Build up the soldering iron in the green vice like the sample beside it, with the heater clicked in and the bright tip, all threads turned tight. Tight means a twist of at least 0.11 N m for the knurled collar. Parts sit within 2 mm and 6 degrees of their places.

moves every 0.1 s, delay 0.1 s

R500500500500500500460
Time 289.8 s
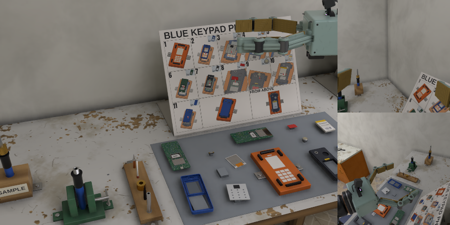C534 R542585468401509513514514598176e622460469

R498501499503495498460
R496502496508487495460
R493503494513480492460
R491505491516477489460
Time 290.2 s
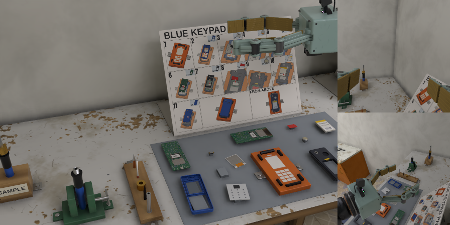C534 R540586466401512501501505600142e623458467

R487508489518476487460
R485509487519476487460
R482511485520477487460
R480513483520477487460
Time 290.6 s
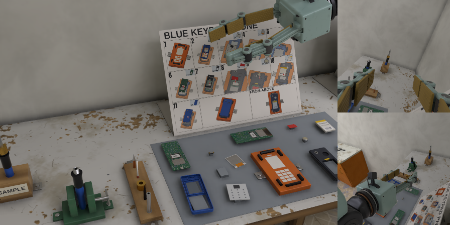C534 R533590460412535468459478589077e620448455

R478514482521477487460
R478516482521478488460
R478515481521478489469
R478516482522479489500
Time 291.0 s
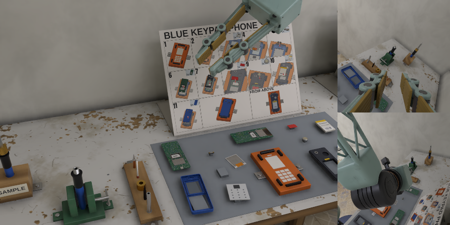C534 R524597452434560455427464559019e607442442

R478517482523478490500
R479517482522478491500
R479518483522478492500
R479518483523478493500
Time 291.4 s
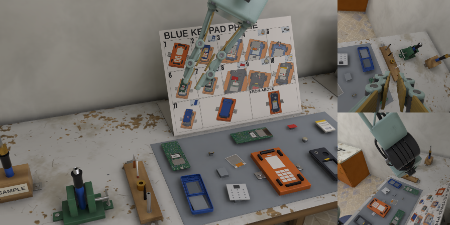C534 R516604446456579458410461522017e596439431

R480517483523478494500
R481517484523478495500
R482517485523477496500
R483518486522477497500
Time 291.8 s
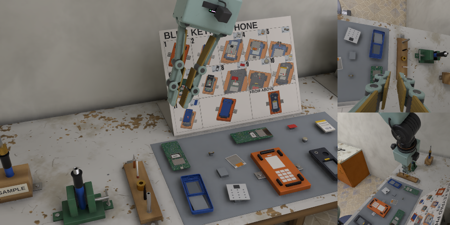C534 R506613438476595478409470471017e581437413

R484518487521477498500
R486517488521477500500
R487515490520476501500
R489515491519476502500
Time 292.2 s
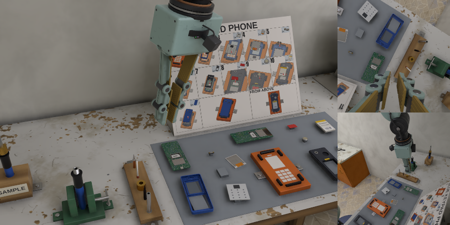C534 R499619433480598498424483437017e573438403

R491513493515479502500
R495509494510485502500
R497506497507489502500
R498506498506490503500
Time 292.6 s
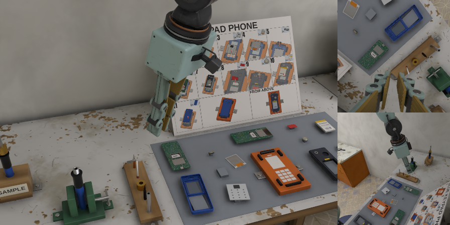C534 R495624430475596512447497415017e567439395

R497506498505490503500
R497507498506488503500
R494508496508481506500
R494510496508477508500
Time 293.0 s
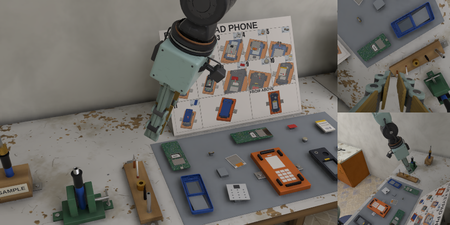C534 R493627429467593515467503406017e565441396

R494509497505478510500
R496508497502480510500
R497507496500481510500
R496507498498481512500
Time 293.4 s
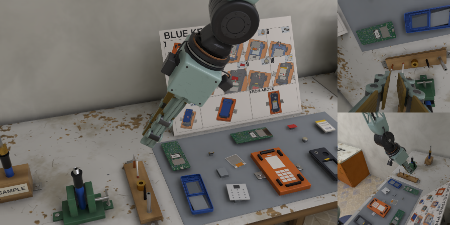C534 R491630428452587509494507400017e564444401

R497507499495479514500
R498507499493480515500
R499506499493483514500
R500504499494489509500
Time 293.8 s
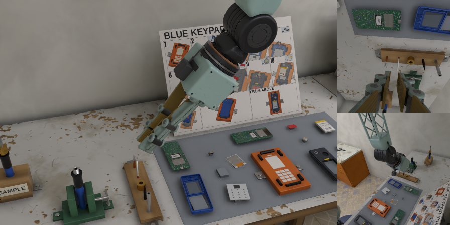C534 R489633426435575486524502403017e564455423

R500503500496494505500
hold
R500501501
hold
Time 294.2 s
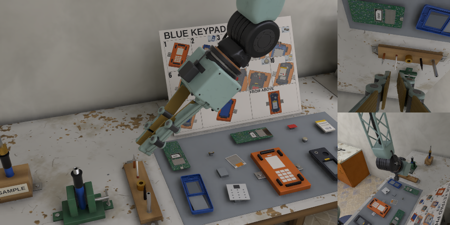C534 R489634426433572480529500404017e565458428

hold
hold
hold
R495509499
R490519497
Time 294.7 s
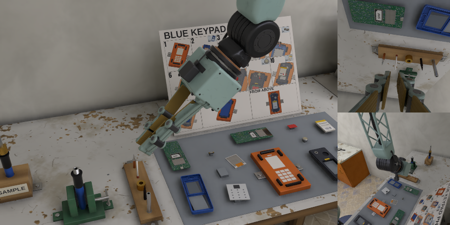C534 R489636426433571479529500404017e563459429

R488525496
R491525496
R493522497
R495519498
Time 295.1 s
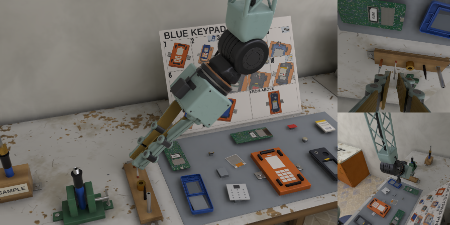C534 R485645425433572479530500405017e557467430

R497513498
R498508499
R499503500
hold
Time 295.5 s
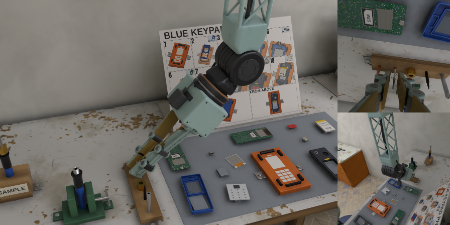C534 R483650424433571479529500404017e553473432

hold
R500500499500500500483
hold
hold
hold
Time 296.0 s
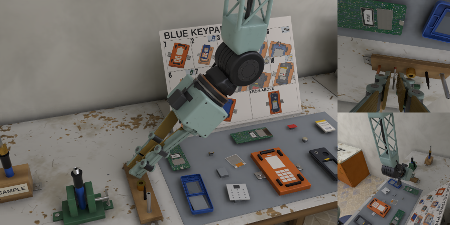C534 R483650424433571479529500404004e552473432

hold
hold
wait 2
R500497500
R500492500
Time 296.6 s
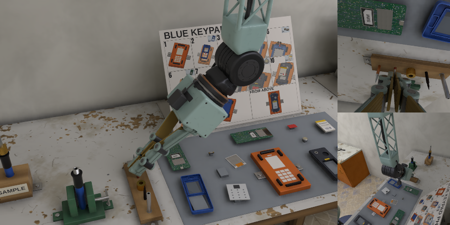C534 R483650424433571479529500404002e553473432

R500485500
R499478500
R496467497
R492457494
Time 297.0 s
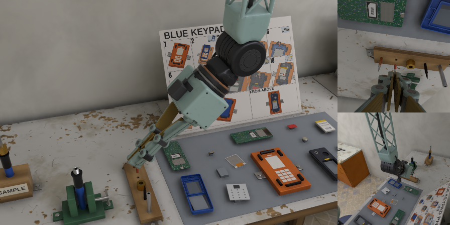C534 R483642424433571480529500404002e556467429

R485454488
R478455483
R471461477
R467466474
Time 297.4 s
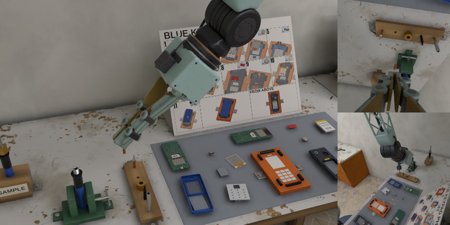C534 R474621416434572480529500404002e564449412

R466475473
R468483474
R471491477
R474499480
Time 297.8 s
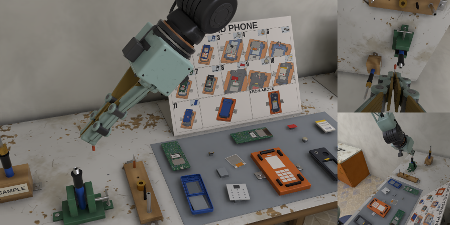C534 R460613405434572480529500404002e561445399

R482506486
R489512492
R496513496
R499510499
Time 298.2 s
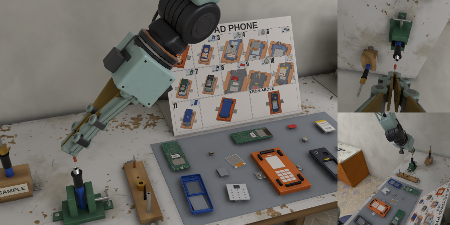C534 R454617400433572479529500404002e556449397

R501504500
hold
hold
hold
R500502500
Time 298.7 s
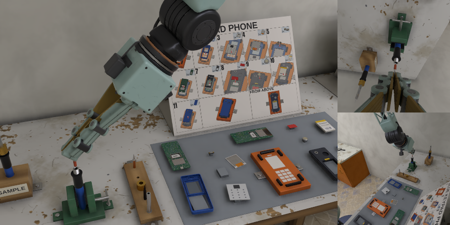C534 R454618400433571479529500404002e555450398

R500503500
R500504500
R500504500
R500504500
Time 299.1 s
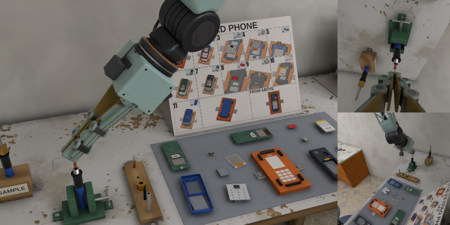C534 R454619400433571479529500404002e554451398

R500503500
R500502500
hold
hold
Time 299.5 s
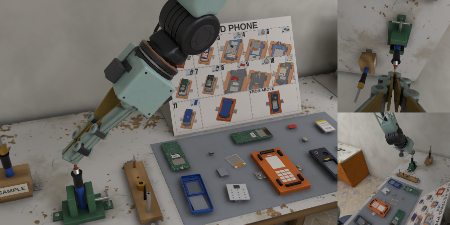C534 R454620400433571479529500404002e553451398

hold
R500503500
R500506500
R499506500
R499505500
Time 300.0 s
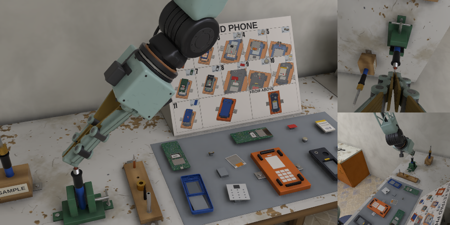C534 R454622400433571479529500404002e552453399

R499505500
R499506500
R498508500
hold
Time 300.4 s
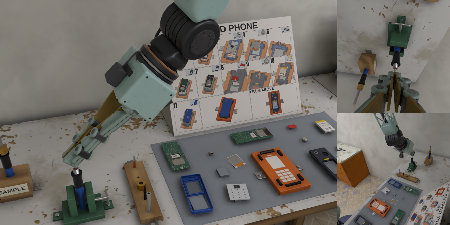C534 R454622400432571480529500404002e552453399

hold
R499506500
R499504500
R499501500
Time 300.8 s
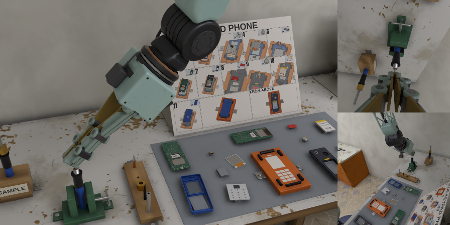C534 R454622400432570480529501404002e552453399

R499499500
hold
R500499500
hold
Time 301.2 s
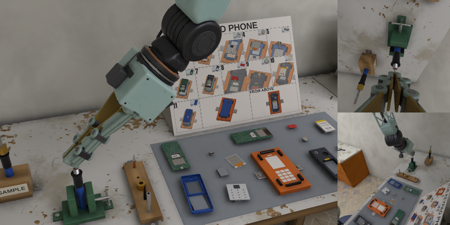C534 R454622400432571481528501404002e552453399

hold
R500500500501501502512
R501500500
R503498501
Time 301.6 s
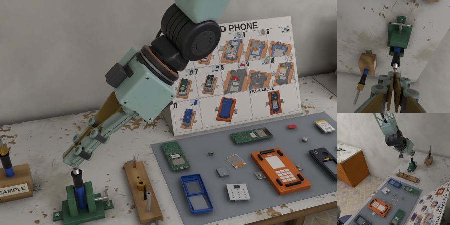C534 R454622400433571480529501404010e552453399

R508495503
R517492505
R525492509
R532496517
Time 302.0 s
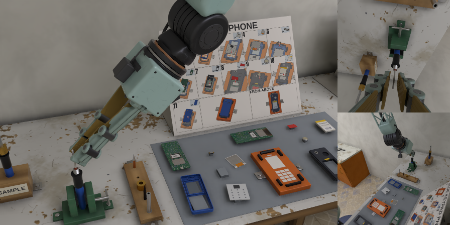C534 R459620402433571480529501404018e555450399

R534503527
R532511534
R529518537
R525525538
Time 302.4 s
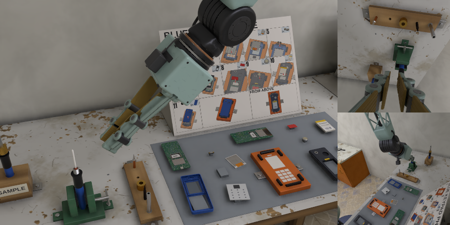C534 R474622414433571480529501404018e562449409

R521527537
R516526532500500500500
R513524526
R509522518
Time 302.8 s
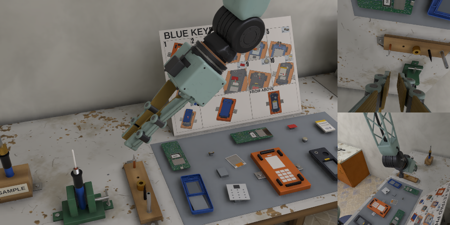C534 R482633429432571479530500405018e563458426

R505519512
R503515507
R502510503
R501505500
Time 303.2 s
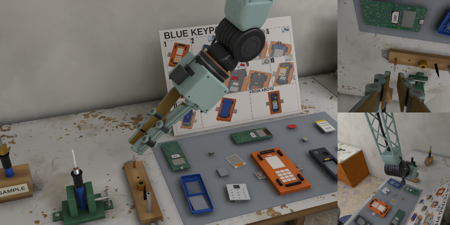C534 R484641434432571479530500405018e561466435

hold
hold
R497507499
R495514498
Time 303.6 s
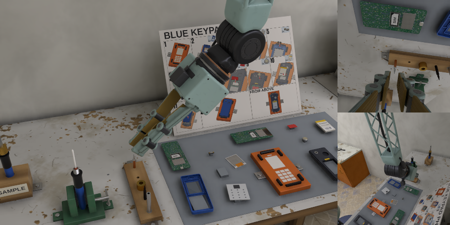C534 R484643434433571479530500404018e560467435

R494518498
R495517499
R495515499
R496512499
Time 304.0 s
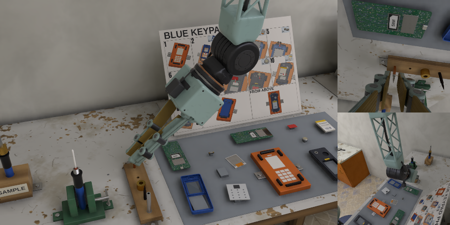C534 R482649433433571479530500405018e556473436

R498509499
R499506500
hold
R500500500
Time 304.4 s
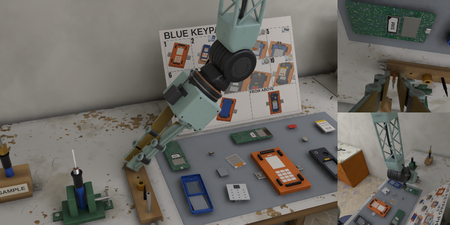C534 R481653433433571479530500404018e554477437

hold
R500500500500500500482
hold
hold
hold
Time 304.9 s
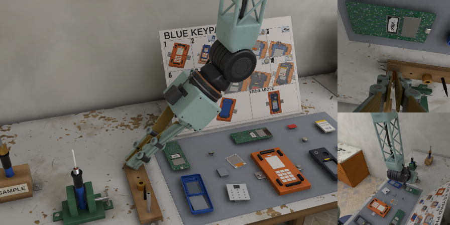C534 R481653433433571479530500404006e554477437

hold
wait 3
R500497500
R500492500
R500485500
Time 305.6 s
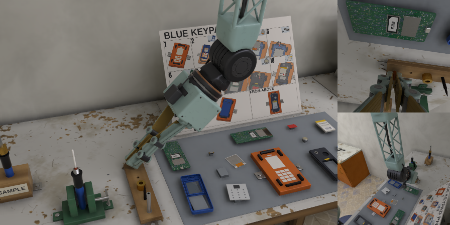C534 R481652433433571479529500404005e554476437

R499478499
R498467497
R496457495
R491451490
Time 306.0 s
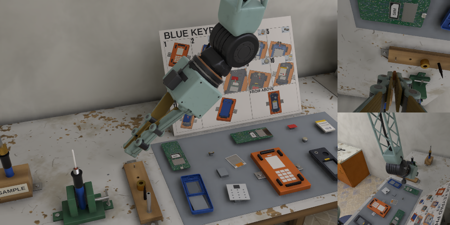C534 R480637432432571480529500404005e561463430

R486452484
R482454479
R479457475
R475463470
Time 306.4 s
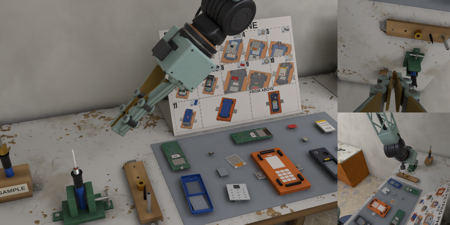C534 R473617423433572480529500404005e567447414

R473469467
R473476467
R474483469
R476491472
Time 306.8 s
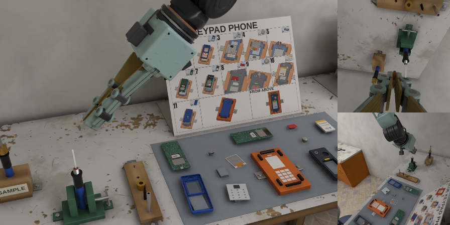C534 R461606409433572480529500404005e567441400

R480498476
R486507483499500501500
R491512490
R496512495
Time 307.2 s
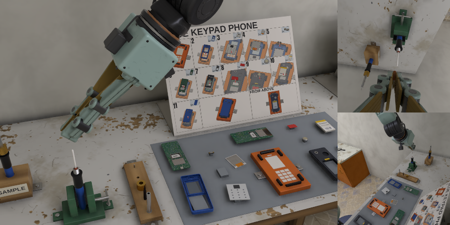C534 R454608401433571479529500404005e562443395

R500509498
hold
R500501500
R500500500
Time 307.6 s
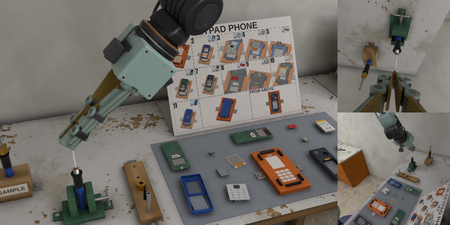C534 R454610400433571479529500404005e560445396

hold
hold
R500501500
R501502500
R501503500
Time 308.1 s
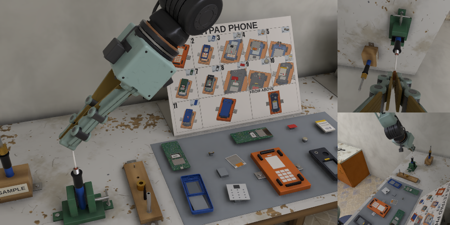C534 R454611400433571479529500404005e560445396

R500503500
R499504500
R500504500
hold
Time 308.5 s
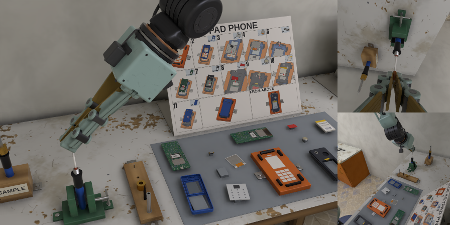C534 R454612400433571479529500404005e558446396

hold
hold
R500504500
R500507500
R500510500
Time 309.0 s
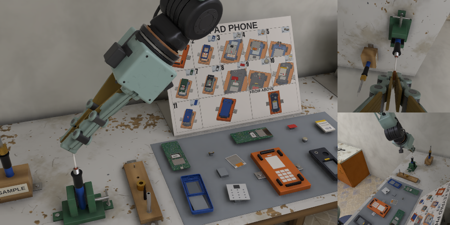C534 R454613400433571479529500404005e558446396

R500509500
R500507500
R500505500
R500503500
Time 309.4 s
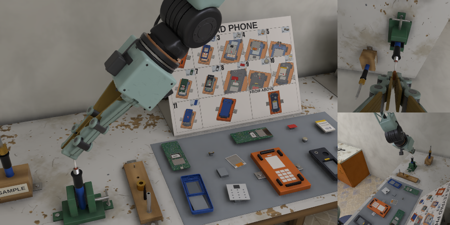C534 R454617400433571479529500404005e555449398

R500502500500500500512
hold
R500501500
hold
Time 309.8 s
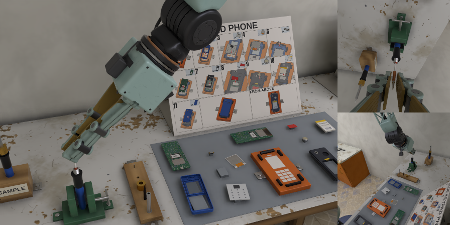C534 R454618400433571479529500404018e555450398

hold
hold
R504499501
R509497503
R517493505
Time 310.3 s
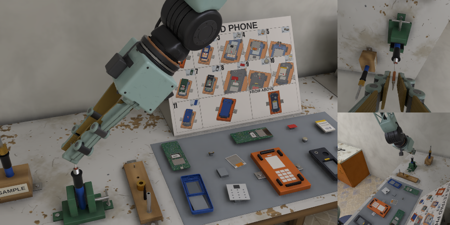C534 R456617400433571479529500404018e556449398

R525491507500500500503
R535495506
R541503503
R542512498
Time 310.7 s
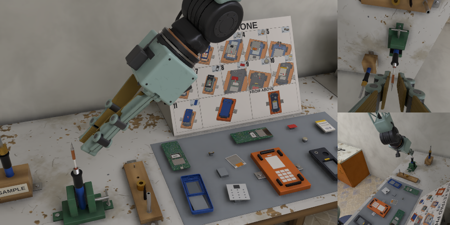C534 R466615403432571480529500404019e562445400

R542520495500499499500
R539526492500499498500
R534528492
R527528492
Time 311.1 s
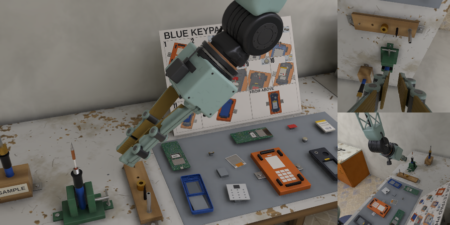C534 R486624401432571480529501404021e561449408

R521526494500500498500
R515523495
R509519497
R505515498
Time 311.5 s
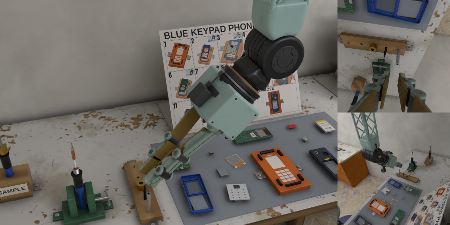C534 R494634399433572480529500404021e555457413

R502508499
R501504500
hold
hold
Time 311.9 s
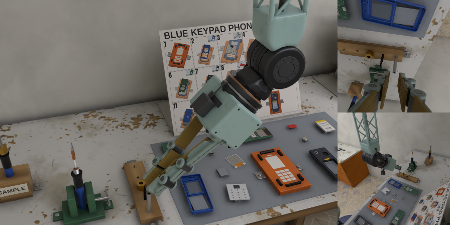C534 R495638398434572480529500404021e554459414

hold
R497507499
R495514498
R494518498
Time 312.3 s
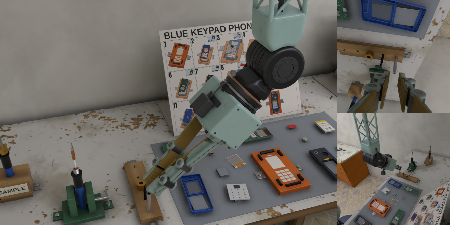C534 R495639398434572480529500404021e553460414

R495517498
R495515499
R496513499
R498508499
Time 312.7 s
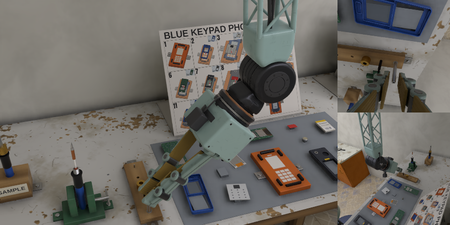C534 R492647397434572480529500404021e546468416

R499505499
hold
R500501500
hold
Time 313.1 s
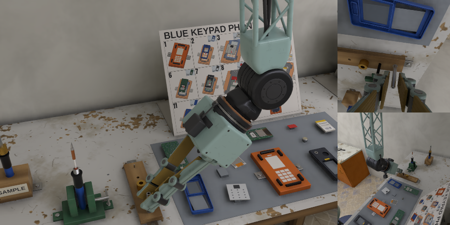C534 R492649397434572480529500404021e545470416

R500500500500500499479
hold
hold
hold
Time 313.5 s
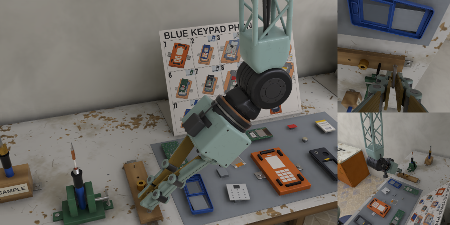C534 R492649397434573480529500404008e545469416

hold
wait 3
R500497500
R500492500
R500485500
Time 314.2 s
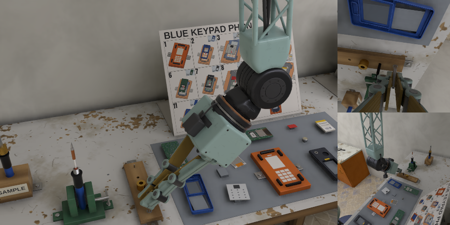C534 R492648397434573480529500404008e545469415

R499478500
R497467500
R495457501
R490450501500499500500
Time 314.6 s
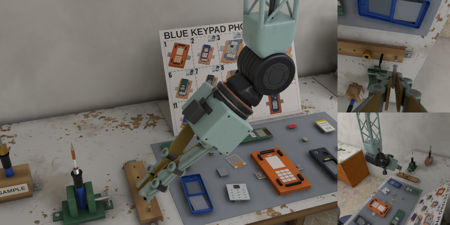C534 R491636397434573480529500404008e555454409

R484448501
R479451502
R473454503
R467458503
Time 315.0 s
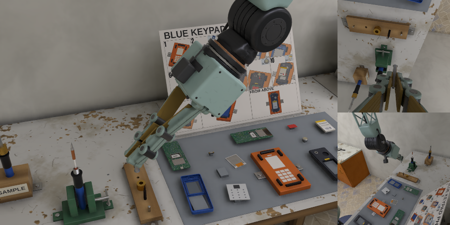C534 R483614398435573480530500404008e570438398

R463462503
R461470504
R461478503
R465488502
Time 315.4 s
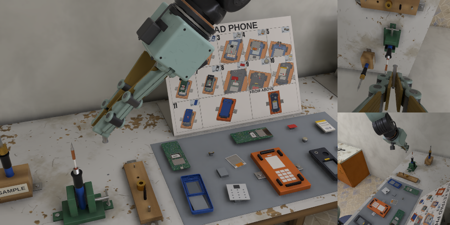C534 R469600399436574479530500405008e574434392

R470496503
R478505502
R486512500
R494512500
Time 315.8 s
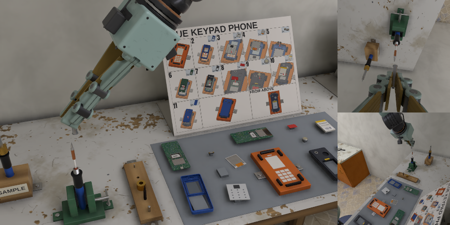C534 R455598400435573479530500405008e567438392

R499510500
R501505500
hold
hold
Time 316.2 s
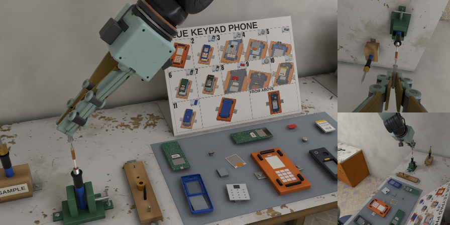C534 R454601400434572480529500404008e566439392

hold
R500503500
R500506500
R500508500
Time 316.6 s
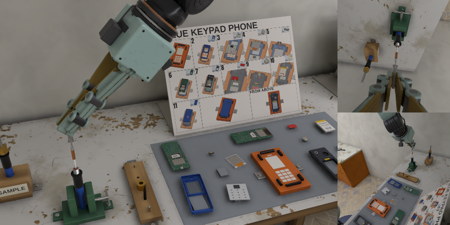C534 R454602400434573480530500404008e565439392

R500509500
R500510501
R500510500
R500512500
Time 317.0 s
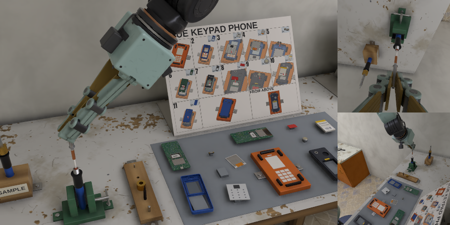C534 R454606400434573479530500404008e563442394

R500516500
R500520500
R500520500
R500516500
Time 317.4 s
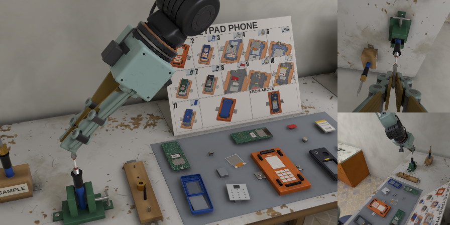C534 R454613400434573479530500405008e558446396

R500513500
R501509500
R500506500
R500504500
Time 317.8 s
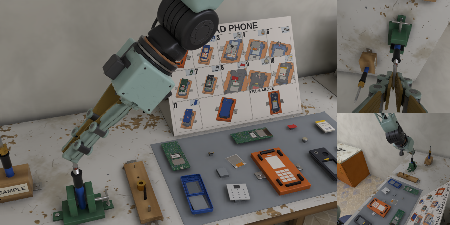C534 R454619400434572479530500404008e554450398

R500503500500500500513
hold
hold
hold
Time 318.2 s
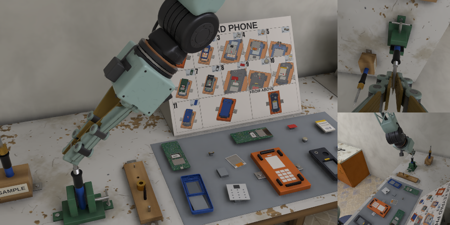C534 R454620400434572479529500404019e553451398

hold
hold
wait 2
R504498501
R510496502
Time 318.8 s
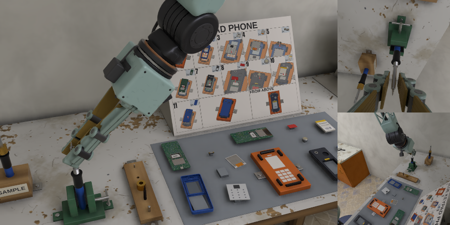C534 R455620400434572479530500404021e554451398

R518493505
R524492507501500499514
R527495510509497497500
R527500511518494495500
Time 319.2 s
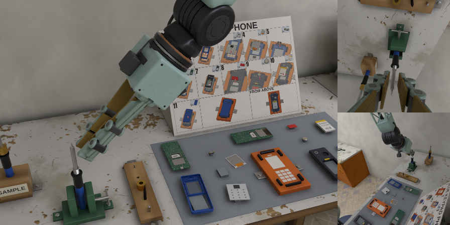C534 R463617403434573481530502405021e558447399

R524507510521492491500
R521512510521491489500
R519515510519491489500
R516515508516492488500
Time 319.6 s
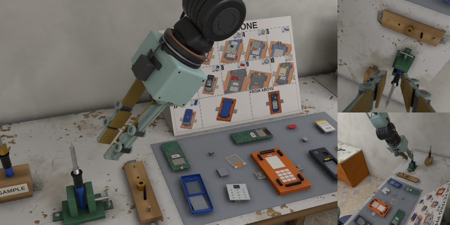C534 R474622408446584498546527415035e562442392

R513514507514492488500
R511514507513492489500
R509513507511492489500
R507511504508492489500
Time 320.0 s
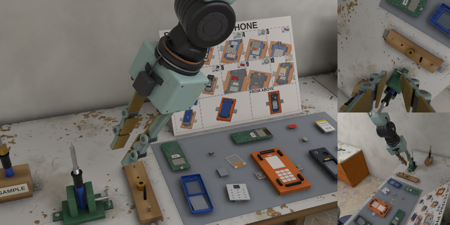C534 R480628411459591508561534428035e559443388

R505511504507492490500
R506511506506492490500
R504510505505492490500
R504509503504491489500
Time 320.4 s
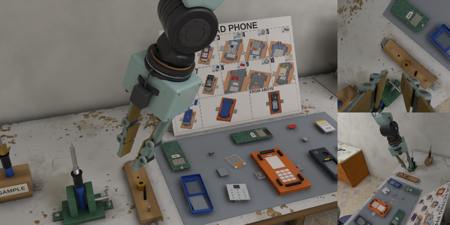C534 R482633413471595512574530439035e555446386

R503509503502491489500
R504511503501490488500
R504512503499489488500
R503510503498488488500
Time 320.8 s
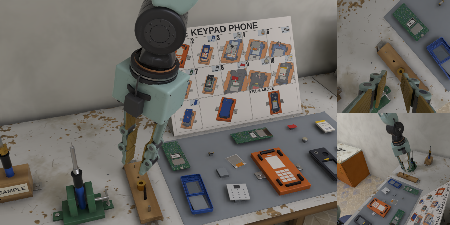C534 R484637414486599510586517452035e550451388

R502511502496488489500
R501510500494488491500
R501508501494492494500
R500505500496496497500
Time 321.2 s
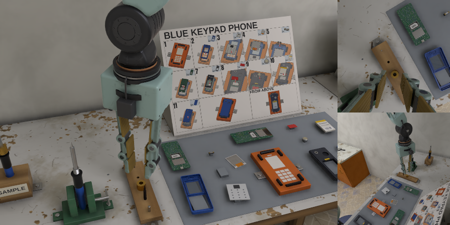C534 R485641415498600502594502466035e546456391

R500503500
hold
R501500500
hold
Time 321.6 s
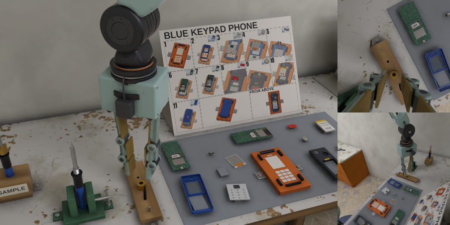C534 R485642415500600500595500468035e544458393

R500500500
R500506501
R500512501
R500517500
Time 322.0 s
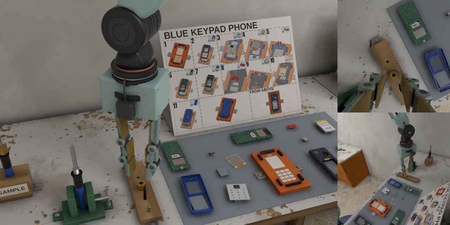C534 R485645415500600500595500468035e543460393

R500517500
R500516500
R501513500
R501508500
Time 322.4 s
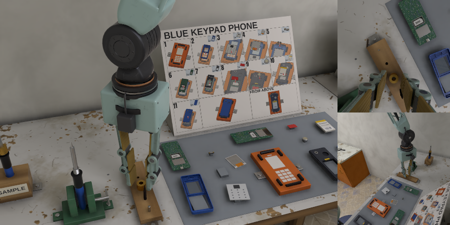C534 R485652415500600500595500468035e539464395

R500506500
hold
hold
R500500500500500500465
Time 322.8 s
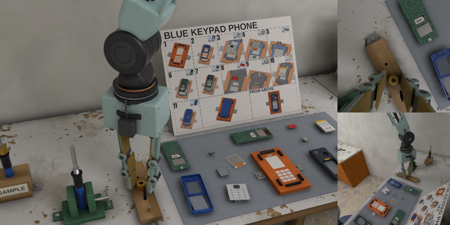C534 R485653415500600500595500468035e538465395

hold
hold
hold
hold
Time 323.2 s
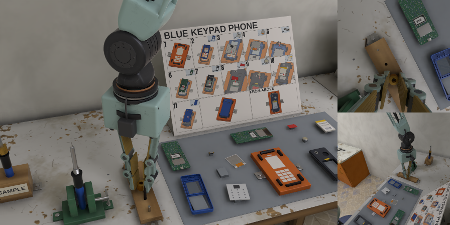C534 R485654415500600500595500468020e538466395

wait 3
R500496500
R500492500
R500485500
R499479500500498500500
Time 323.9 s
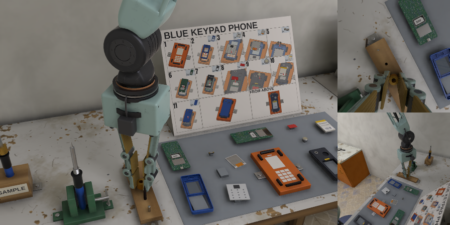C534 R485651415500600500595500468020e540463394

R498468500500492500500
R497461499500485500500
R493456497501479501500
R489455494501477501500
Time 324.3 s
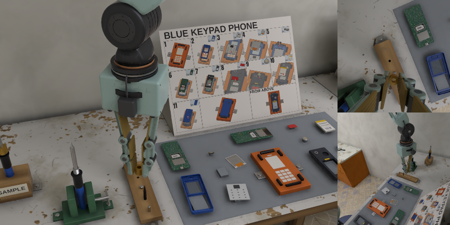C534 R484639415499600500598501480020e546456392

R484455492501477501500
R480456491501476502500
R476459489502476502500
R473463488502476502500
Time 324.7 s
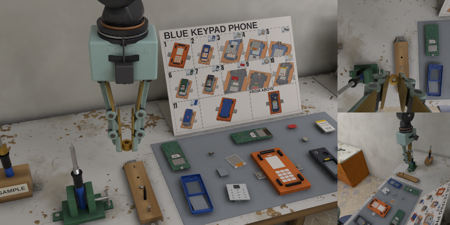C534 R477616411495600502598504521020e556444383

R469468486502476502500
R467474485501476502500
R467483485501476501500
R469492486501475500500
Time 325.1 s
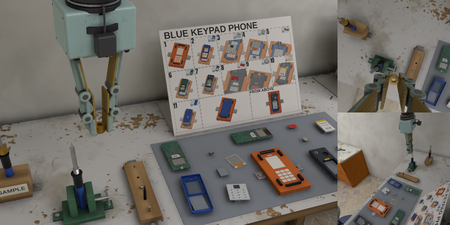C534 R465604405493600503586505551020e557442379

R475505489500475499500
R482514492500476497500
R490518496499478497500
R496516498499482497500
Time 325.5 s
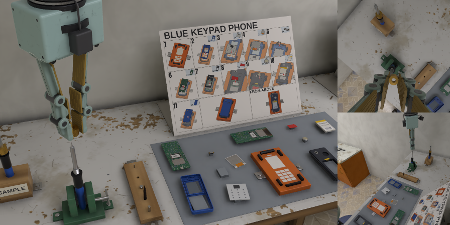C534 R454605400497600501557501582020e547450377

R500511500499489498500
R500508500499495498500
R500504500500499499500
hold
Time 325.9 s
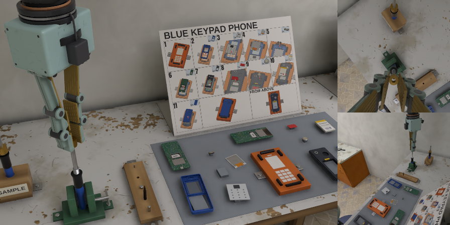C534 R453610400501600500544500590020e544454378

hold
hold
hold
R500503501
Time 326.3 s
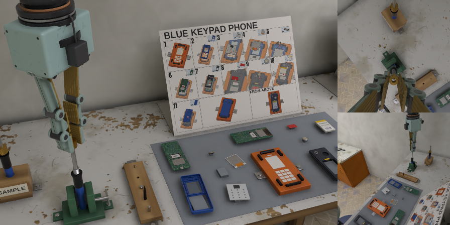C534 R453610400500600500545500589020e544454378

R499506501
R499506500
R500504500
R500502500
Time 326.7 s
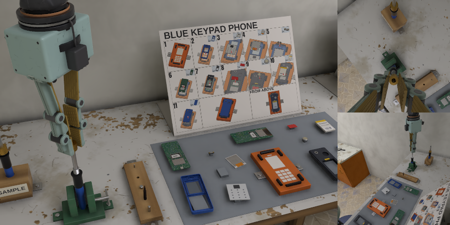C534 R453612400501600500545500589020e543455378

R500501500
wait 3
R500500500
R500501500
R500502500
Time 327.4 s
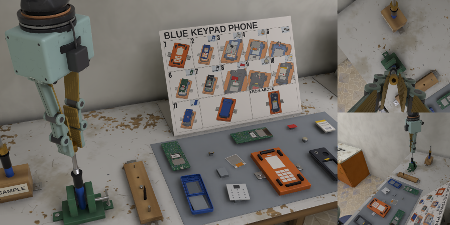C534 R453613400500600500545500589020e543455378

R500502500
R500502500
hold
R500501500
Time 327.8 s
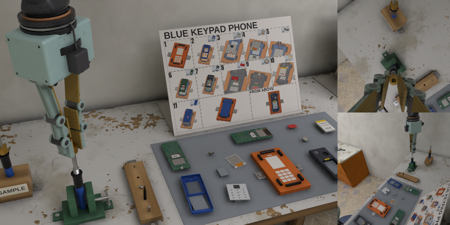C534 R453614400500600500545500589020e542455378

hold
hold
R500503500
R500507500
R500512500
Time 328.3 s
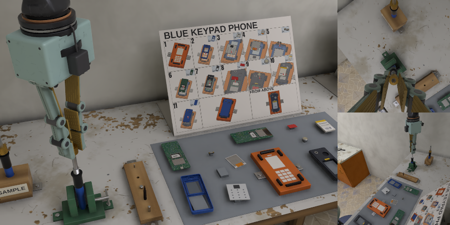C534 R453615400501600500545500589020e542456379

R500514500
R500516500
R501516500
R500512500
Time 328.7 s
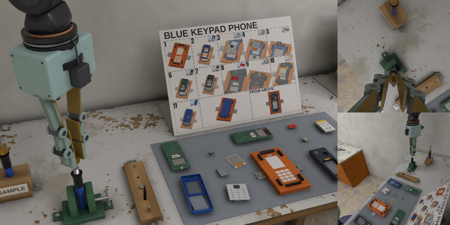C534 R453622400501600500545500589020e539460379

R500508500
R500506500
R500505500
R500504500
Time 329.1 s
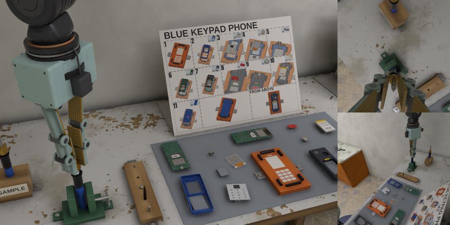C534 R453625400500600500545500589020e538461380

hold
R501505500
hold
hold
R500503499
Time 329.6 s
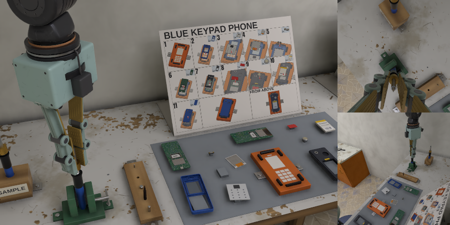C534 R453625400500600500545500589020e538461380

R500501499
R500499499
hold
hold
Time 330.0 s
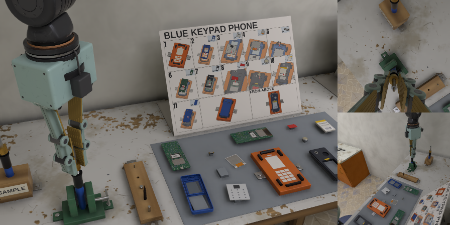C534 R453624400500600500545500589020e538461379

hold
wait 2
R501502500
R501503500
R500503500
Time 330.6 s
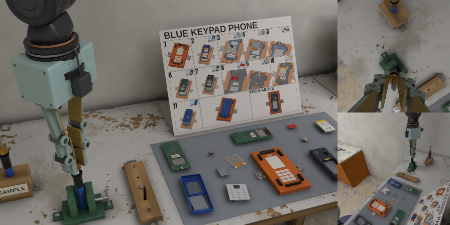C534 R453625400500600500545500589020e538461379

R500502500
R500502500
hold
hold
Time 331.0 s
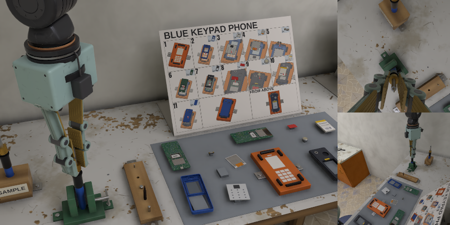C534 R453625400500600500545500589020e537461379

R500502500500507500500
R500502500500517500500
R500502500500528500500
R500502500500537500500
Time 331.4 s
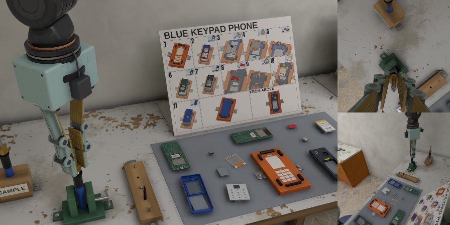C534 R453625400500600500560500580020e537461379

R500502500500540500500
R500502500500541500500
R500502500500541500500
R500502500500541500500
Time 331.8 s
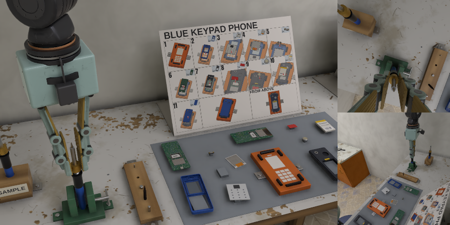C534 R453625400500600500595500531020e537461380

R500502500500541500500
R500502500500541500500
R500502500500541500500
R500502500500541500500
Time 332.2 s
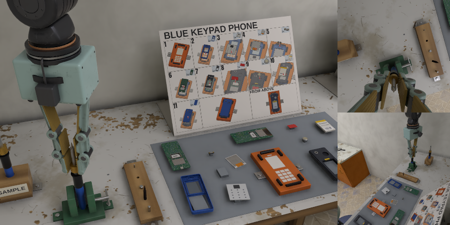C534 R453625400500600500595500470020e538461380

R499502500500541500500
R499502500500541500500
R499502500500541500500
R499502500500541500500
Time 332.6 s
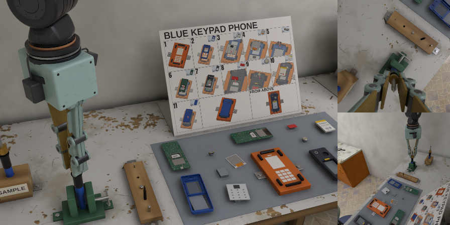C534 R453625400500600500565500424020e537461380

R499502500500541500500
R499502500500541500500
R499502501500541500500
R499502501500541500500
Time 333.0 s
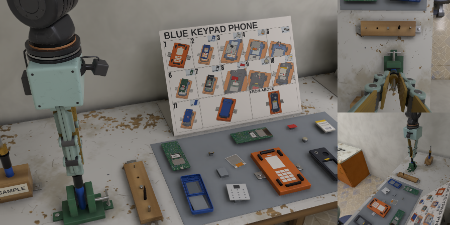C534 R453626400500600500501500400020e538461380

R499501500500541500500
R499501500500541500500
R499501500500541500500
R499501501500541500500
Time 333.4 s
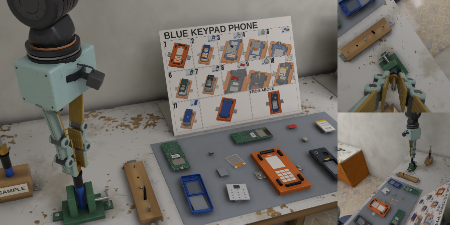C534 R453626400500600500442500418020e538461380

R499501501500540500500
R499501501500541500500
R499501500500541500500
R499501500500540500500
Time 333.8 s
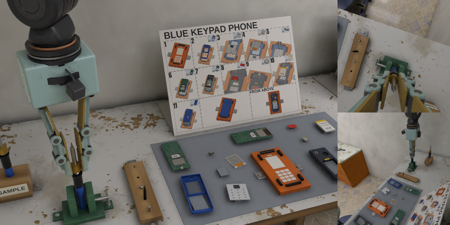C534 R453626400500600500408500461020e538461380

R499501501500541500500
R500501501500541500500
R500501501500540500500
R500501501500540500500
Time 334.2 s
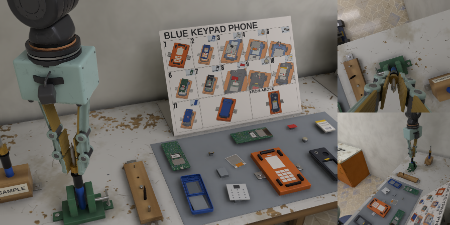C534 R453626400500600500405500530020e538461380

R499501500500540499500
R499501500500541499500
R500501501500541500500
R500501501500540501500
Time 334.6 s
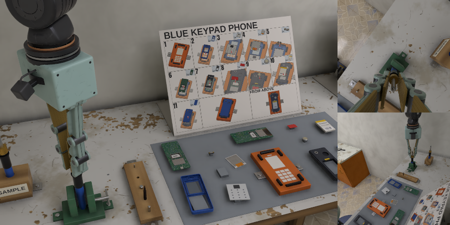C534 R453626400501600500434501575020e537461379

R500501501500540500500
R500501500500540500500
R500501500500529500500
R500501500500513500500
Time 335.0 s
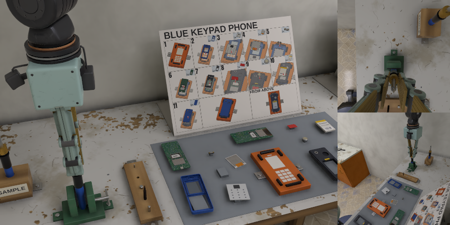C534 R453626400500600500496500600020e538461380

hold
hold
R500501501500498500510
R500501501500494500506
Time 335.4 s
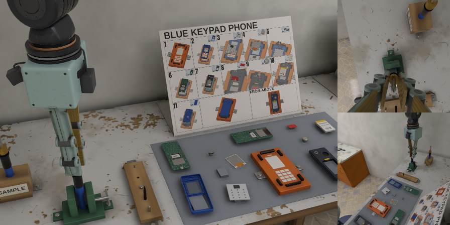C534 R453626400500600500502500600020e537461380

R500501500500480500500
R500500500500467500500
R500499500500461500500
R500500500500460500500
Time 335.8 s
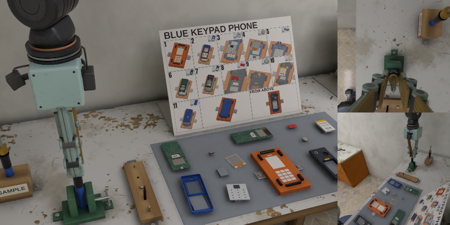C534 R453626400500600500466500594026e537461380

R500500500500460500500
R500500500500460500500
R499500500500461500500
R500500500500461500500
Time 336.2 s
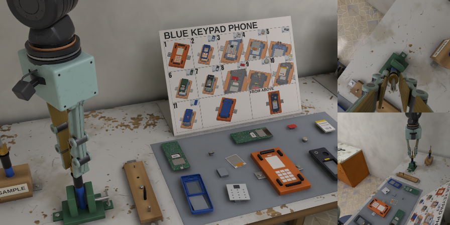C534 R453626400500600500422500563026e537461380

R500500500500461500500
R500500500500461500500
R500500500500461500500
R500500500500461500500
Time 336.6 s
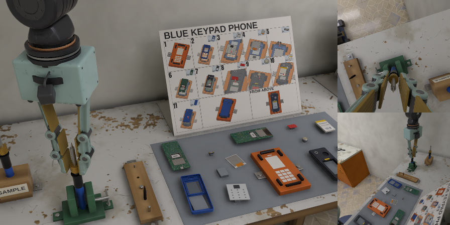C534 R453626400500600500400500500026e537461380

R500500500500460500500
R500500500500460500500
R500500500500461500500
R500500500500461500500
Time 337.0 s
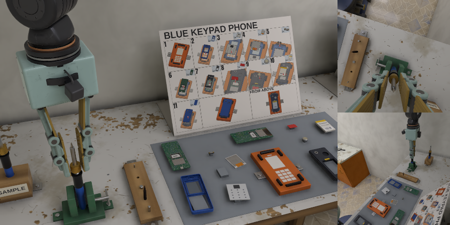C534 R453626400500600500419500442026e537461380

R500500500500460500500
R500500500500460500500
R500500500500461500500
R500500500500461500500
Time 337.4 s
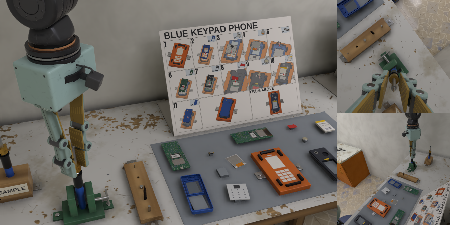C534 R453626400500600500467500406026e537461380

R500500500500461500500
R500500500500461500500
R500500500500461500500
R500500500500460500500
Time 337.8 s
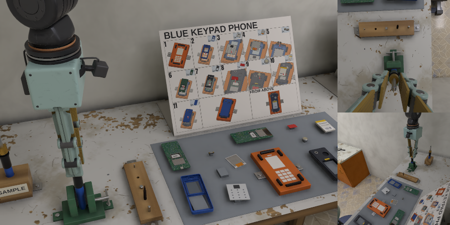C534 R453626400500600500527500404026e537461380

R500500500500460500500
R500500500500461500500
R500500500500461500500
R500500500500461500500
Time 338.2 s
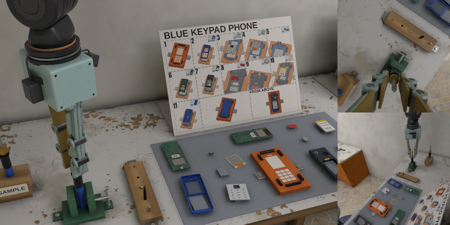C534 R453626400500600500577500437026e537461380

R500500500500460500500
R500500500500460500500
R500500500500461500500
R500500500500461500500
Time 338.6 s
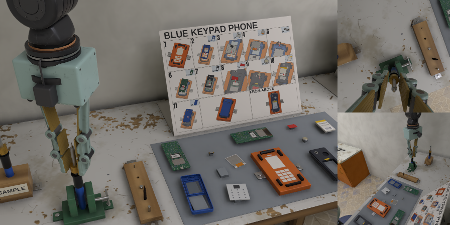C534 R453626400500600500600500493026e537461380

R500500500500461500500
R500500500500460500500
R500500500500460500500
R500500500500461500500
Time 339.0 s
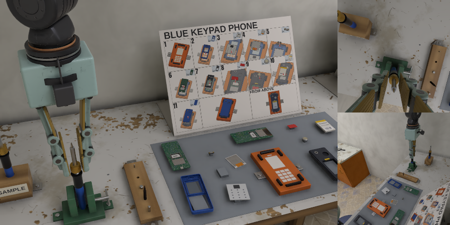C534 R453626400500600500586500552026e537461379

R500500500500461500500
R500500500500465500474
R500500500500479500500
R500501500500495500500
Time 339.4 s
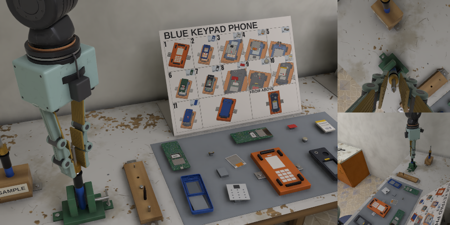C534 R453626400500600500546500589026e537461379

R500501500500508500500
R500501500500518500500
R500501500500529500500
R500501500500537500500
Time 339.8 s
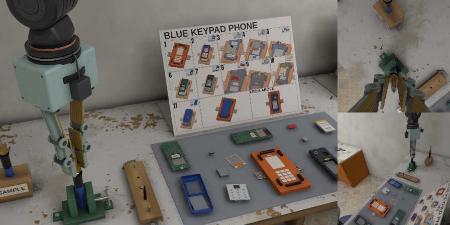C534 R453626400500600500561500579020e537461379

R500501500500539500500
R500501500500539500500
R500501500500539500500
R500501500500539500500
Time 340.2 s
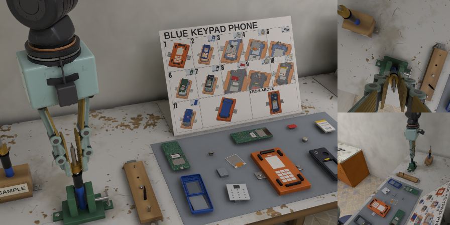C534 R453626400500600500592500538019e537461380

R500501500500539500500
R500501500500539500500
R499501500500539500500
R499501500500539500500
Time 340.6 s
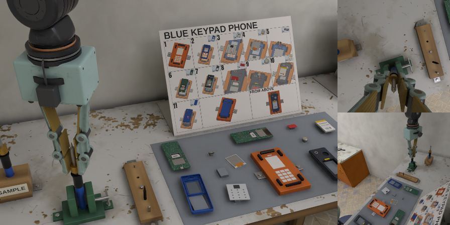C534 R453626400500600500596500471019e537461379

R499501500500539500500
R499501500500539500500
R499501500500538500500
R499501500500539500500
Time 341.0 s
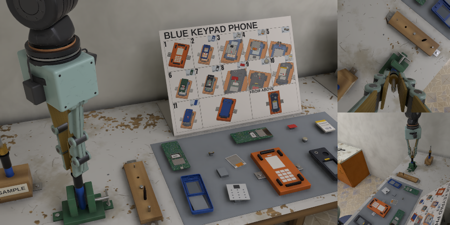C534 R453626400500600500568500427019e537461379

R499501500500539500500
R499501500500539500500
R499501500500538501500
R499501500500539501500
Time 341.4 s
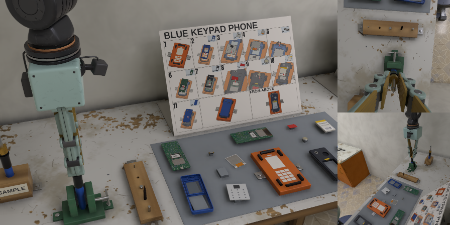C534 R453626400501600500507500400019e537461379

R499501501500539500500
R499501501500539500500
R499501501500539500500
R499501501500539501500
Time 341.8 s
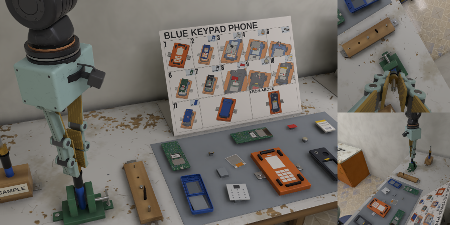C534 R453626400501600500456500410019e537461380

R499501501500539500500
R499501501500539500500
R499501501500539500500
R499500501501539500500
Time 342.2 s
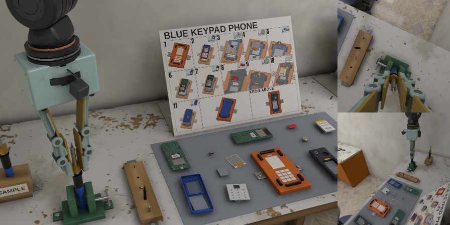C534 R453626399500600499409500458019e537461380

R499500501501539500500
R500500501500539500500
R500500501500539501500
R500500501501539500500
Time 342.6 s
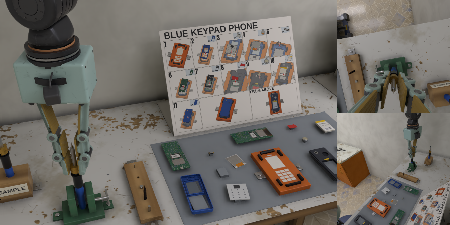C534 R453626399500600499402501517019e537461380

R500500501501538500500
R500500501500538500500
R500500501500539500500
R500500501500539500500
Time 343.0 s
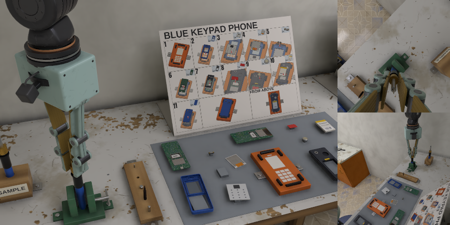C534 R453626399500600500423500564019e537461379

R500500501500539500500
R500500501500539500500
R500500501500539500500
R500500501500532500500
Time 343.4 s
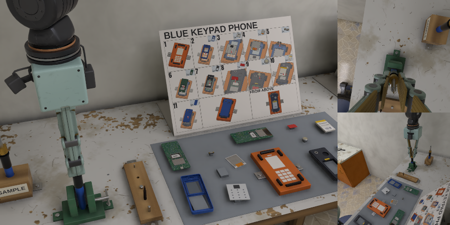C534 R453626400500600500481500598019e537461380

R500500501500516500500
hold
hold
R500500500501498500510
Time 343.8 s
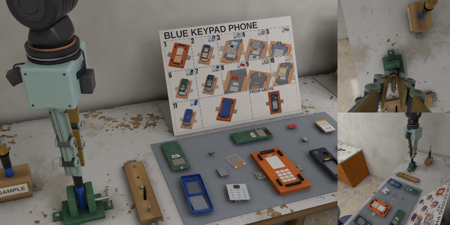C534 R453626400500600499503501600019e537462380

R500501500501494500507
R500501500500480500500
R500500501499467500500
R500500500500461500500
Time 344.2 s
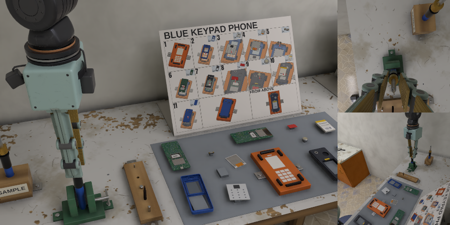C534 R453626400500600500481500598027e537462380

R500500500500460500500
R500500499500460500500
R500500500500460500500
R500500500500461500500
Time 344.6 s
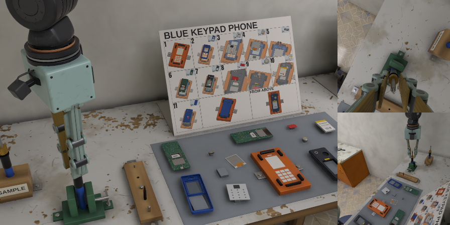C534 R453626400500600500428500569027e537462380

R500500500500461500500
R500500500500460500500
R500500500500460500500
R500500500500461500500
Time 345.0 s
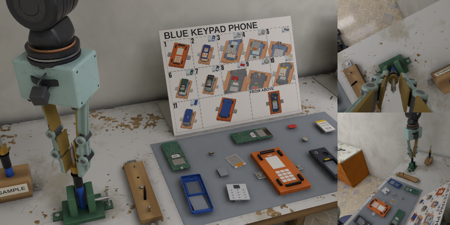C534 R453626400500600500401500515027e537461379

R500500500500461500500
R500500500500461500500
R500500500500461500500
R500500500500460500500
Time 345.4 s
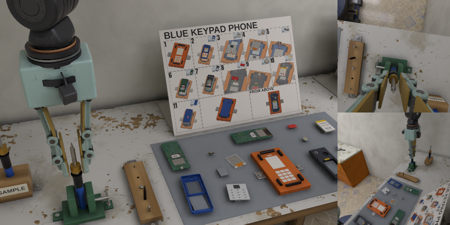C534 R453626400500600500407500463027e537461379

R500500500500461500500
R500500500500461499500
R500500500500460499500
R500500500500461500500
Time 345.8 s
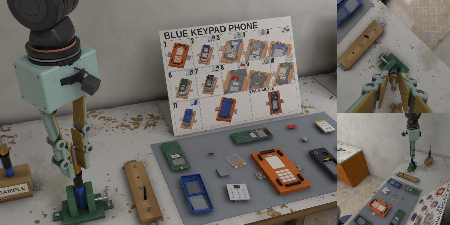C534 R453626400500600500452500412027e537462379

R500500500500461500500
R500500500500460500500
R500500500500460500500
R500500500500461500500
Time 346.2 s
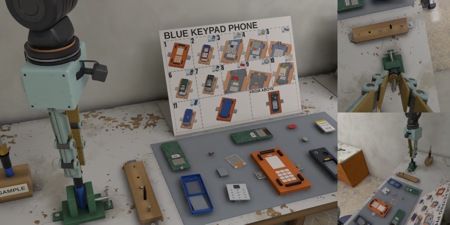C534 R453626400500600500512500401027e537462379

R500500500500461500500
R500501500500460500500
R500500500500460500500
R500500500500461500500
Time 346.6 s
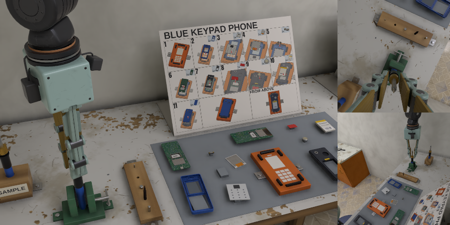C534 R453626400500600500567500426027e537461379

R500500500500461500500
R500500500500461500500
R500500501500461500500
R500500500500461500500
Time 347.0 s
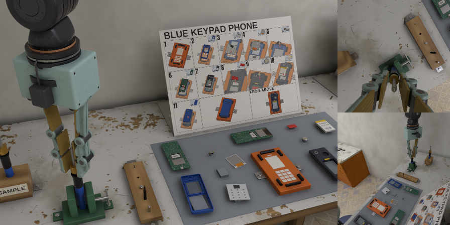C534 R453626400500600500597500477027e537461379

R500500500500461500500
R500500500500460500500
R500500500500460500500
R500500500500460500500
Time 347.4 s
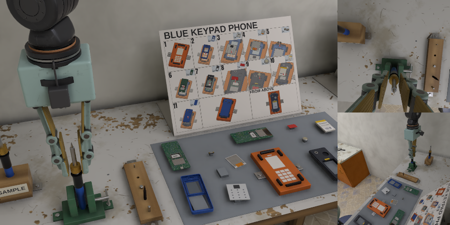C534 R453626400500600500595500530027e537461379

R500500500500461500500
R500500500500461500500
R500500500500465500473
R500500500500479500500
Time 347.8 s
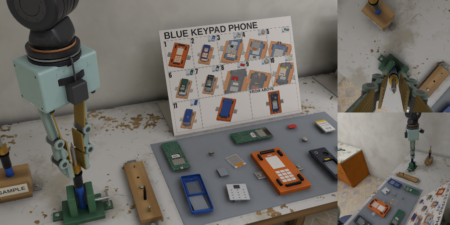C534 R453626400500600500555500584027e537461380

hold
R500500500500508500500
R500500500500519500500
R500500500500529500500
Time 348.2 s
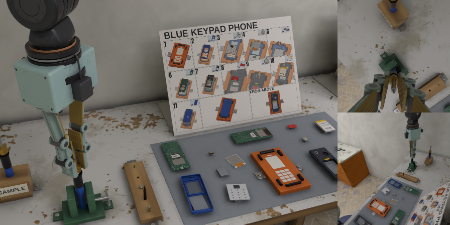C534 R453626400500600500549500587020e537461379

R500500500500536500500
R500500500500539500500
R500500500500539500500
R500500500500539500500
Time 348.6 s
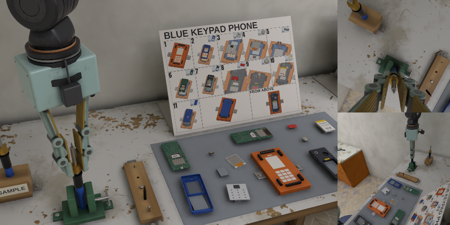C534 R453626400500600500586500552019e537461379

R500500500500539500500
R500500500500539500500
R500500500500539500500
R500500500500539500500
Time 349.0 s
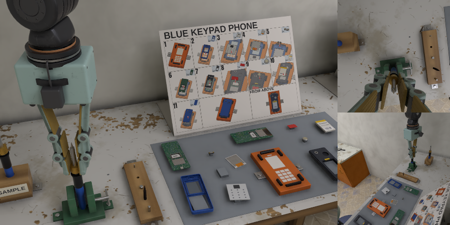C534 R453626400500600500599500486019e537462380

R499500500500539500500
R499500500500539500500
R499500500500539500500
R499500500500539500500
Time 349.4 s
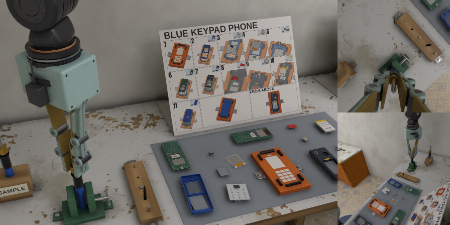C534 R453626400500600500574500432019e537462380

R499500500500539500500
R499500500500539501500
R499500500500539501500
R499500500500539500500
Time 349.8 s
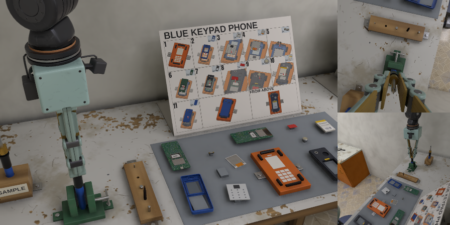C534 R453627400500600500522500402019e537461379

R499500500500539500500
R499500501500539500500
R499500501500538501500
R499500501500539500500
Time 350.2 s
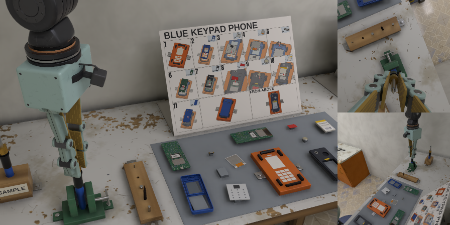C534 R453627400501600500462500407019e537462380

R499500501500539500500
R499500501500539500500
R499500501501539501500
R499500501501539501500
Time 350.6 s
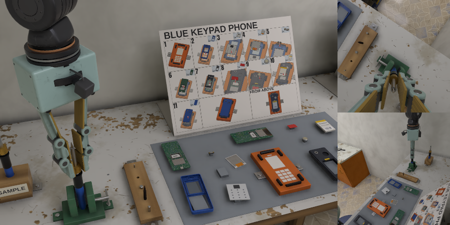C534 R453627400501600500416500445019e537462380

R499500501500539500500
R499500501500539500500
R500500501500539500500
R500500501501539500500
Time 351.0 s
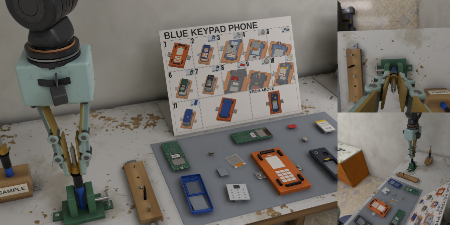C534 R453627400500600500400500502019e537462380

R500500501501539500500
R500499501501538500500
R500499501500538500500
R500499501500539500500
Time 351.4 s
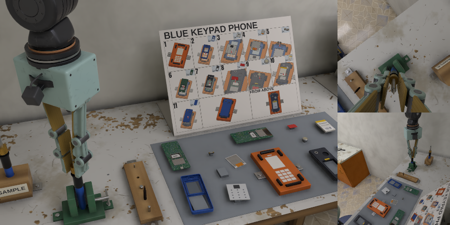C534 R453627400501600500419500558019e537462380

R500499501500539500500
R500499501500539500500
R500499501500539500500
R500499501500539500500
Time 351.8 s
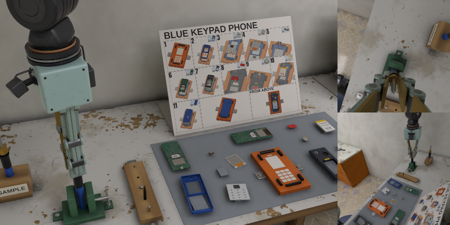C534 R453627400500600500467500594019e537462380

R500499501500532500500
R500499500500516500500
hold
hold
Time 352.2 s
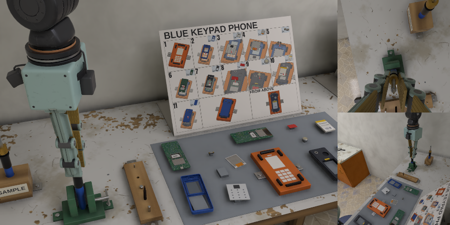C534 R453627400500600500503500600019e537462380

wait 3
R500498501
hold
hold
R500499500501498500510
R500500500500494500507
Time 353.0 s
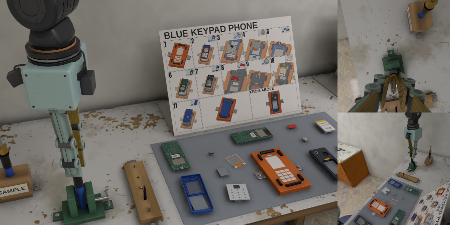C534 R453627400500600500502500600019e537462380

R500500500500481500500
R500500501500467500500
R500500499500461500500
R500500500500460500500
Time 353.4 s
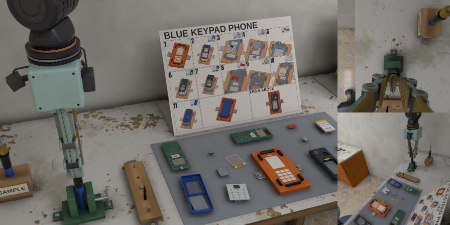C534 R453626400500600500467500594026e537462380

R500500500500460500500
R500500500500461500500
R500500500500461500500
R500500500500460500500
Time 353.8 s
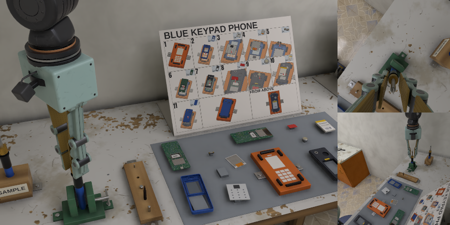C534 R453626400500600500423500564026e537462380

R500500500500460500500
R500500500500461500500
R500500500500461500500
R500500500500460500500
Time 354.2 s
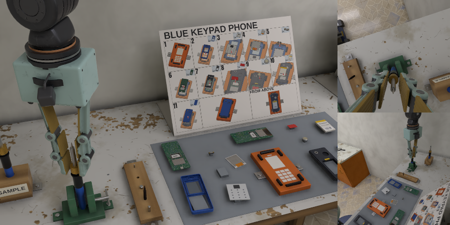C534 R453627400500600500400500500026e537462380

R500500500500460500500
R500500500500461500500
R500500500500461500500
R500500500500461500500
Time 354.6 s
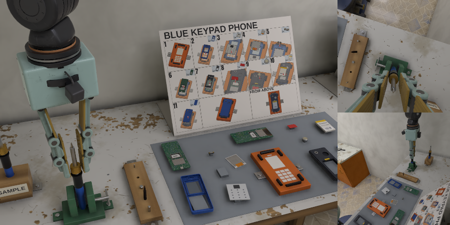C534 R453627400500600500414500449026e537462380

R500500500500461500500
R500500500500460500500
R500500500500460500500
R500500500500461500500
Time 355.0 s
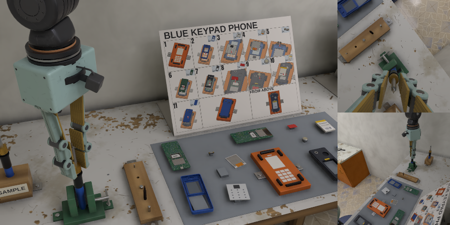C534 R453626400500600500466500406026e537462380

R500500500500461500500
R500500500500460500500
R500500500500461500500
R500500500500461500500
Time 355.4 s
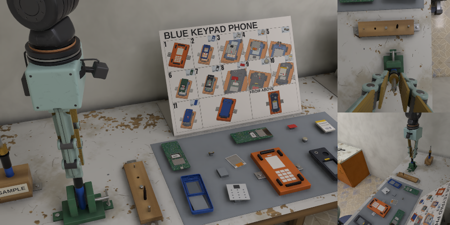C534 R453626400500600500527500404026e537462380

R500501500500461500500
R500501500500460500500
R500500500500460500500
R500499500500461500500
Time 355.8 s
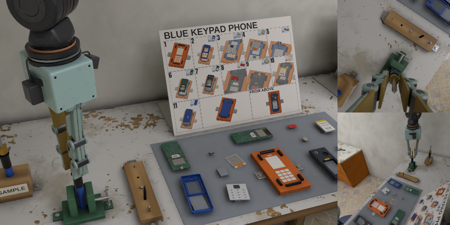C534 R453627400500600500577500437026e537462380

R500500500500461500500
R500500500500460500500
R500500500500461500500
R500500500500461500500
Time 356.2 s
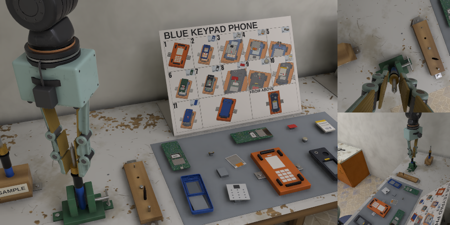C534 R453627400500600500600500493026e537462380

R500500500500461500500
R500500500500461500500
R500500500500460500500
R500500500500460500500
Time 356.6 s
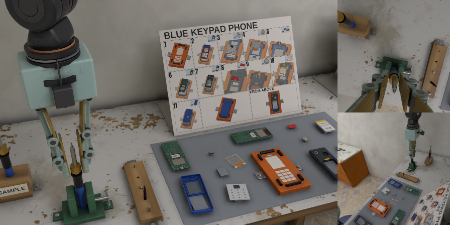C534 R453627400501600500586499551026e537462380

R501500500500461500500
R500500500500465500474
R500500500499479500500
R500500500499494500500
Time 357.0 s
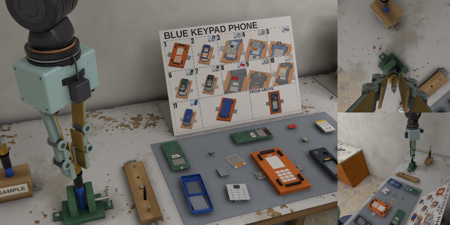C534 R453627400500600500550499587026e537462379

R500500500500508500500
R500501500500519500500
R500501500500530500500
R500501500500538500500
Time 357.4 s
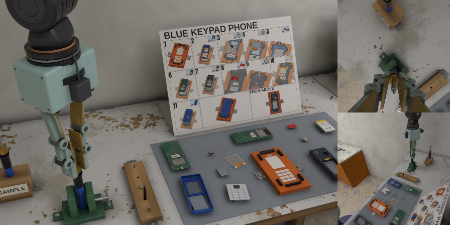C534 R453627400500600500561500579020e537462380

R500501500500540500500
R500501500500541500500
R500500500501540500500
R500500500500540500500
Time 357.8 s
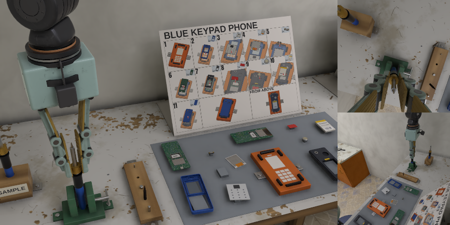C534 R453627400500600500596500528020e537462380

R500500500500541500500
R500500500500540500500
R500500500500540500500
R499500500500541500500
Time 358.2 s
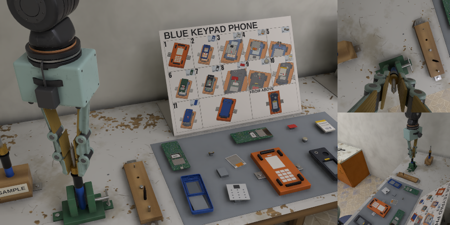C534 R453627400500600500597500475020e537462380

R499500500500540500500
R499500500500540500500
R499500500500540500500
R499500500500541500500
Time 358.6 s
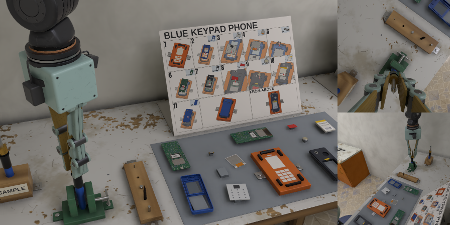C534 R453627400500600500557500418020e537462380

R499500500500540500500
R499500500500540501500
R499500500500540501500
R499500501500541500500
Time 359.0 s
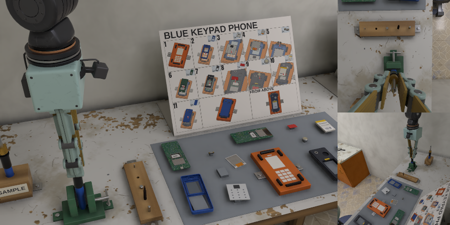C534 R453627400500600500499500400020e537462380

R499500501500541500500
R499500500500540500500
R499500500500540501500
R499500501500541500500
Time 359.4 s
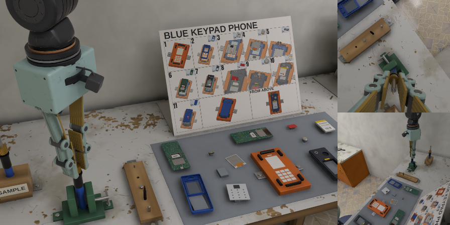C534 R453627400501600500440500420020e537462380

R499500501500540500500
R499500501500540500500
R499500501501540501500
R499500501501540500500
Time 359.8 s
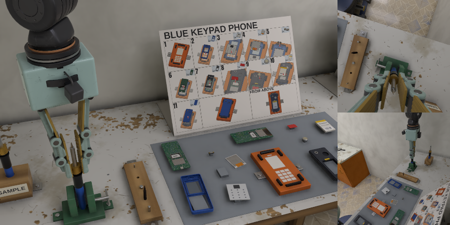C534 R453627400501600499407500463020e537462380

R500500501501540500500
R500500501500541500500
R500500500500541501500
R499500500500540500500
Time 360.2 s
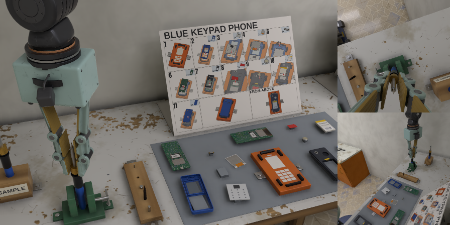C534 R453627400500600500403501524019e537462380

R499500500500541500500
R499500500500541500500
R499500500500529501500
R499500500500512500500
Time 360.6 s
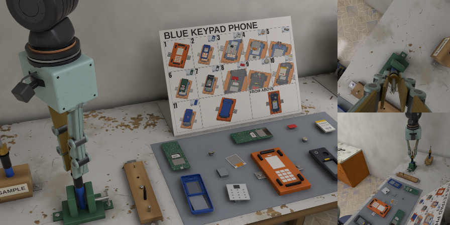C534 R453627400500600500439500579020e537462380

hold
hold
R500500500500506500500
R500500501500513500500
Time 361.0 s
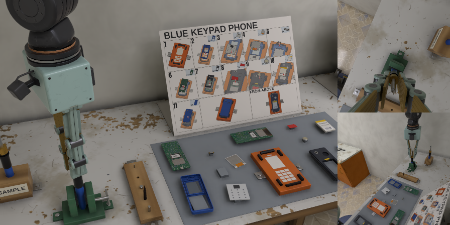C534 R453627400501600500445501583019e537462380

R500500501500510500500
hold
hold
R499499500501500500516
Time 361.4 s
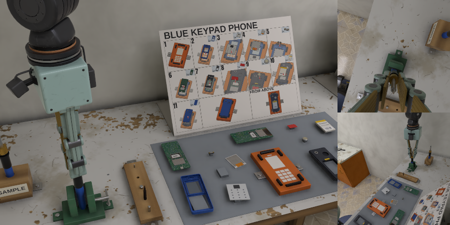C534 R453627400500600499454501589019e537462380

hold
hold
hold
hold
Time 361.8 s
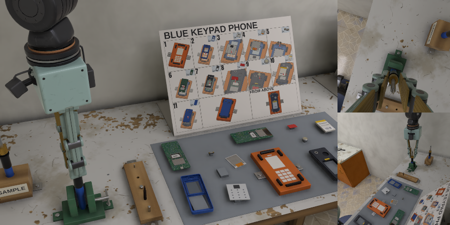C534 R453627400501600500455500589035e537462380

hold
R500499500500500500535
R500492500
R500482500
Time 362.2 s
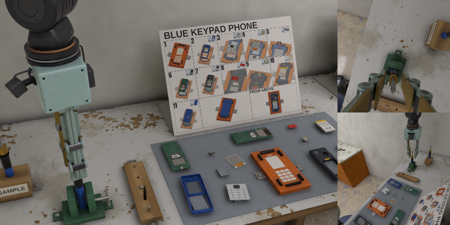C534 R453626400500600500455500589044e537462379

R501468500
R501458500
R500453500
R499453500
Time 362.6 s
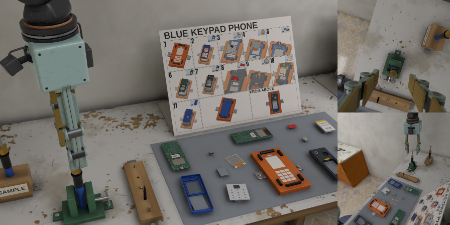C534 R453614400500600500455500589070e543455378

R499459500
R500467500
R500479500
R500486500
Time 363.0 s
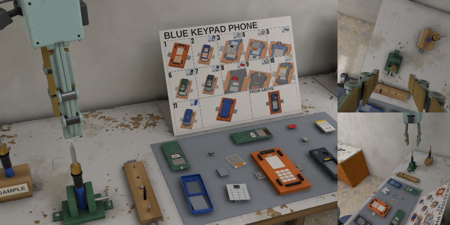C534 R453596400500600500455499589070e550447376

R500494500
hold
hold
hold
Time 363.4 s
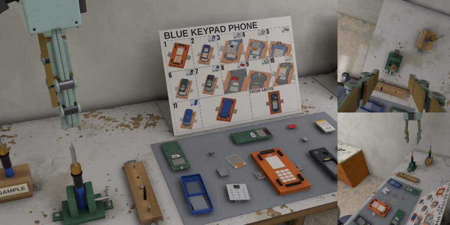C534 R453592400500600500455500589070e551446376

hold
R500501500
hold
hold
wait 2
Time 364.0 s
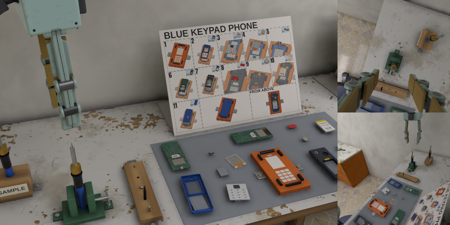C534 R453592400501600500455500589070e551447376

hold
hold
hold
hold
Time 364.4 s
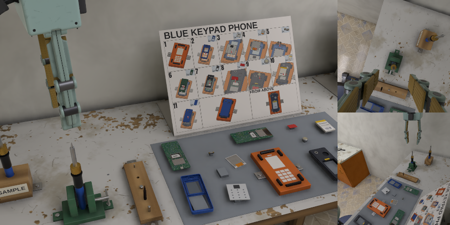C534 R453592400500600500455500589070e551447376

hold
hold
hold
hold
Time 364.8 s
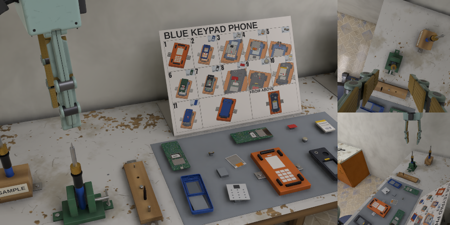C534 R453592400500600500455500589070e551447376

done
